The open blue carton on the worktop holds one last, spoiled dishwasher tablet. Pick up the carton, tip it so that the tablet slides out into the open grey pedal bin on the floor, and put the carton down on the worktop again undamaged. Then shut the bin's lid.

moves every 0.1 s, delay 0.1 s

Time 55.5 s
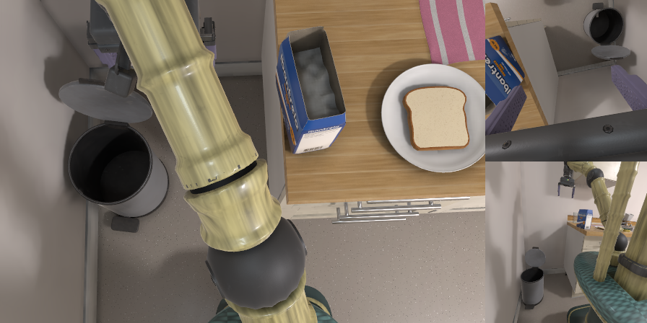C577 R472649317500600501400500495110e502627254

hold
R504499498502499500500
R509497496506498501500
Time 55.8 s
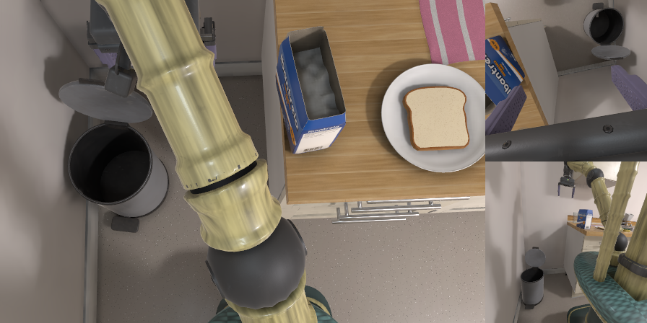C577 R472649317500600501400500495110e502627254

R516495492509497502500
R522495490512495503500
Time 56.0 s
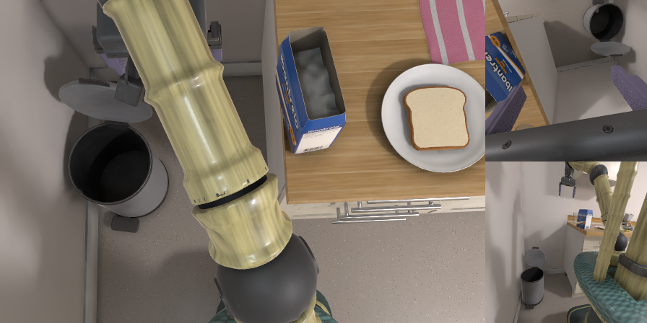C577 R475648316499600506400500493110e505624250

R526496490514494503500
R529497490516494504500
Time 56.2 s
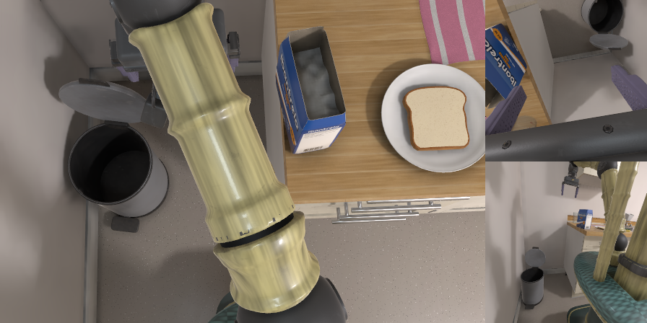C577 R480647314496599516401498489110e510619240

R530500492517493505500
R531501493516493506500
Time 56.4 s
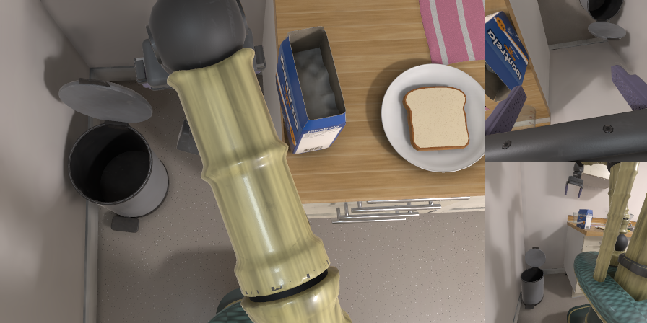C577 R487647312492596528401497483110e515614228

R532502496515492506500
R532504499515492507500
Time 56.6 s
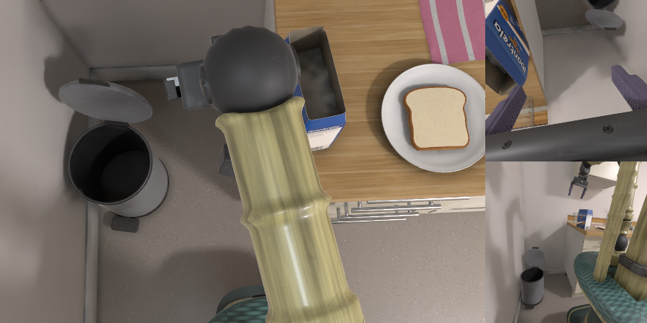C577 R494647310486591538403494477110e519612216

R532506501515492507500
R532506503515491508500
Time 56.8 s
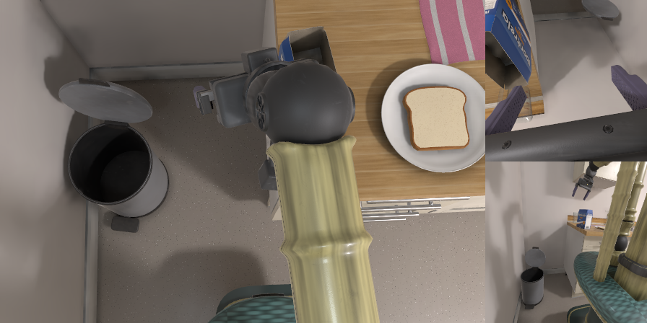C577 R501649310478585547405492470110e521612207

R531507505515491508500
R531508506515492508500
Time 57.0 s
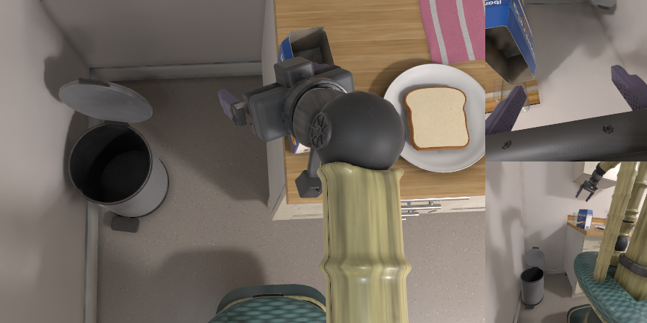C577 R506650311472580553407490465110e523612202

R529508505515493508500
R528508503515493508500
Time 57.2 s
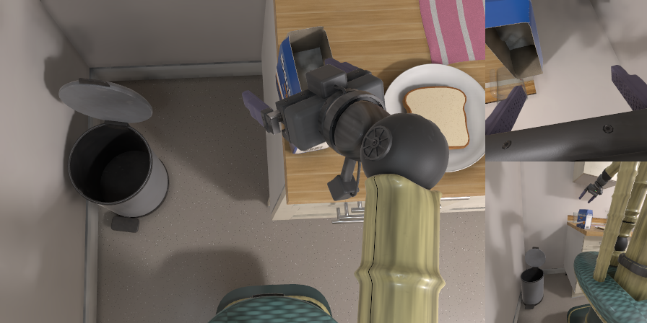C577 R515652312462569561411489457110e524612199

R526507500516494508500
R524507497517496507500
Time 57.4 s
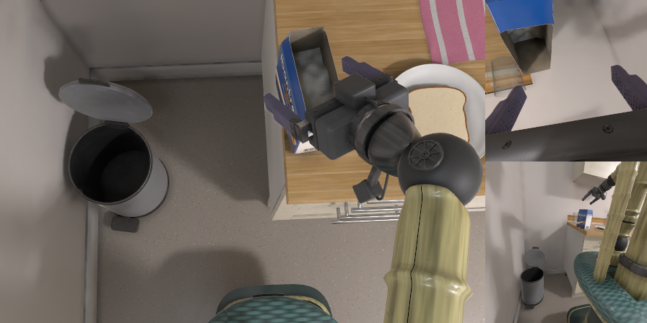C577 R521654313455560566413488451110e526612199

R522506493518497507500
R519506490518498507500
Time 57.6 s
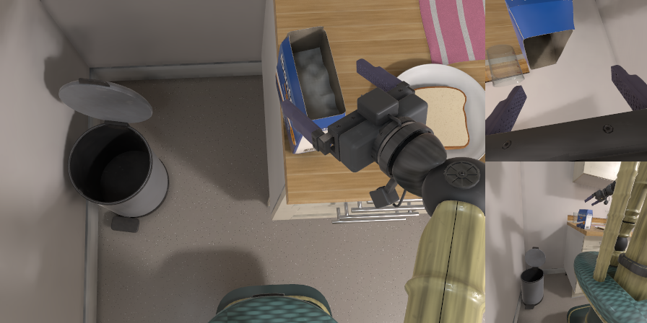C577 R527656311450548572415490448110e527612198

R516505488518500507500
R513504486518501506500
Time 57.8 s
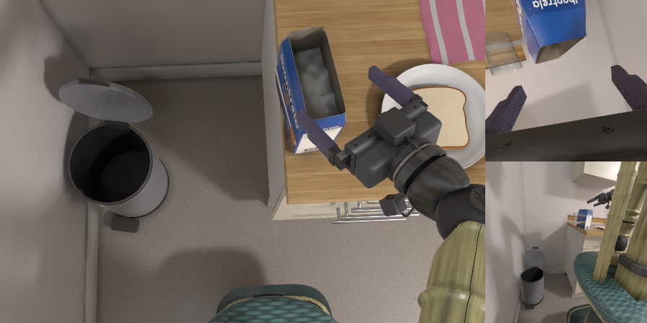C577 R531658309447535577416492446110e528612198

R511503484517502506500
R508502484516502505500
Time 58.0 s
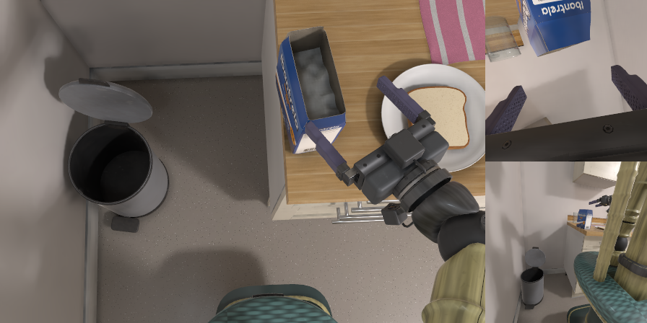C577 R533659306446522581416495446110e528612197

R505501486513503504500
R503500489509503503500
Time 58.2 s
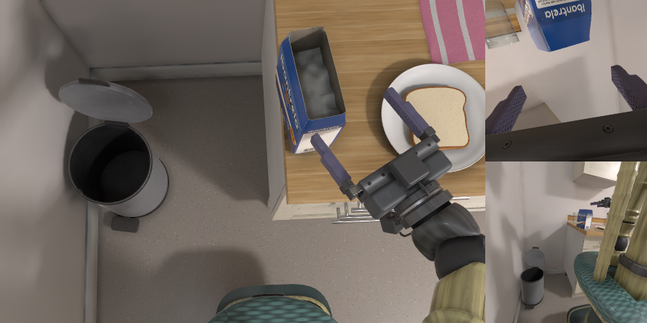C577 R535659302447511584415498447110e529612197

R502500493506502502500
hold
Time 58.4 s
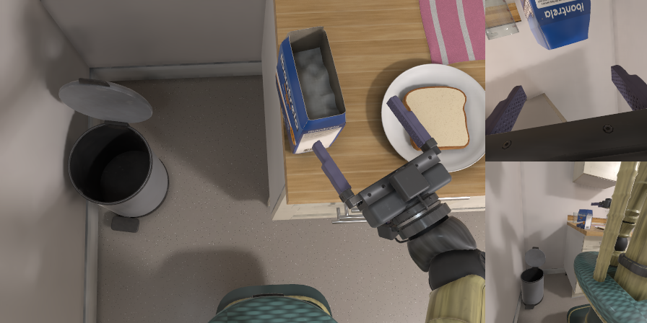C577 R535659300449504586414499449110e529612196

hold
hold
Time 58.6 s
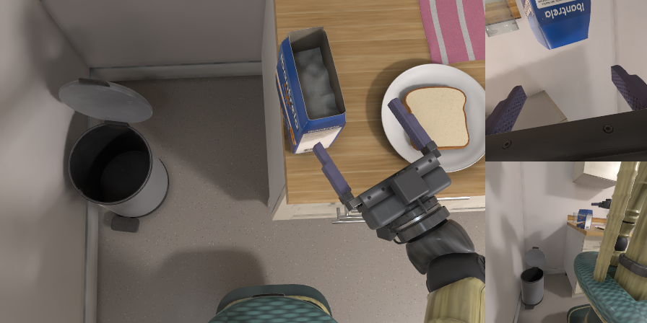C577 R535659300449503586414500449110e529612196

hold
R500503500e501503499
R500509500e501510499
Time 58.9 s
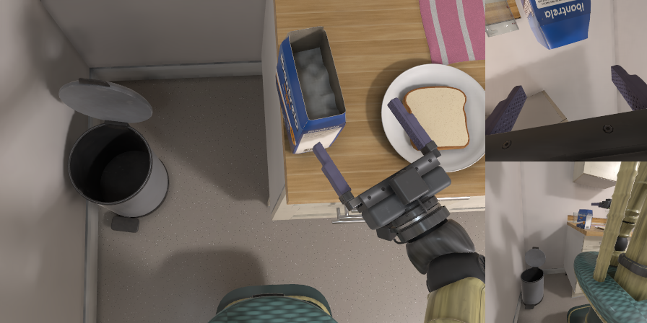C577 R535659300449503586414500449110e529612196

R500517500e500517500
R500523500e500520503
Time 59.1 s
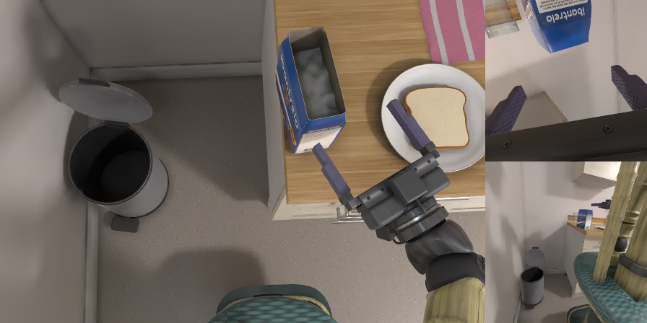C577 R535661300449503586414500449110e529614196

R500526500e500520505
R500523500e500520503
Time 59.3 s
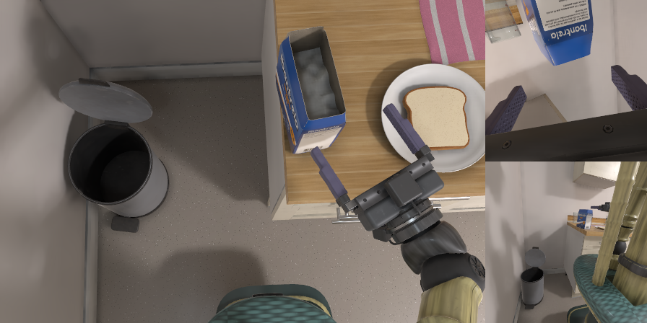C577 R535666300449503586414500449110e529618197

R500519500e500520500
R500516499e500520497
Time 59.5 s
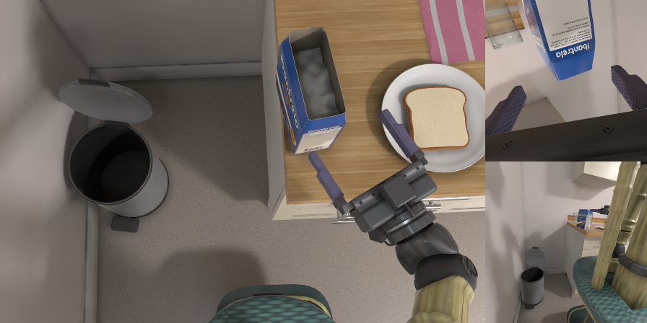C577 R535672300449503586414500449110e529623198

R500511500e500519493
hold
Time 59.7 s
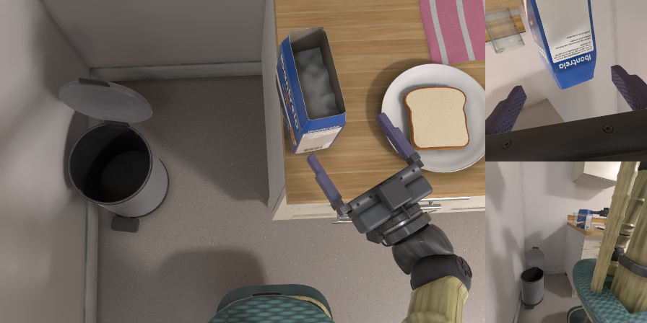C577 R535676300449503586414500449110e529627197

hold
hold
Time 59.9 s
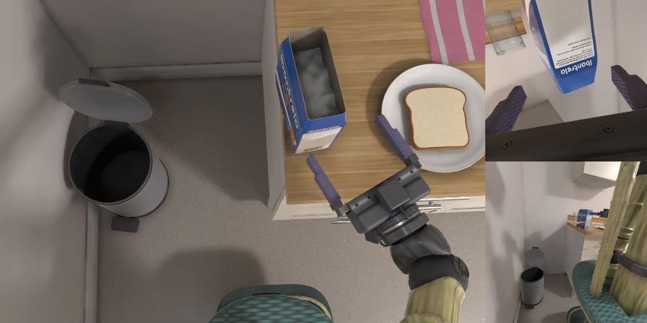C577 R535677300449503586414500449110e529630196

hold
hold
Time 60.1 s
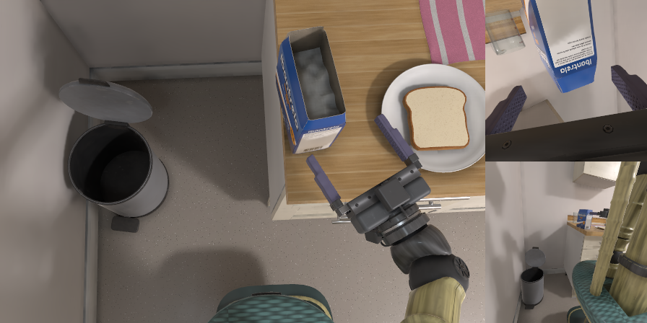C577 R535677300449503586414500449110e529630196

R495503507
R489506516
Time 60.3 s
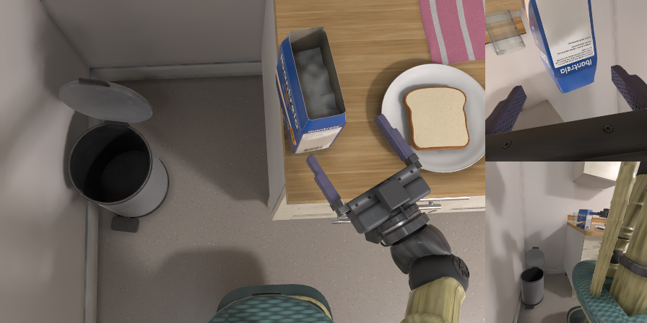C577 R535677300449503586414500449110e529630196

R485509524
R483510526
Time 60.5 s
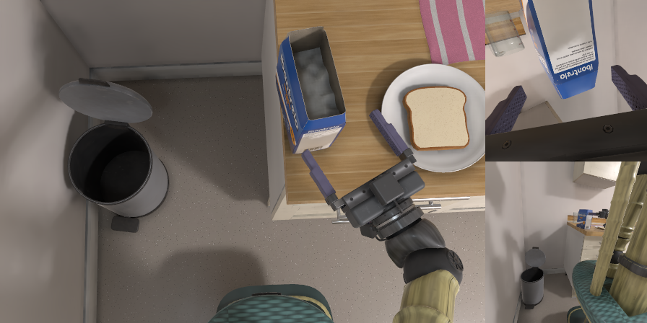C577 R533678303449503586414500449110e529630199

R482510527
R483509525500500500496
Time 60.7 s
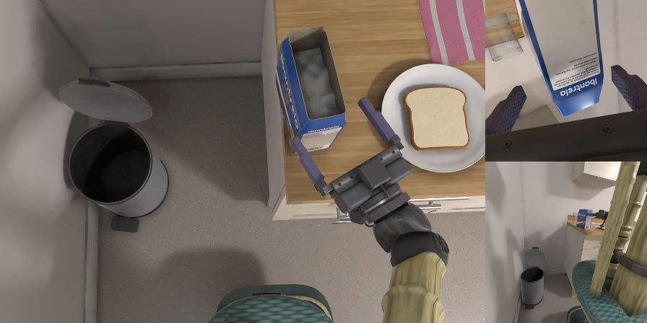C577 R529680309449503586414500449110e528629205

R486508521
R489506516
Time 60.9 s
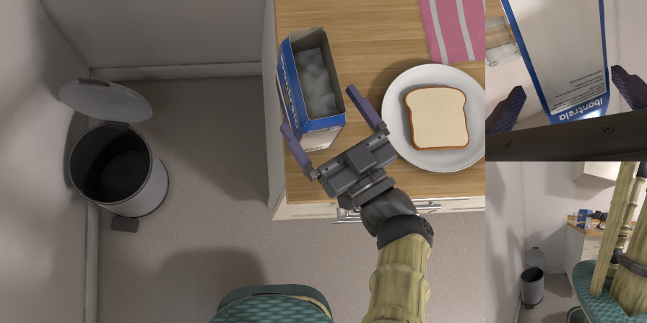C577 R525682315449504586414500449106e527630211

R494503508
hold
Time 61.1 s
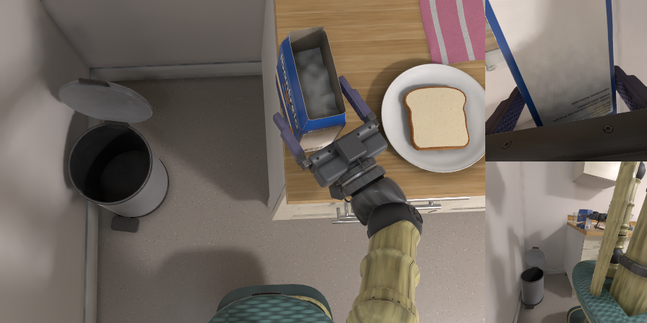C577 R523684318449504586414500449106e526630216

hold
R500500500500500500462
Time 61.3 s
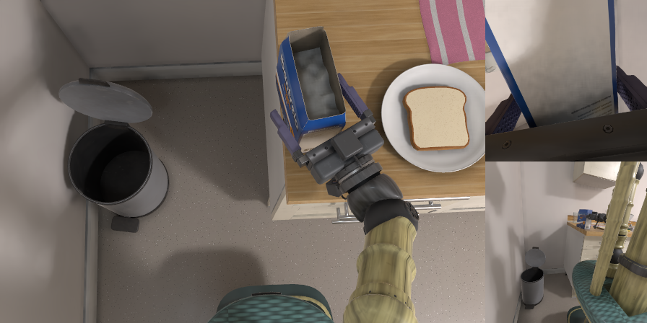C577 R522684319449504586414500449106e526630216

R500500500
R500500499500500500500
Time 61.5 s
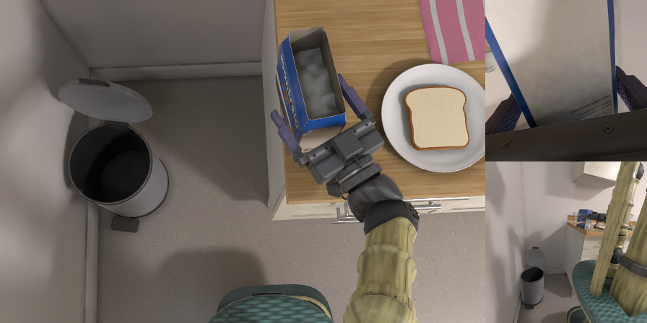C577 R523684319449504586414500449096e526630216

hold
R500500500500500500496
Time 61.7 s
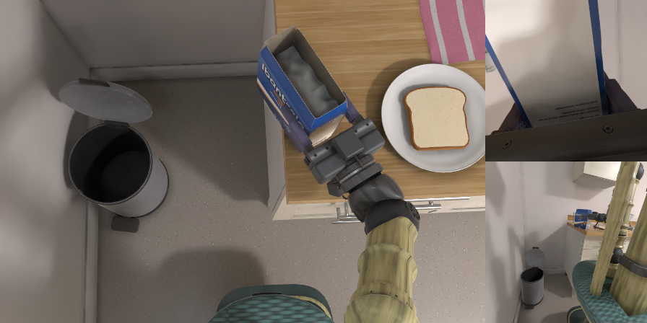C577 R523684319449504586414500449071e526630216

hold
R500500500500500500495
hold
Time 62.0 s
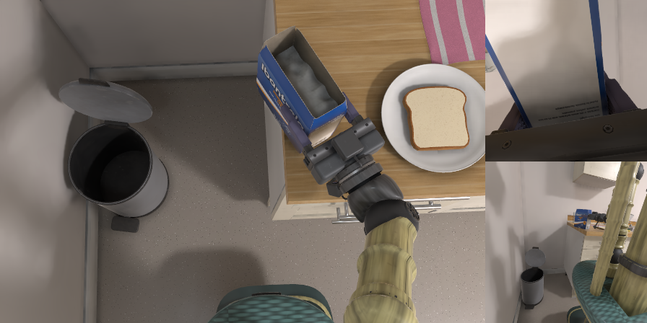C577 R523684319449503586414500449071e526630216

hold
R499492500
R497484501
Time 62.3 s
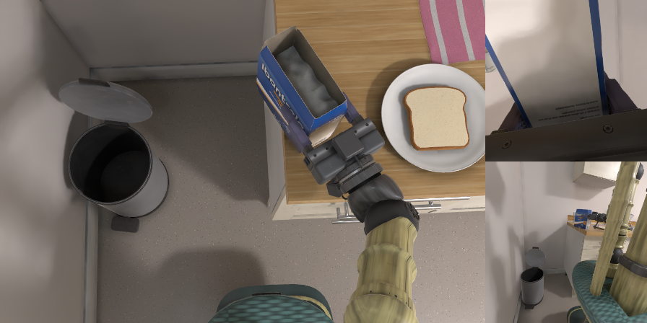C577 R523684319449504586414500449071e526630216

R486479504501497500500
R473481510502494501500
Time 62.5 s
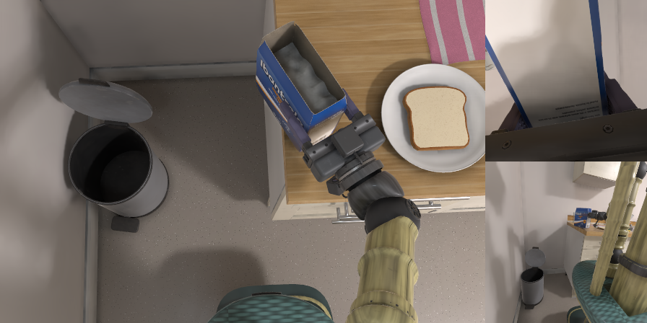C577 R521680319449505586414500449071e526630213

R460487515501493501500
R453493517501492500500
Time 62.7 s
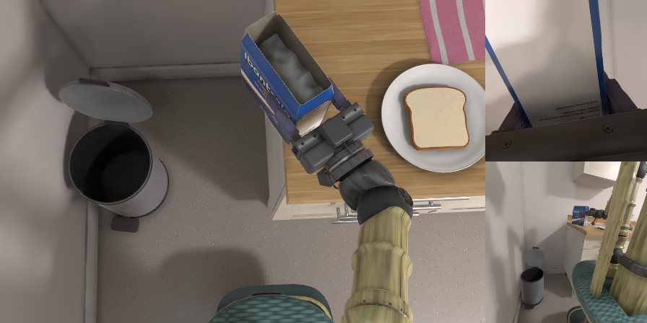C577 R514677322444504583417500444071e526630213

R449500516501491501500
R448507516501491501500
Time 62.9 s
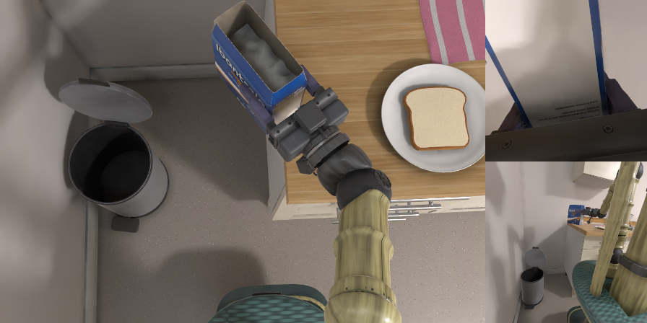C577 R503676326439504579421500439071e524630215

R449513514501492501500
R450517512501493500500
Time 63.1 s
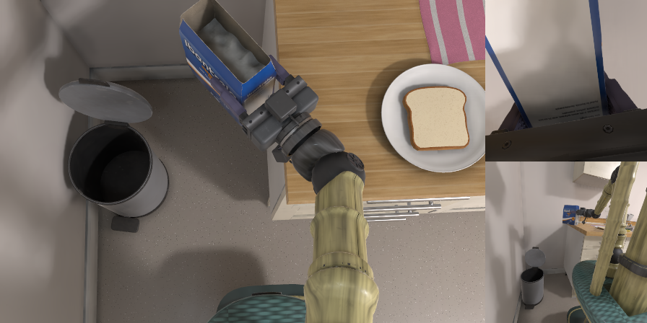C577 R492679330434504575425500434071e521631221

R450520511501493500500
R451522510500494501500
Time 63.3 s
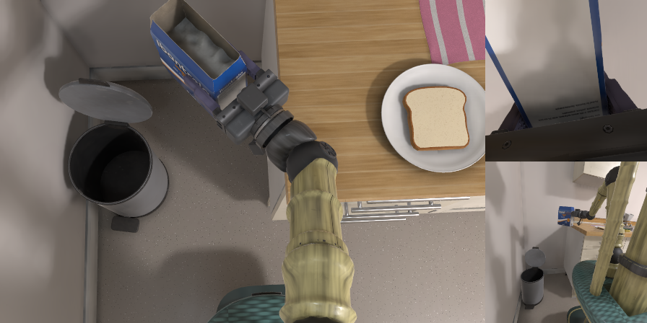C577 R481683332430504572428500430071e518632227

R453525509500494501500
R454526507501494501500
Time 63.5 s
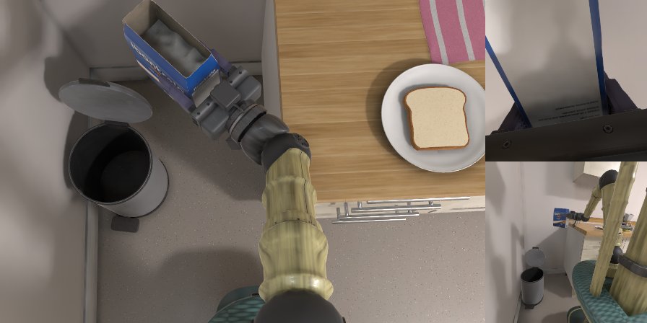C577 R470689335427504568432500427071e513634234

R455529506501495500500e472516530
R457531506501495500500e470519530
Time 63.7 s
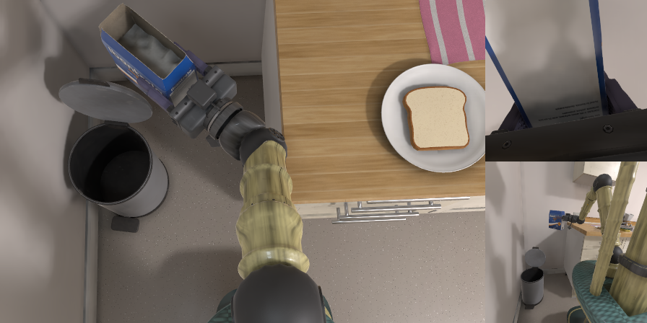C577 R460695336424504565435500424071e508637241

R459535505500494501500
R463538504500494501500
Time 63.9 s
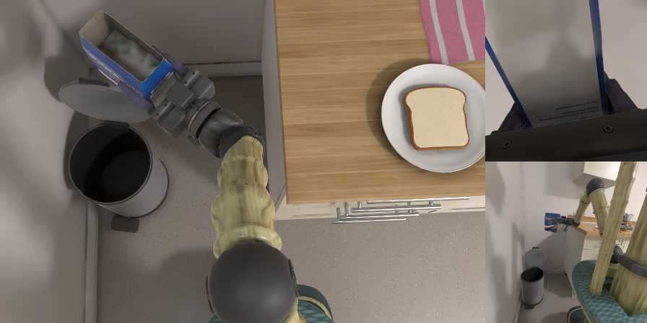C577 R450703338421504562438500421071e501641247

R466540502501494500500
R469542501501494500500
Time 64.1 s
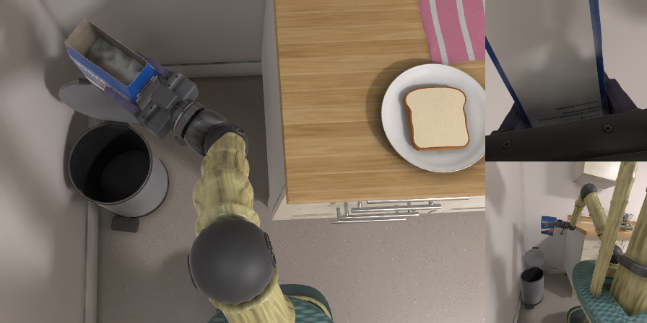C577 R442712338419504558442500419071e496646254

R471544501500493501500
R473545500500493501500
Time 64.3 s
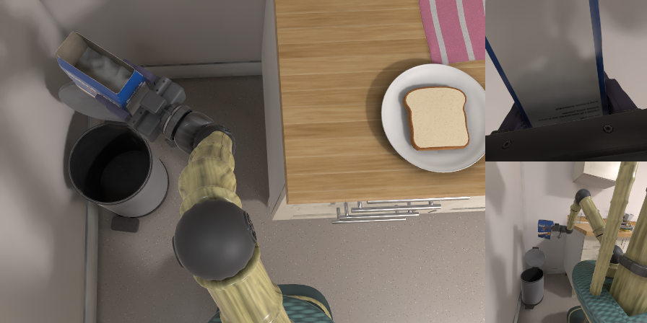C577 R435722339416504554446500416071e490653261

R475546499500493500500
R476547498500492500500
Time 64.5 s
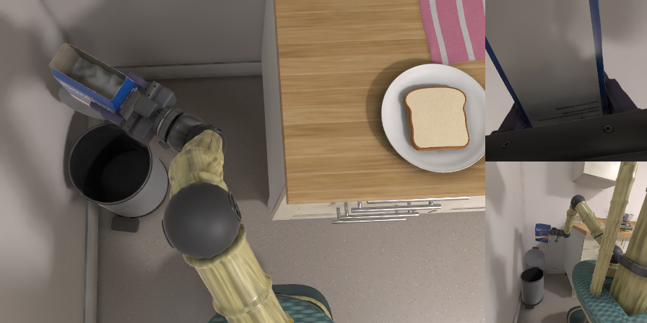C577 R429732339413504549451500413071e485661267

R477548497500491500500
R479549495500491500500
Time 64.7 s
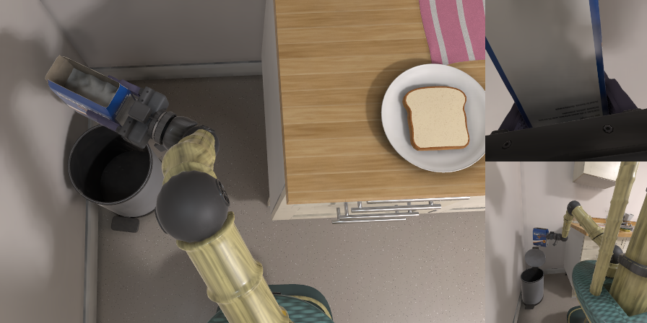C577 R424743338410504543457500410071e481670273

R481548494501490501500
R482548493501489501500
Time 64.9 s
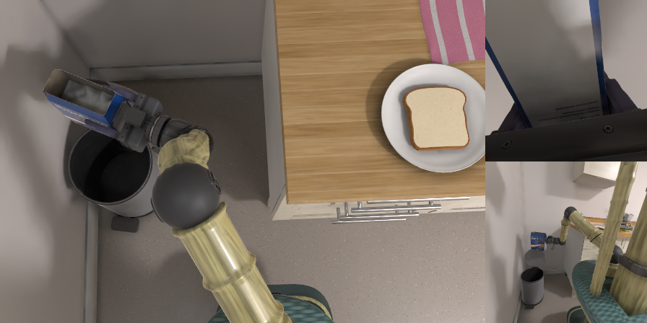C577 R419754337407504536464500407071e478680278

R483550492500488500500
R483549491500488500500
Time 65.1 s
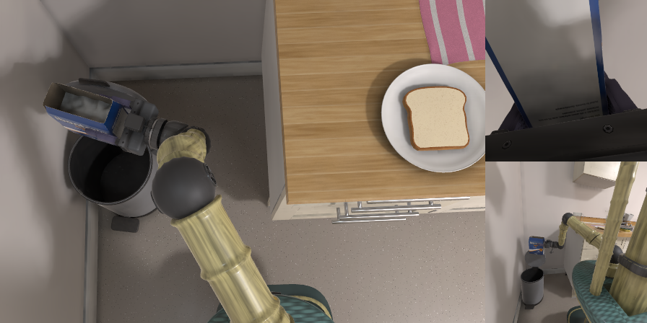C577 R415765336404504527473500404071e476691283

R486546491500488501500
R488542490500488501500e494548507
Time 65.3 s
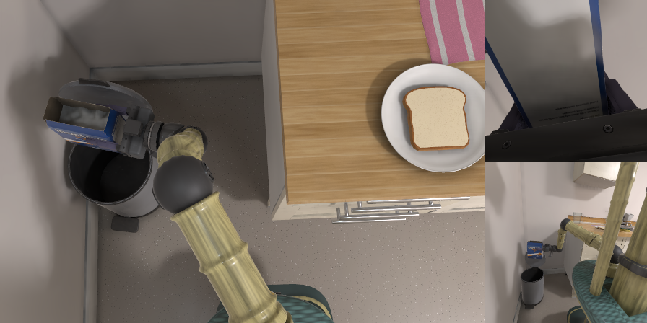C577 R411777334402504518482500402071e474702286

R492533491500490500500
R494522492500493500500
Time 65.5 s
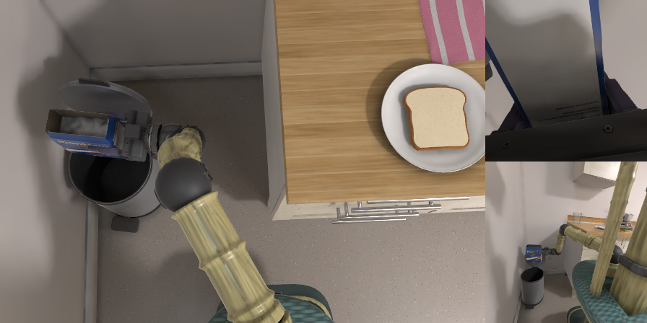C577 R409786331400504509491500400071e473713288

R498509496501497501500
R499502499
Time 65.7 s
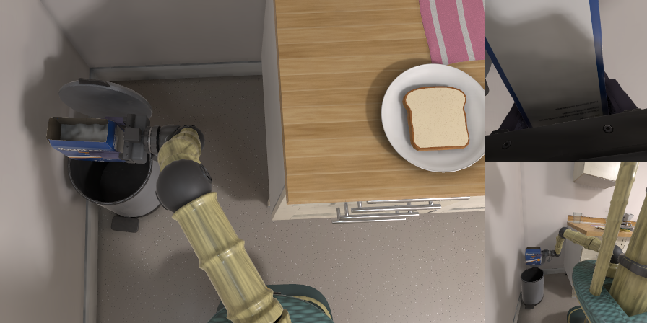C577 R407790330400504504496500400071e472719289

R500498500500500501500
hold
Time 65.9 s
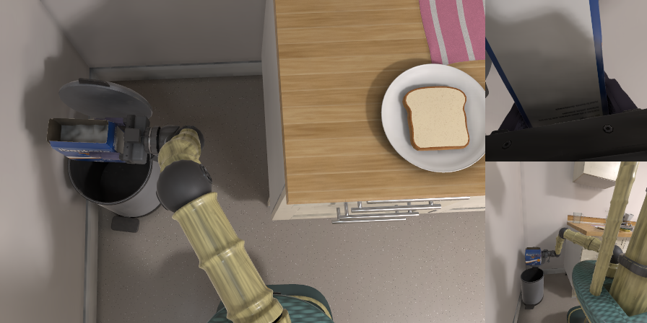C577 R407791330400504504496500400071e472720289

R500499499499499501500
R500507497492498502500
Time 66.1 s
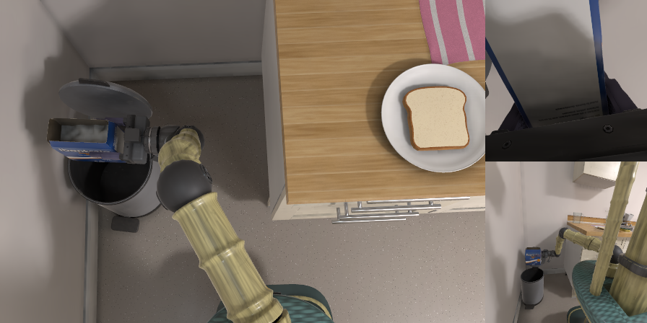C577 R407791330400504504496500400071e472720289

R499517494482496502500
R499526492473494501500
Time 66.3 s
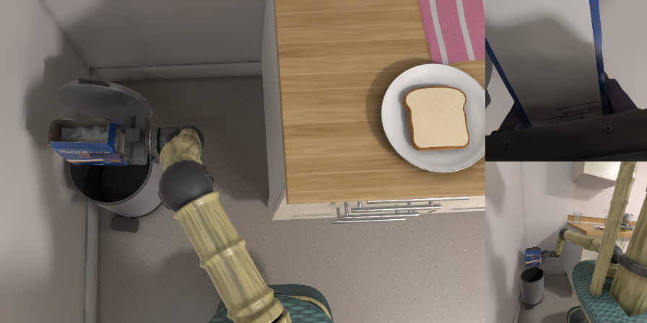C577 R407793329400503502498491400071e473722289

R500530491467493500500
R500532493462494499500e507540501
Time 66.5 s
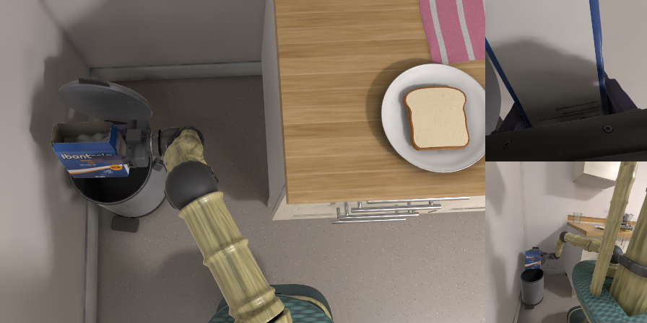C577 R407800327400503496503468405071e475728290

R500530495458495498500
R500526497457496498500
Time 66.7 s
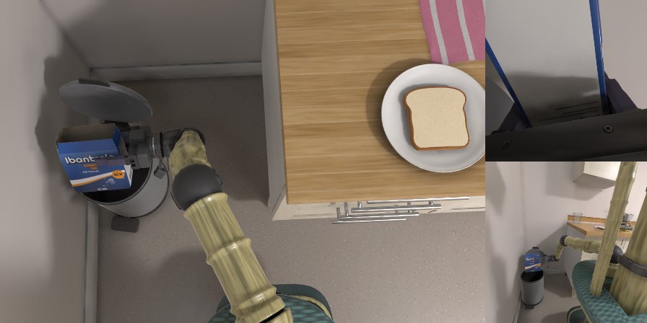C577 R407808326401503490506441419071e477737291

R501523500457498498500
R500520501457500497500
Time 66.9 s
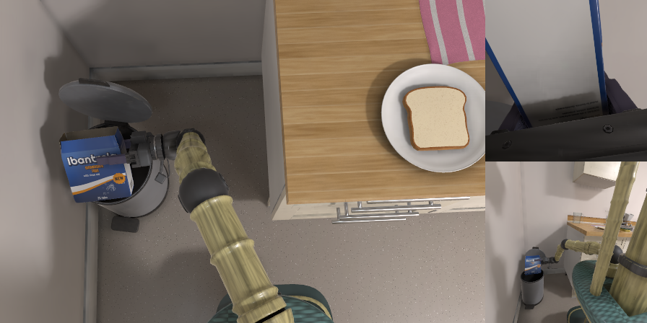C577 R406813325401502487506418443071e479746290

R501516502457501496500e506523496
R500513501456502497500
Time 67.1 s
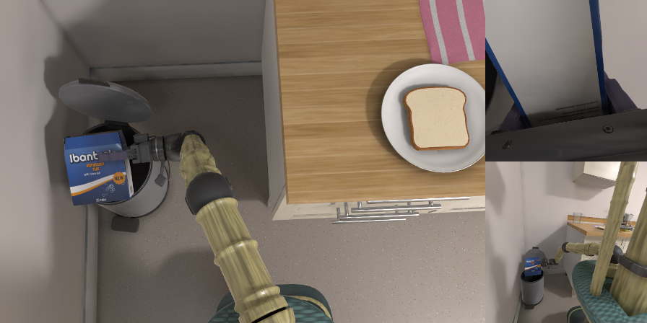C577 R406818325401501488503404472071e482753290

R499513500456502498500
R499510499456503499500
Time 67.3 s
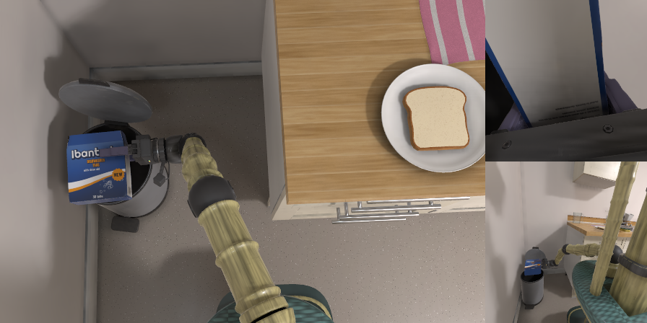C577 R406821326401500490500400505071e483757289

R500508496456503499500
R499507493457502500500e500503498
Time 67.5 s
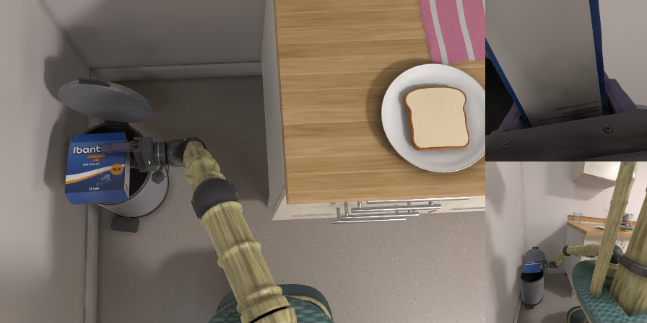C577 R406824325400498493499407537071e484760288

R498506492457502500500e498502499
R498504491458502501500e500498500
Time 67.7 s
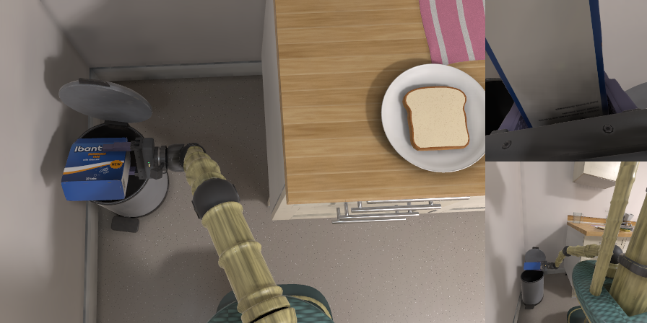C577 R406826324400498496499424565071e484761288

R499501492461502501500
R499501492467501501500
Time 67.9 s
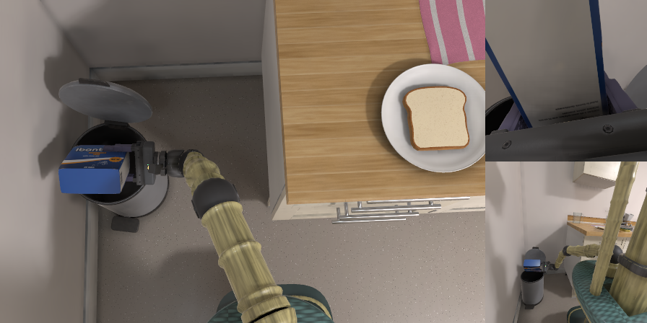C577 R406827322400497500502448586071e484761288

R498499493474501502500
R499497495483500502500
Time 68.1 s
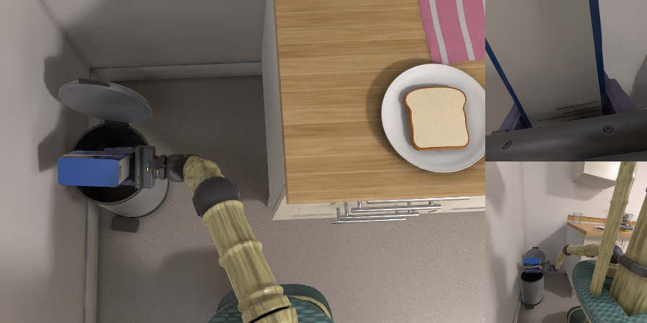C577 R405827320400497502503470595071e485759289

R500497497491500501500
R500498499496500501500
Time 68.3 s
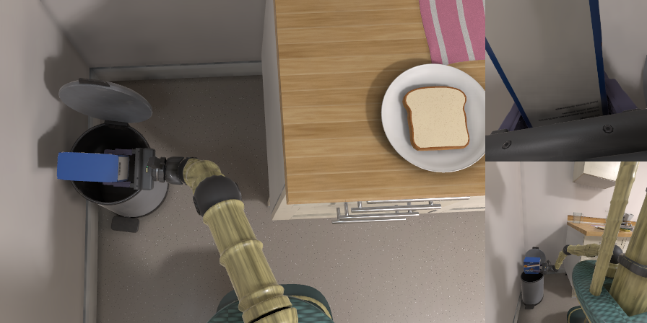C577 R405827319400497503503480598071e485759289

hold
hold
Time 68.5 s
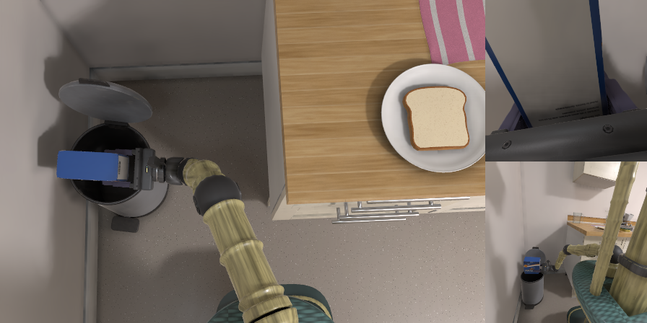C577 R405827319400497503504483598071e485759290

hold
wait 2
R500497499
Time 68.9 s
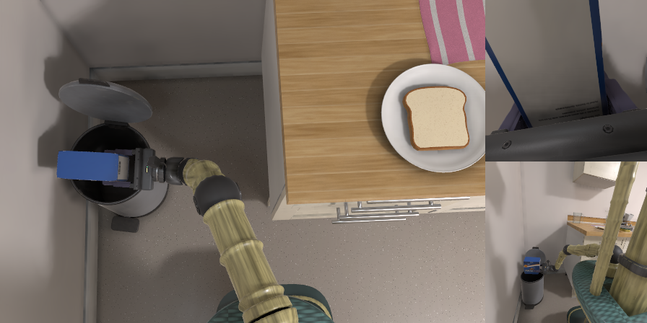C577 R405827319400497503503482598071e485759289

hold
R500497500
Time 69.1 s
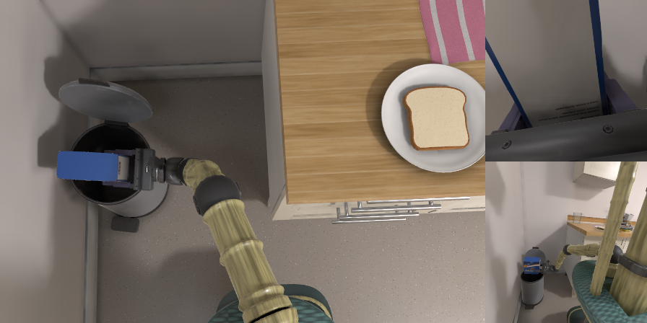C577 R405827319400497503503482598071e485759290

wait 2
R499492497504498498500
R497484495509496495500
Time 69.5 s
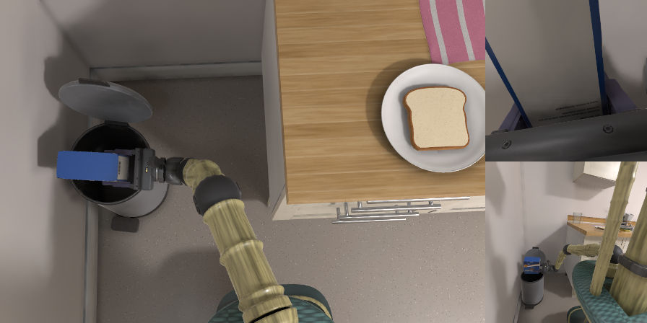C577 R405827319400497503504482598071e485758290

R498475494513494493500e487456505
R501469494516493490500e486444505
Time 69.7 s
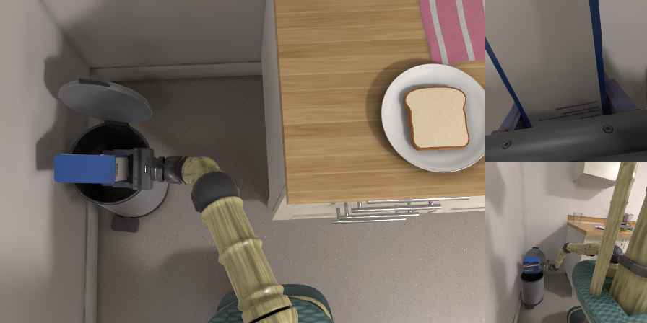C577 R404824318400501500500476597071e484752291

R507459497519494489500e489433504
R513452501521495489500
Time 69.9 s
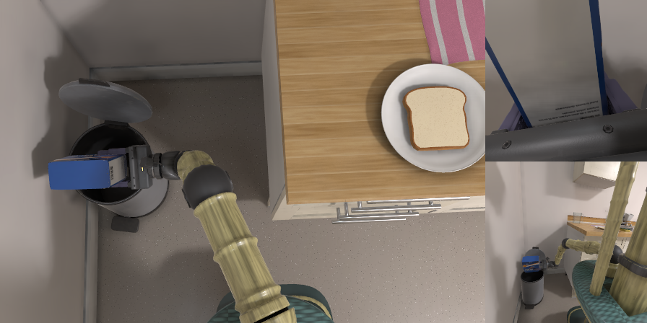C577 R405818317401510495492464593071e481740292

R517448504522496490500
R520447506522498490500
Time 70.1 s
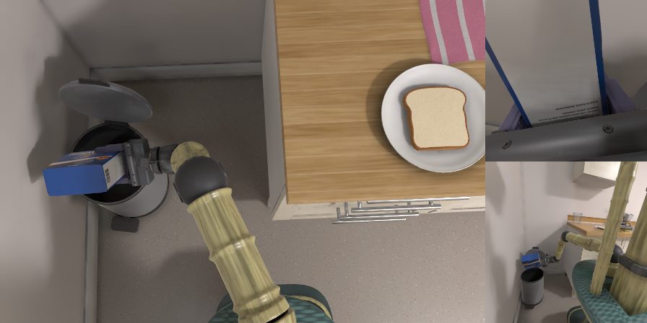C577 R408808317402520494484450585071e479724292

R522445507521499491500e502430485
R523445508521499492500e503435480
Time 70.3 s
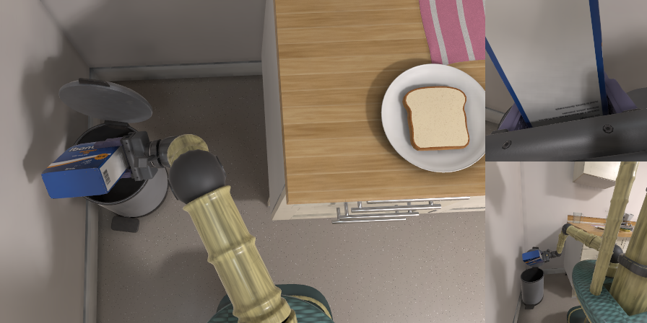C577 R412797318404529496478438575071e479708291

R524445508521500492500e506439477
R526445508521501492500e509441474
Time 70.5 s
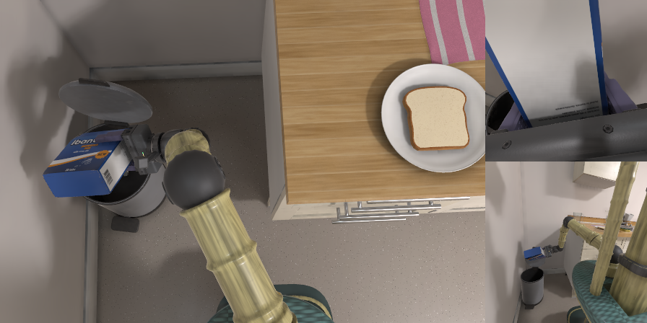C577 R417785320407536500472428564071e479693286

R527445507520501493500e511445472
R527445507520501493500
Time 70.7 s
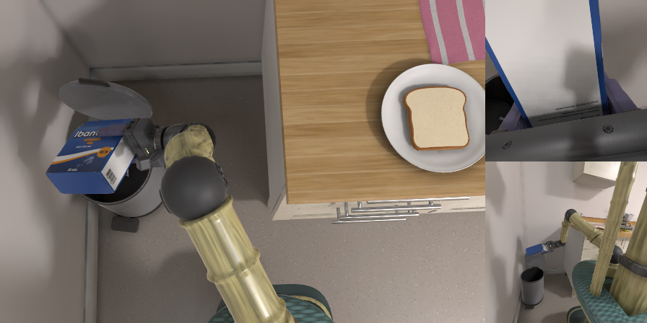C577 R423774322410542507467420551071e481680280

R528446507521501493500
R530445506521502493500
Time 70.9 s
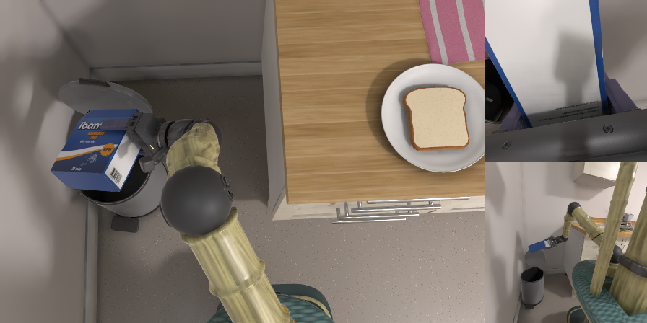C577 R429762324412546514462416538071e483669274

R531445505521503493500
R531447506521502494500
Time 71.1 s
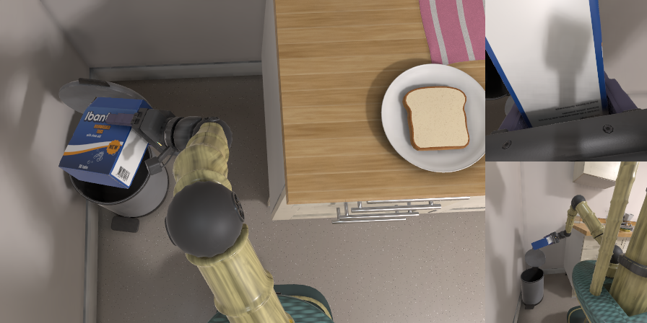C577 R436751325416548523457413524071e488658266

R532448506521502494500
R533447505521503493500e519471462
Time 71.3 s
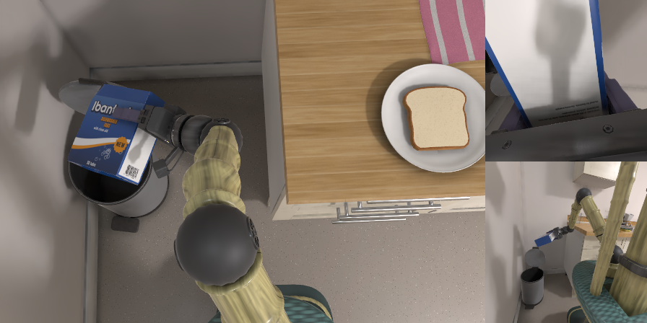C577 R442739326419548532452413510071e492650257

R534448503521503493500
R537450503521503494500
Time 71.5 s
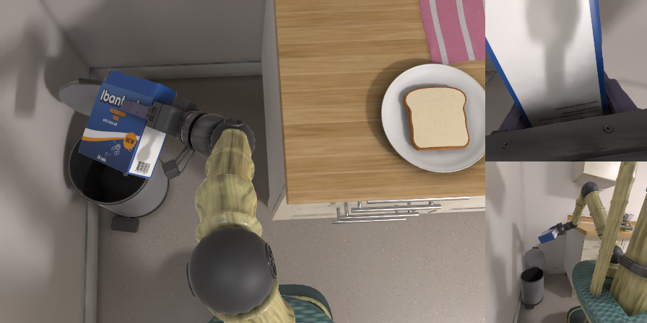C577 R450728328422547542447416496071e496643249

R540450503521503494500
R542451502521504494500
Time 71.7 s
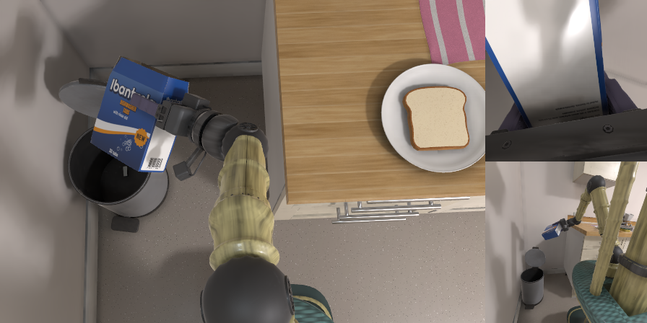C577 R458717328426544551442420484071e502638241

R543453501522504493500
R544454501522504493500
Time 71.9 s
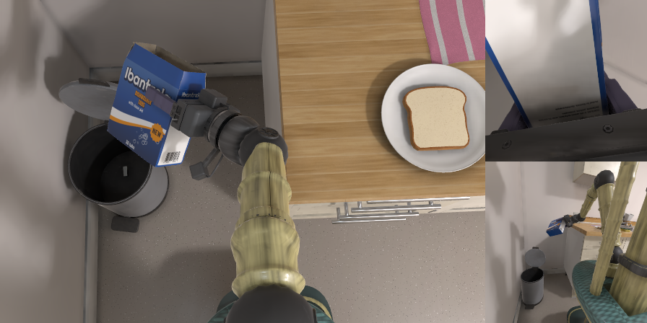C577 R467707329430539559437428473071e508634233

R545454499521505492500
R546456498522505491500
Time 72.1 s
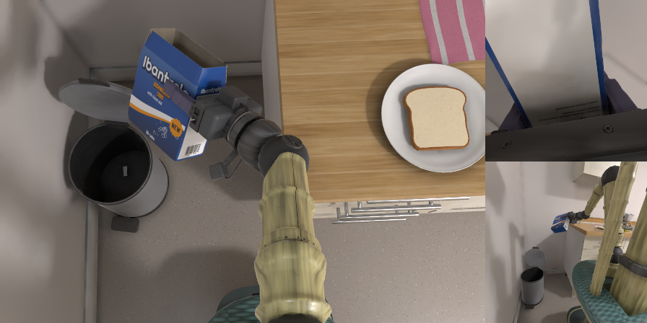C577 R476697329434533567431437463071e514632226

R548459497522506491500
R551464497521507490500
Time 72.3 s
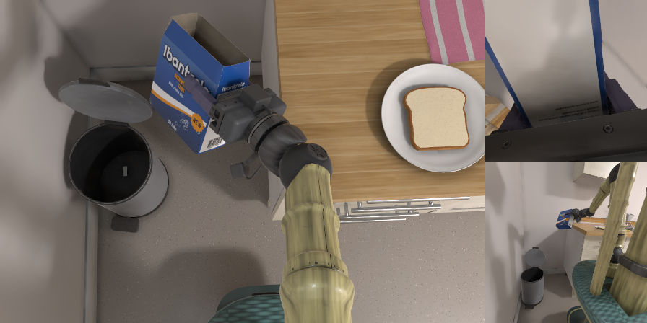C577 R487688329438526574426450456071e519630219

R554471495521507488500
R557479494520508487500
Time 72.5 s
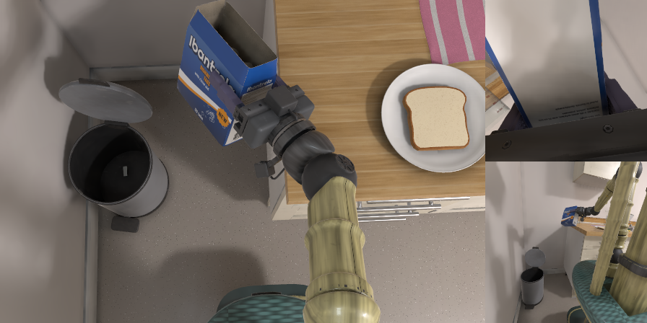C577 R498680329444518581420464453071e523629214

R557490493517509487500
R554498492514509488500
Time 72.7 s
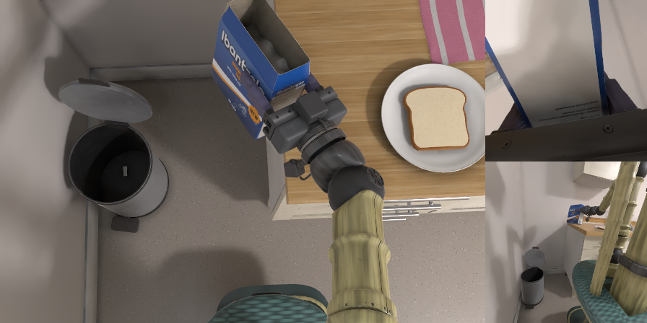C577 R510676327451511586414480453071e526629210

R546506492509509492500
R538511493505508496500
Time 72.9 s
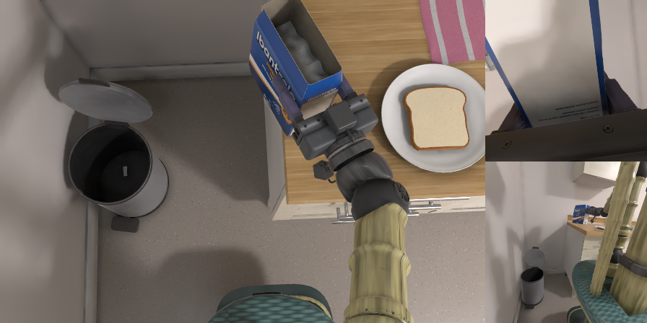C577 R522675326457506590410493457071e527629210

R528514495503506498500
R518514497502505499500
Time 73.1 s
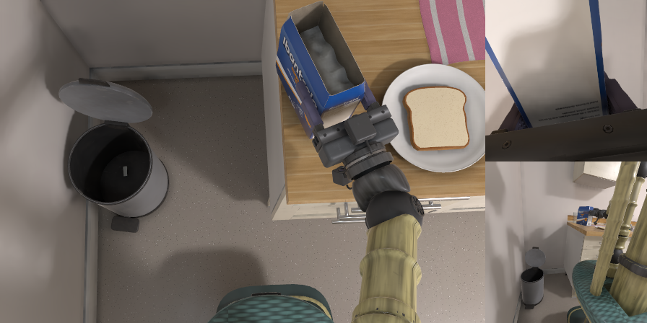C577 R531678324463504593407498463071e527629211

R507513499
R500509500
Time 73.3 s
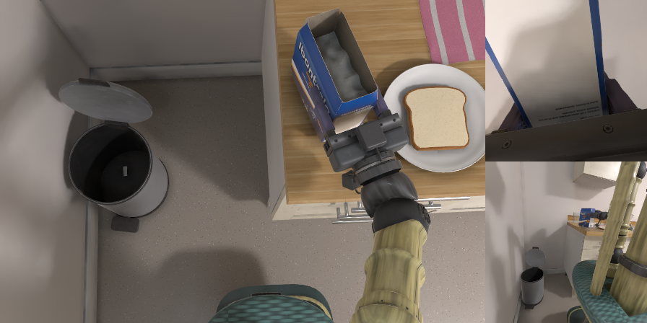C577 R535681323467504594406500467071e526629214

R498505500
hold
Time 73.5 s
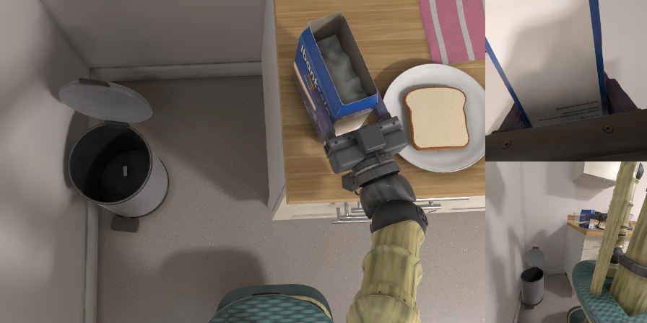C577 R535684323467504594406500467071e525630217

hold
R498500500
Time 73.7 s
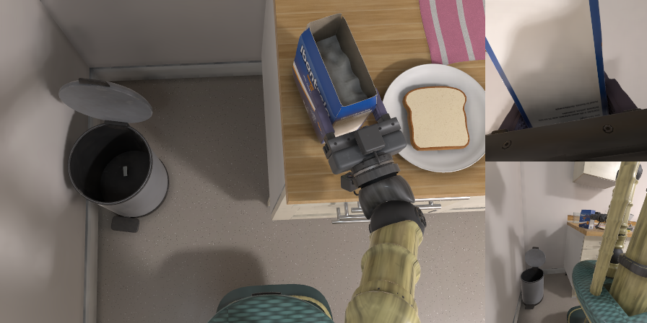C577 R535684323467503594406499467071e525630218

R500499500500500501500
hold
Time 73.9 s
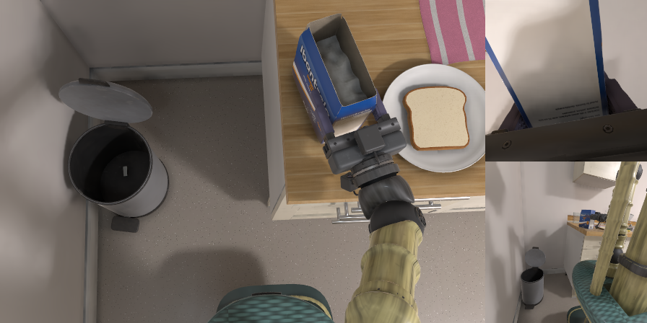C577 R535684323467503594405499467071e525630217

hold
R500499500500500500500
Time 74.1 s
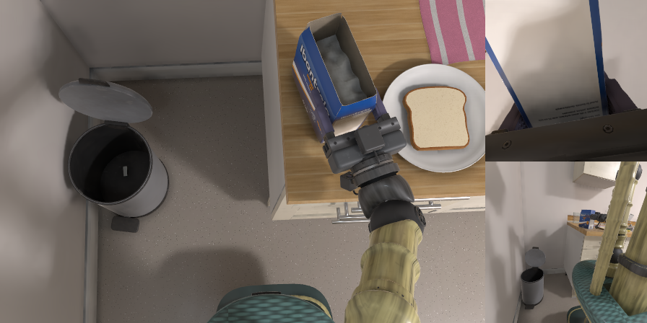C577 R535684324467502594406499467071e525630218

R501499498
R500499499
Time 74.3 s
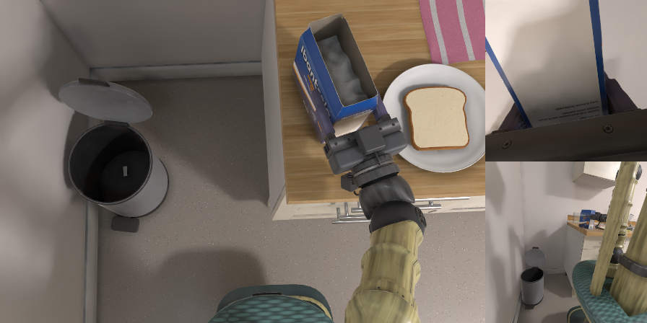C577 R536684323467502594406499467071e525630218

R499499500
R499499501
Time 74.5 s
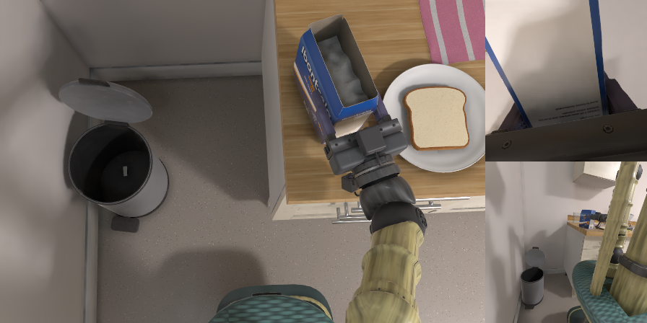C577 R536684323467502594406499467071e525630218

R500499500
hold
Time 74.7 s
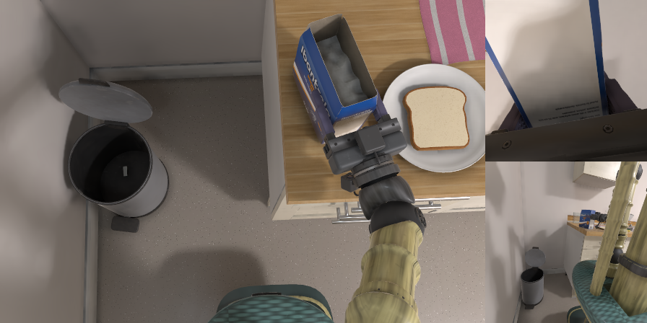C577 R536684323467503594405499467071e525630217

hold
hold
R500500499500500500539
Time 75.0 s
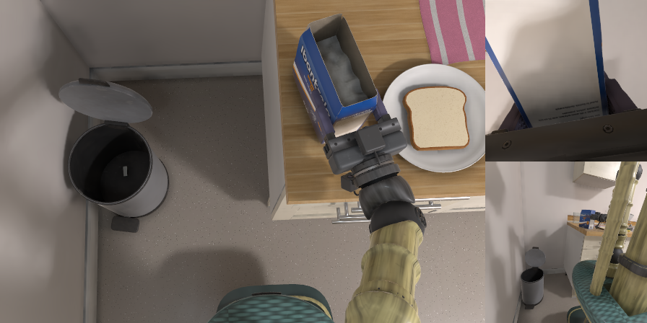C577 R536684323467502594406499467071e525630218

R501500499
hold
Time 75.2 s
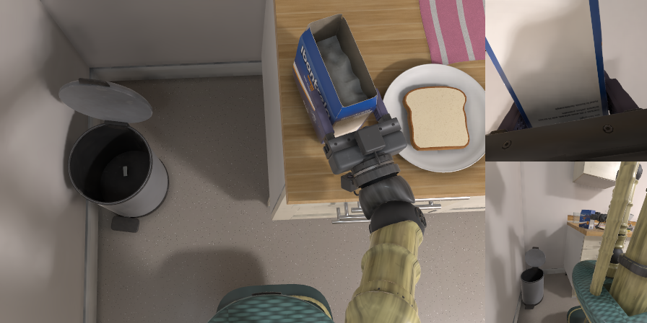C577 R536684323467502594406500467083e525630217

hold
R500498500
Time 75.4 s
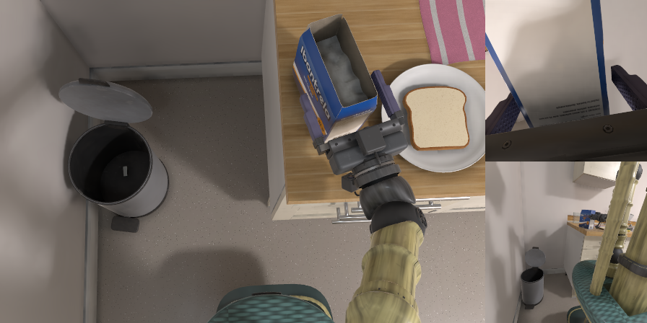C577 R536684323467502594405499467110e525630218

R498489499499499499500
R497479500
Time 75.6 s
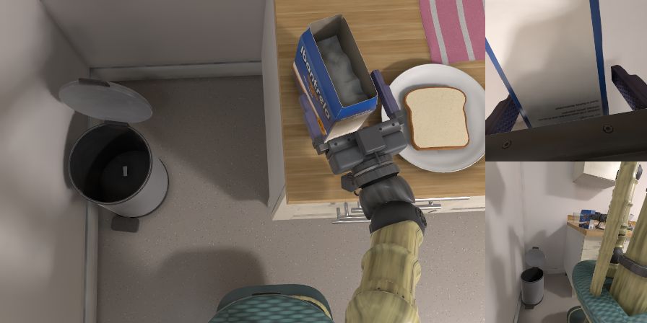C577 R536684323467502594406499467110e525630217

R501469497
R504464495
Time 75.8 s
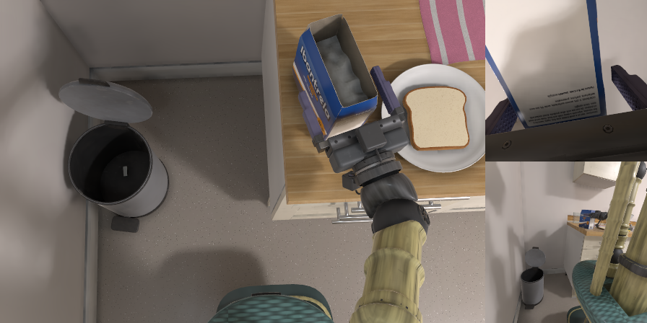C577 R535679323466504594406500466110e526629212

R502466496
R496470500
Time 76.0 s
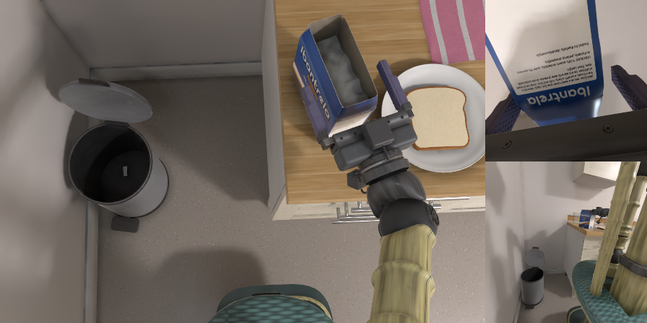C577 R536672322467504594406500467110e529629205

R482476508498498498500
R468481514497496497493
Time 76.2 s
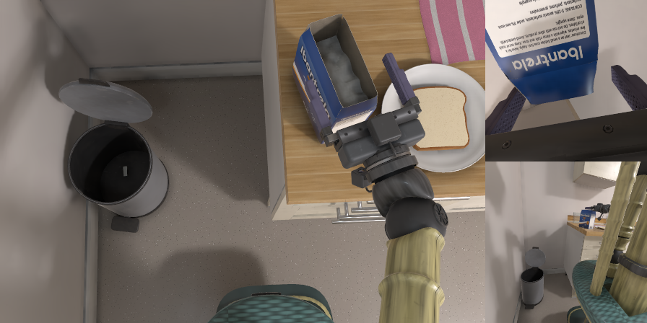C577 R535665322467504594406500467110e530629200

R458486519497495496500
R452490521496494496484
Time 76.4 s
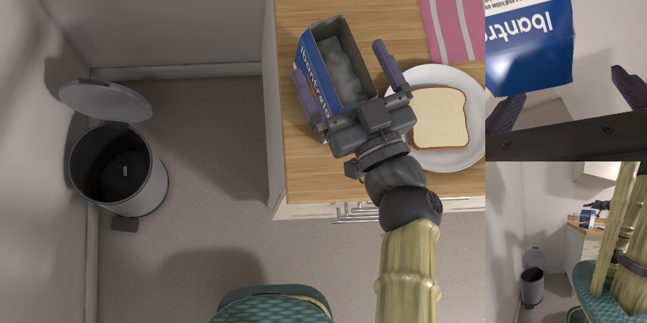C577 R529661325464507593407502464104e530629200

R450495522495495496500
R450499521495495496486
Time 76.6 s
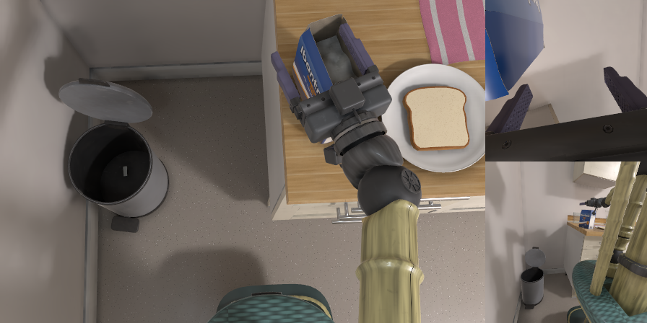C577 R518658330460511591409503460088e529629203

R452506519495496496500
R453515522495496497487
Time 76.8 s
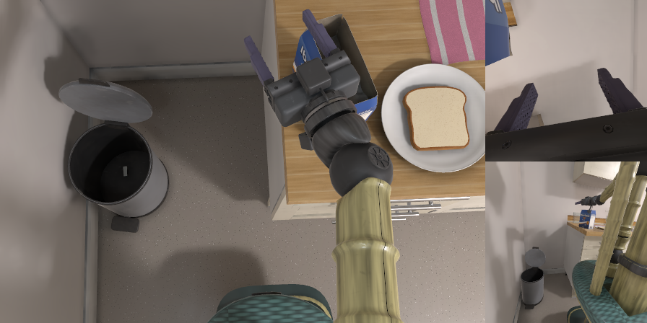C577 R508658335458515589410505457074e526629207

R454522523494496498500
R457526522493496498487
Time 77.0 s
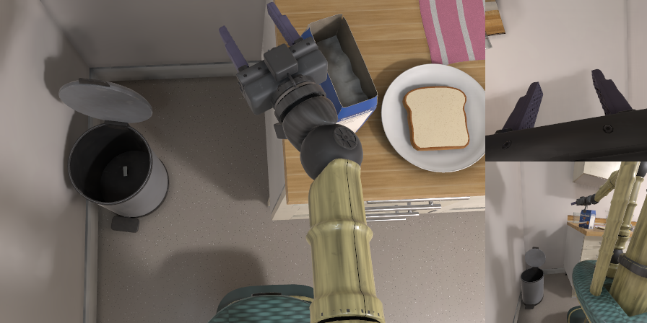C577 R497661339456520587411505454061e523629212

R460530521493496498500
R463534521493496499488
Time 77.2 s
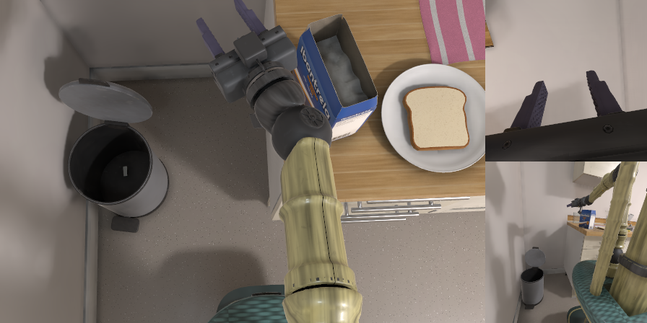C577 R488667344454525585413504451048e519630219

R466537520493497499500
R468539520493497499489e475512533
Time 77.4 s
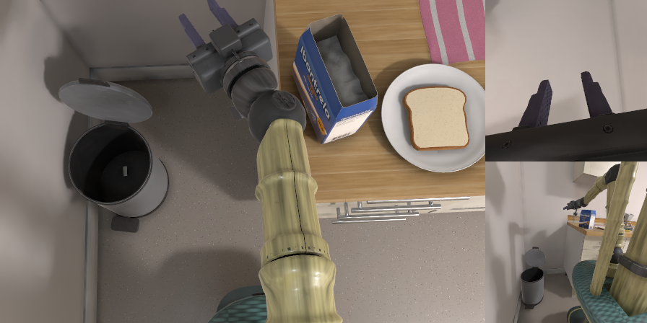C577 R479674349451531582414502448036e514632227

R470540520493497499500e474515533
R472541520493497499490
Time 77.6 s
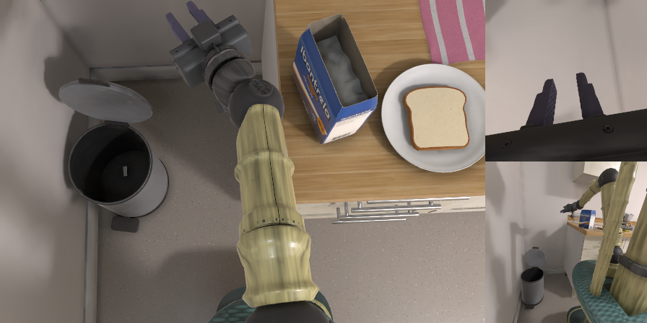C577 R472683354450535579416500446025e509634234

R474542519493497500500
R473542516494497500500
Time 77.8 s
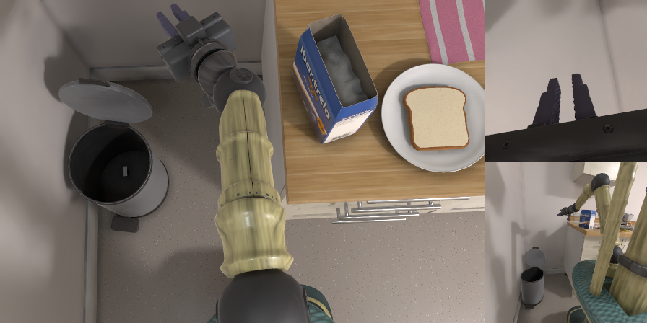C577 R466692358449540576417498445015e503638242

R473543517494498500500
R475544518494498500500
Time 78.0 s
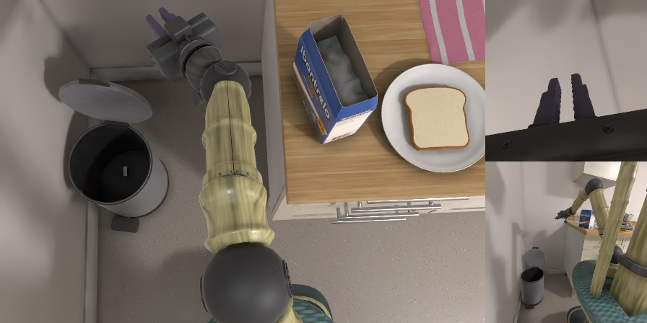C577 R459702361446544572418495442015e499643249

R477545518494498501500
R477544516494498501500
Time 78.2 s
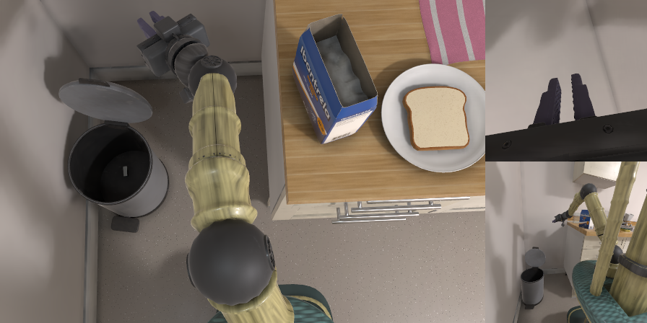C577 R453712366445547569419493442015e494648256

R477545515495497501500
R476545514495497501500
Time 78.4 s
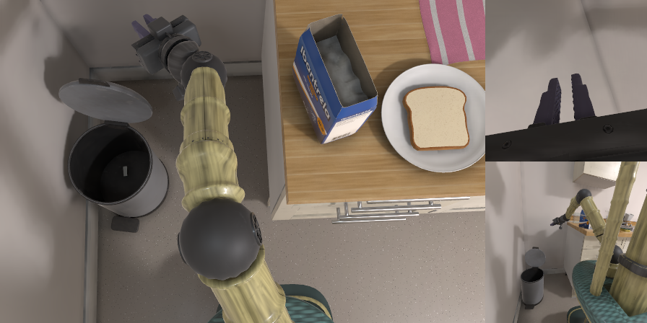C577 R448722369444550566420489441015e491654263

R477546514495498501500
R477547513495498501500
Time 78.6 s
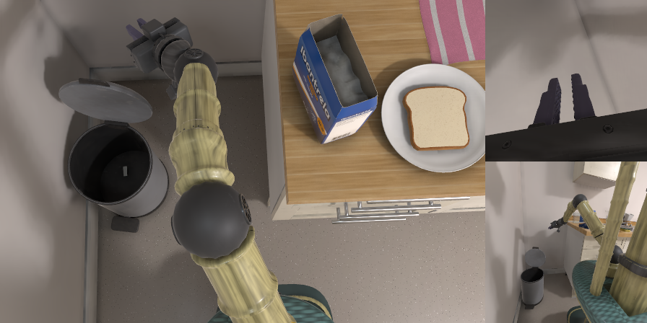C577 R443732373442552563422486440015e488661269

R478547512496498502500
R478546511496498502500
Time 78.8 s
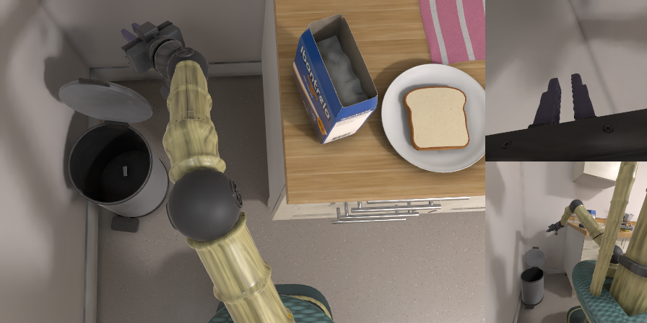C577 R438743376441554560423483439015e485669275

R480546510496498502500e488542521
R479547510497498502500e488545519
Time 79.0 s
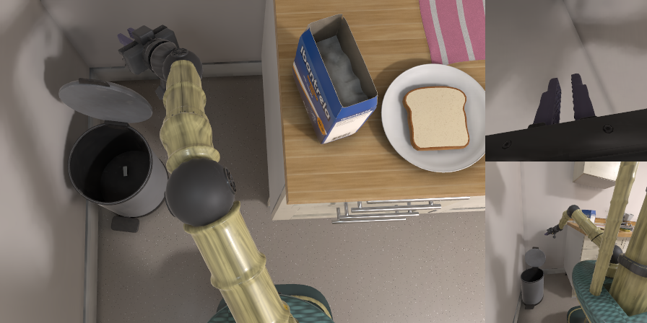C577 R433753378439555557424480439015e483678280

R477549508497498503500e491547517
R478548507497498503500e494549516
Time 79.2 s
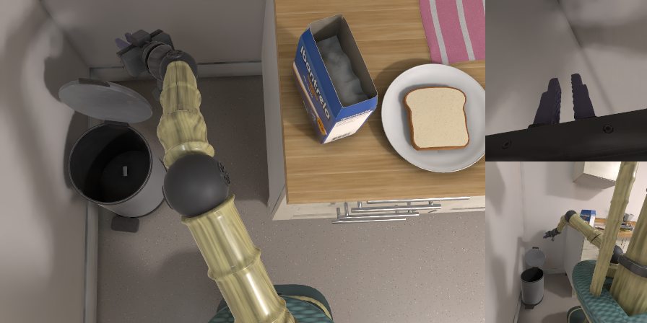C577 R429764381438556555425477438015e480688284

R481546506498498503500e495549514
R483544505498498503500
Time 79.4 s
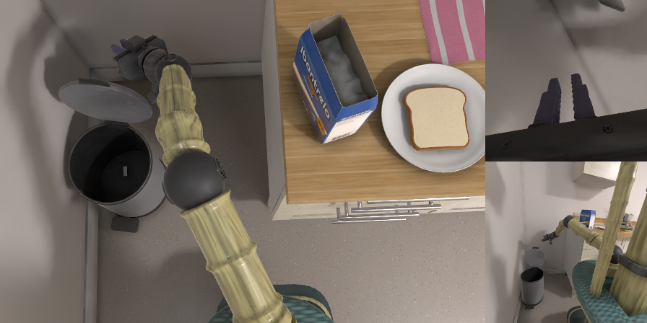C577 R424775382436556552427474437015e479699288

R485540504498499503500
R488537502499500503500
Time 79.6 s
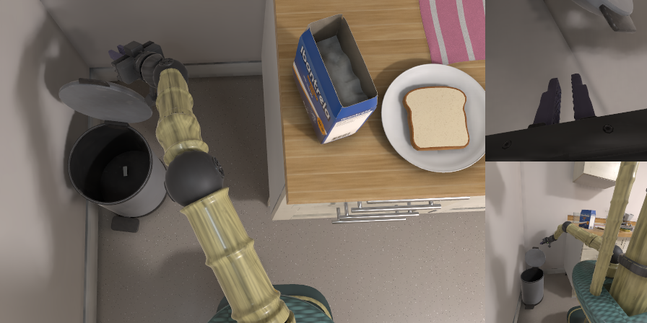C577 R420785383434555550428471437015e478710290

R491530501
R494522501500500502500
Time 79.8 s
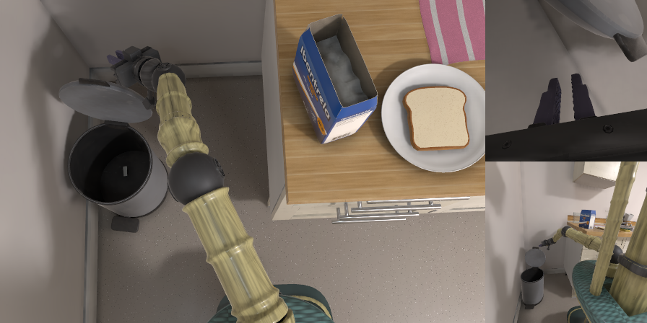C577 R417793384432554550429469437015e478719292

R497511500
hold
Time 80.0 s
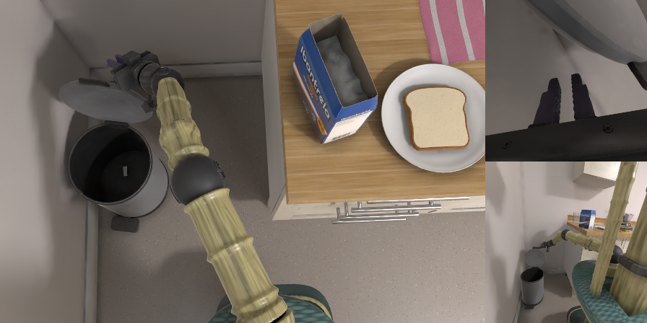C577 R415798384432553550429468437015e478726292

hold
hold
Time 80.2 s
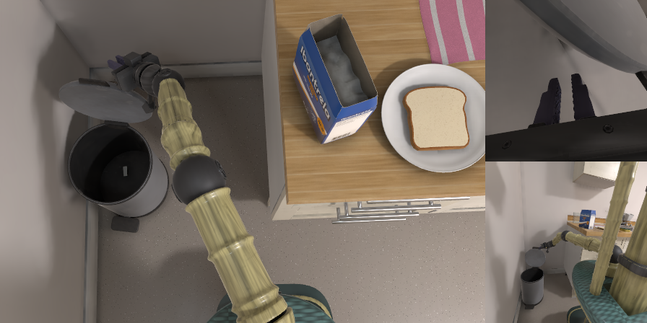C577 R415800384431553550430468437015e478727292

hold
R501500501
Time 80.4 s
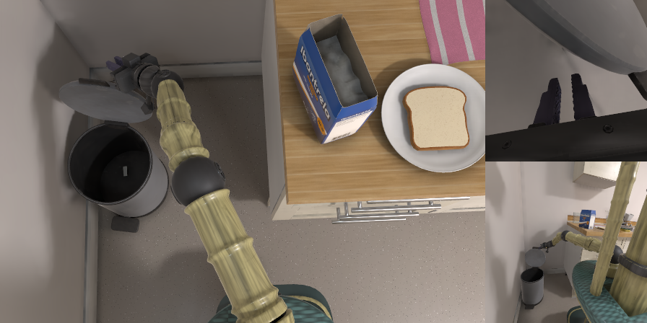C577 R414799383431553549430468437015e478727292

R499498497499499500500
R495495489497498499500
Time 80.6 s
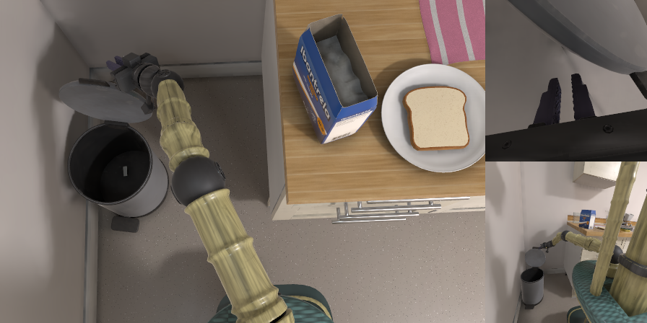C577 R415799384431553549430468437015e478727292

R491493481497497499500
R489493476496497499500
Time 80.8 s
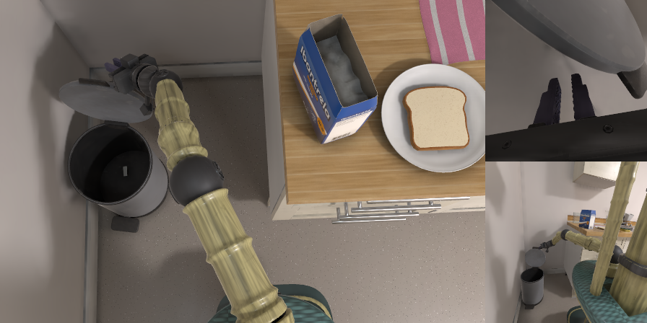C577 R414798382431554548430467436015e477724292

R490494475496496499500
R490493474496496500500
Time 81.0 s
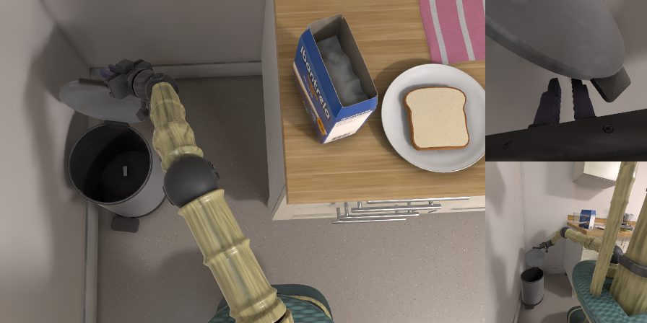C577 R411796376430557544432465436015e476719290

R490494473495497500500e489480491
R491495471495497499500
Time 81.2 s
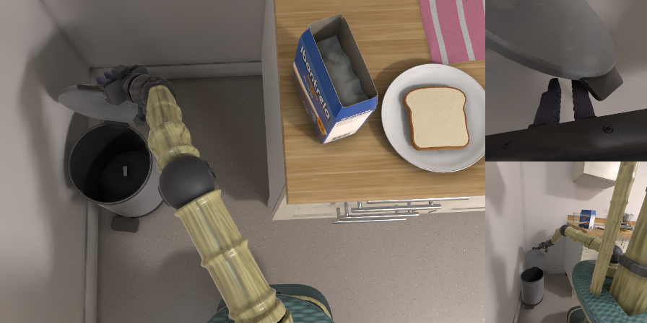C577 R409795370429558540434463435015e474714289

R490498468495496499500
R490500466495496499500
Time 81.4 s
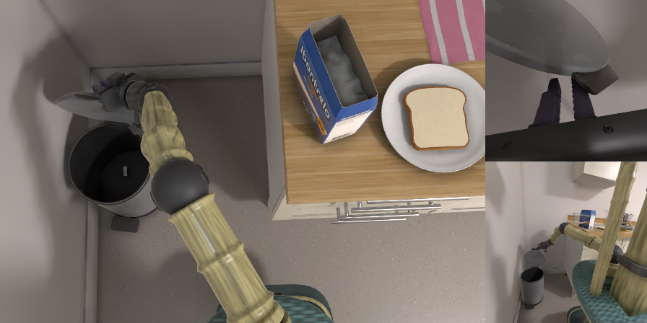C577 R408794363428560536435461435015e472710287

R490503462494495498500
R491507460493495498500
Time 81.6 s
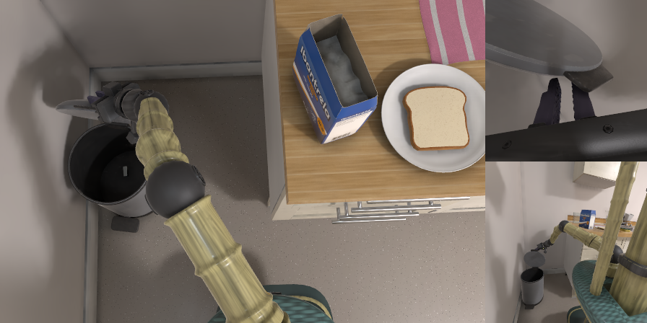C577 R405795355428562531437459434015e470705285

R493511460493496498500
R495515460494497498500
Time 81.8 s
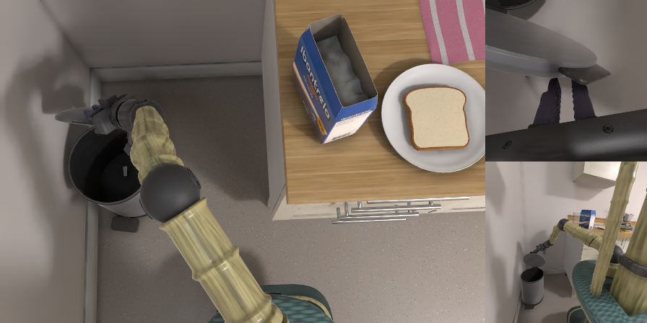C577 R404797347428564525438457434015e469702283

R496518461494497498500
R497521463493496498500e490502493
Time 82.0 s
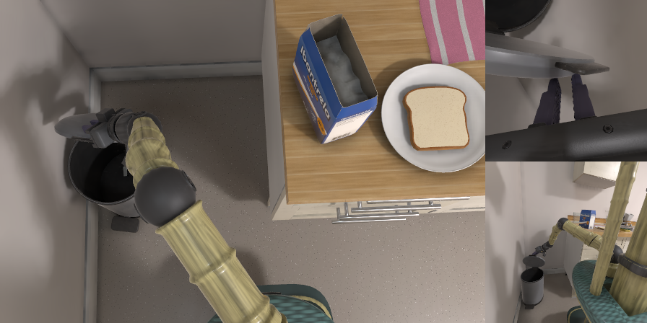C577 R403800338428566521439455435015e467700281

R498521467494497498521
R498520469495497497500
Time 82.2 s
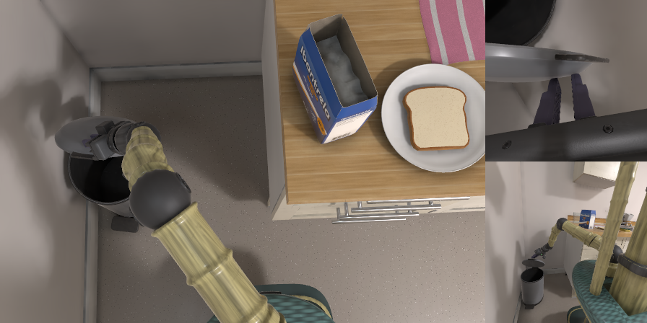C577 R402805330429569516440452436015e465701280

R497512473496497498540
R499502482497498499540
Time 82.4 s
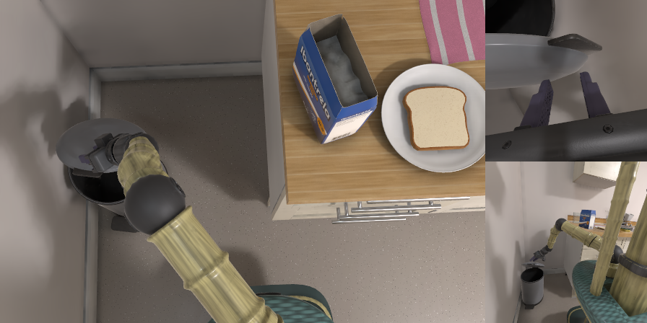C577 R401809322430570511441451436047e463702278

R500488489499499500540
R499475493500500501534
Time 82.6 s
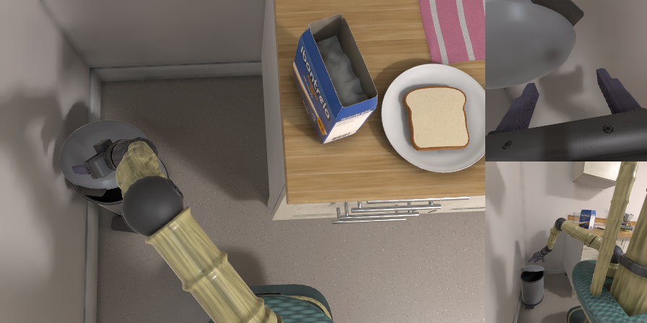C577 R401808319430571510441450436086e462701277

R498470496
R499473498501500501500
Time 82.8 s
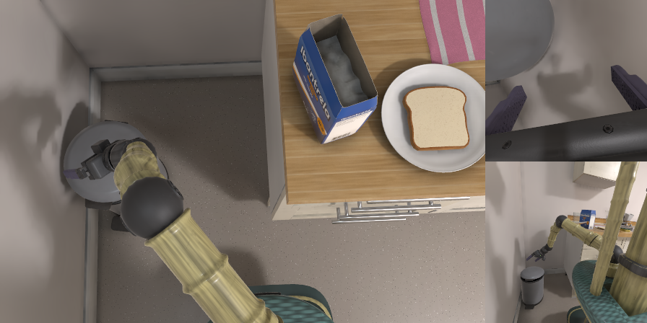C577 R401802318429570510441450436110e463696276

R499482498
R499492499
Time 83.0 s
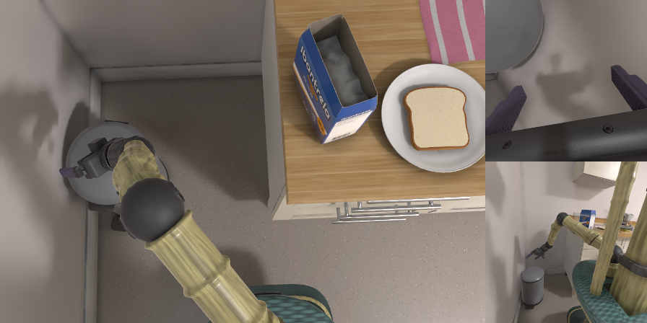C577 R401797318429570511442450436110e464691275

R499498500
R499500499
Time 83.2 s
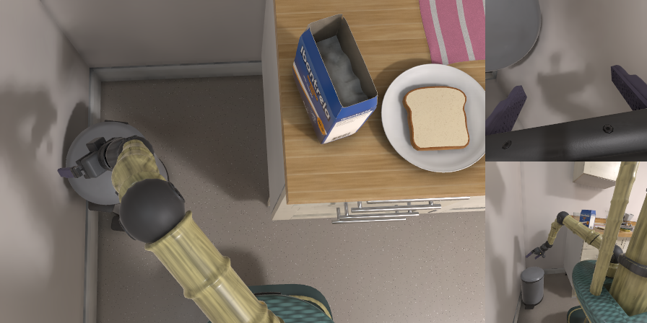C577 R400796318429570511442450436110e464689274

R501499499
R500499499
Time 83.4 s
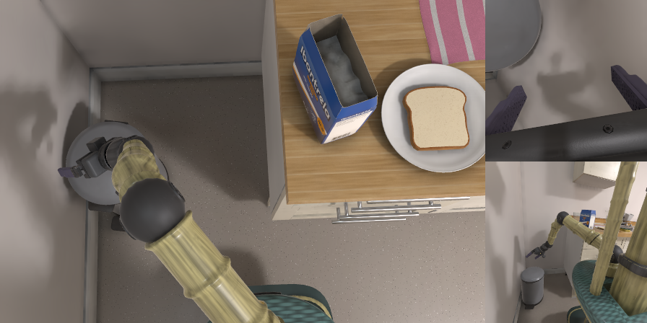C577 R401796318429570511441450436110e464689274

hold
hold
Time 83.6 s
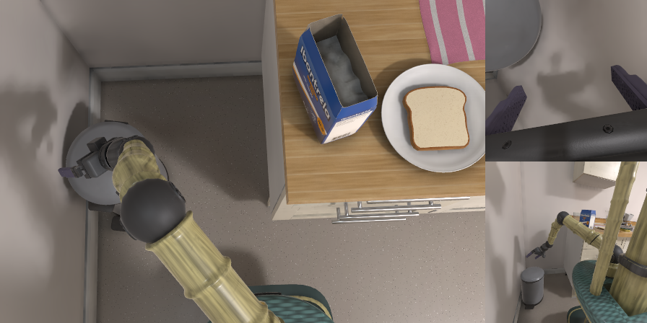C577 R401796318429570511442450436110e464689274

hold
hold
hold
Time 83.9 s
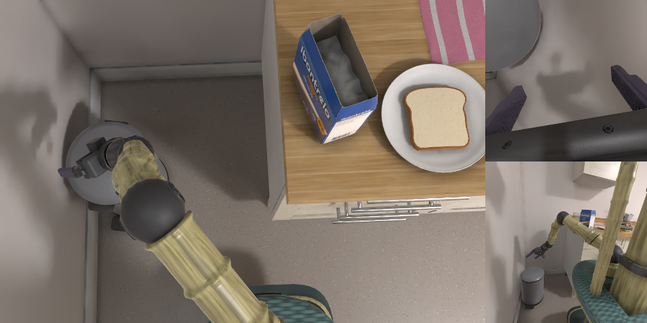C577 R401796318429570511442450436110e464689274

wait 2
R500500500
hold
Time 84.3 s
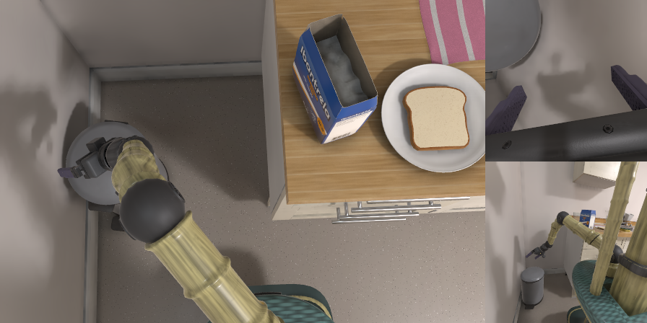C577 R400796318429570511442450436110e464689274

hold
hold
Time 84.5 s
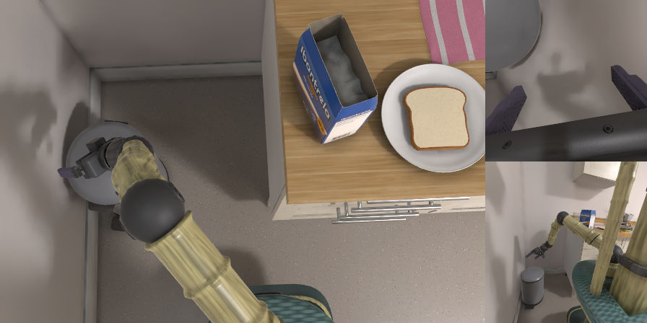C577 R400796318429570511442450436110e464689274

R500499499
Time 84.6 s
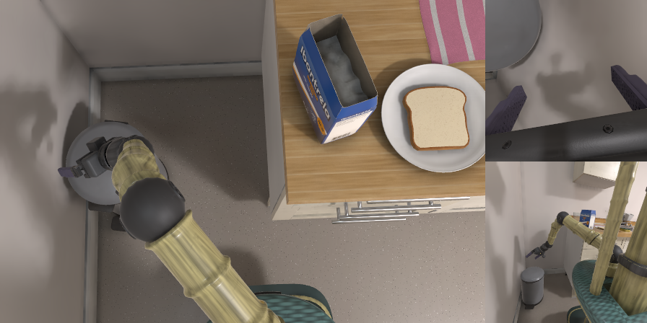C577 R400796318429570510442450436110e464689274

hold
R500500501
R501500502500500500500
R502500502
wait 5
R499499498
hold
R499499499
hold
R499500499
done
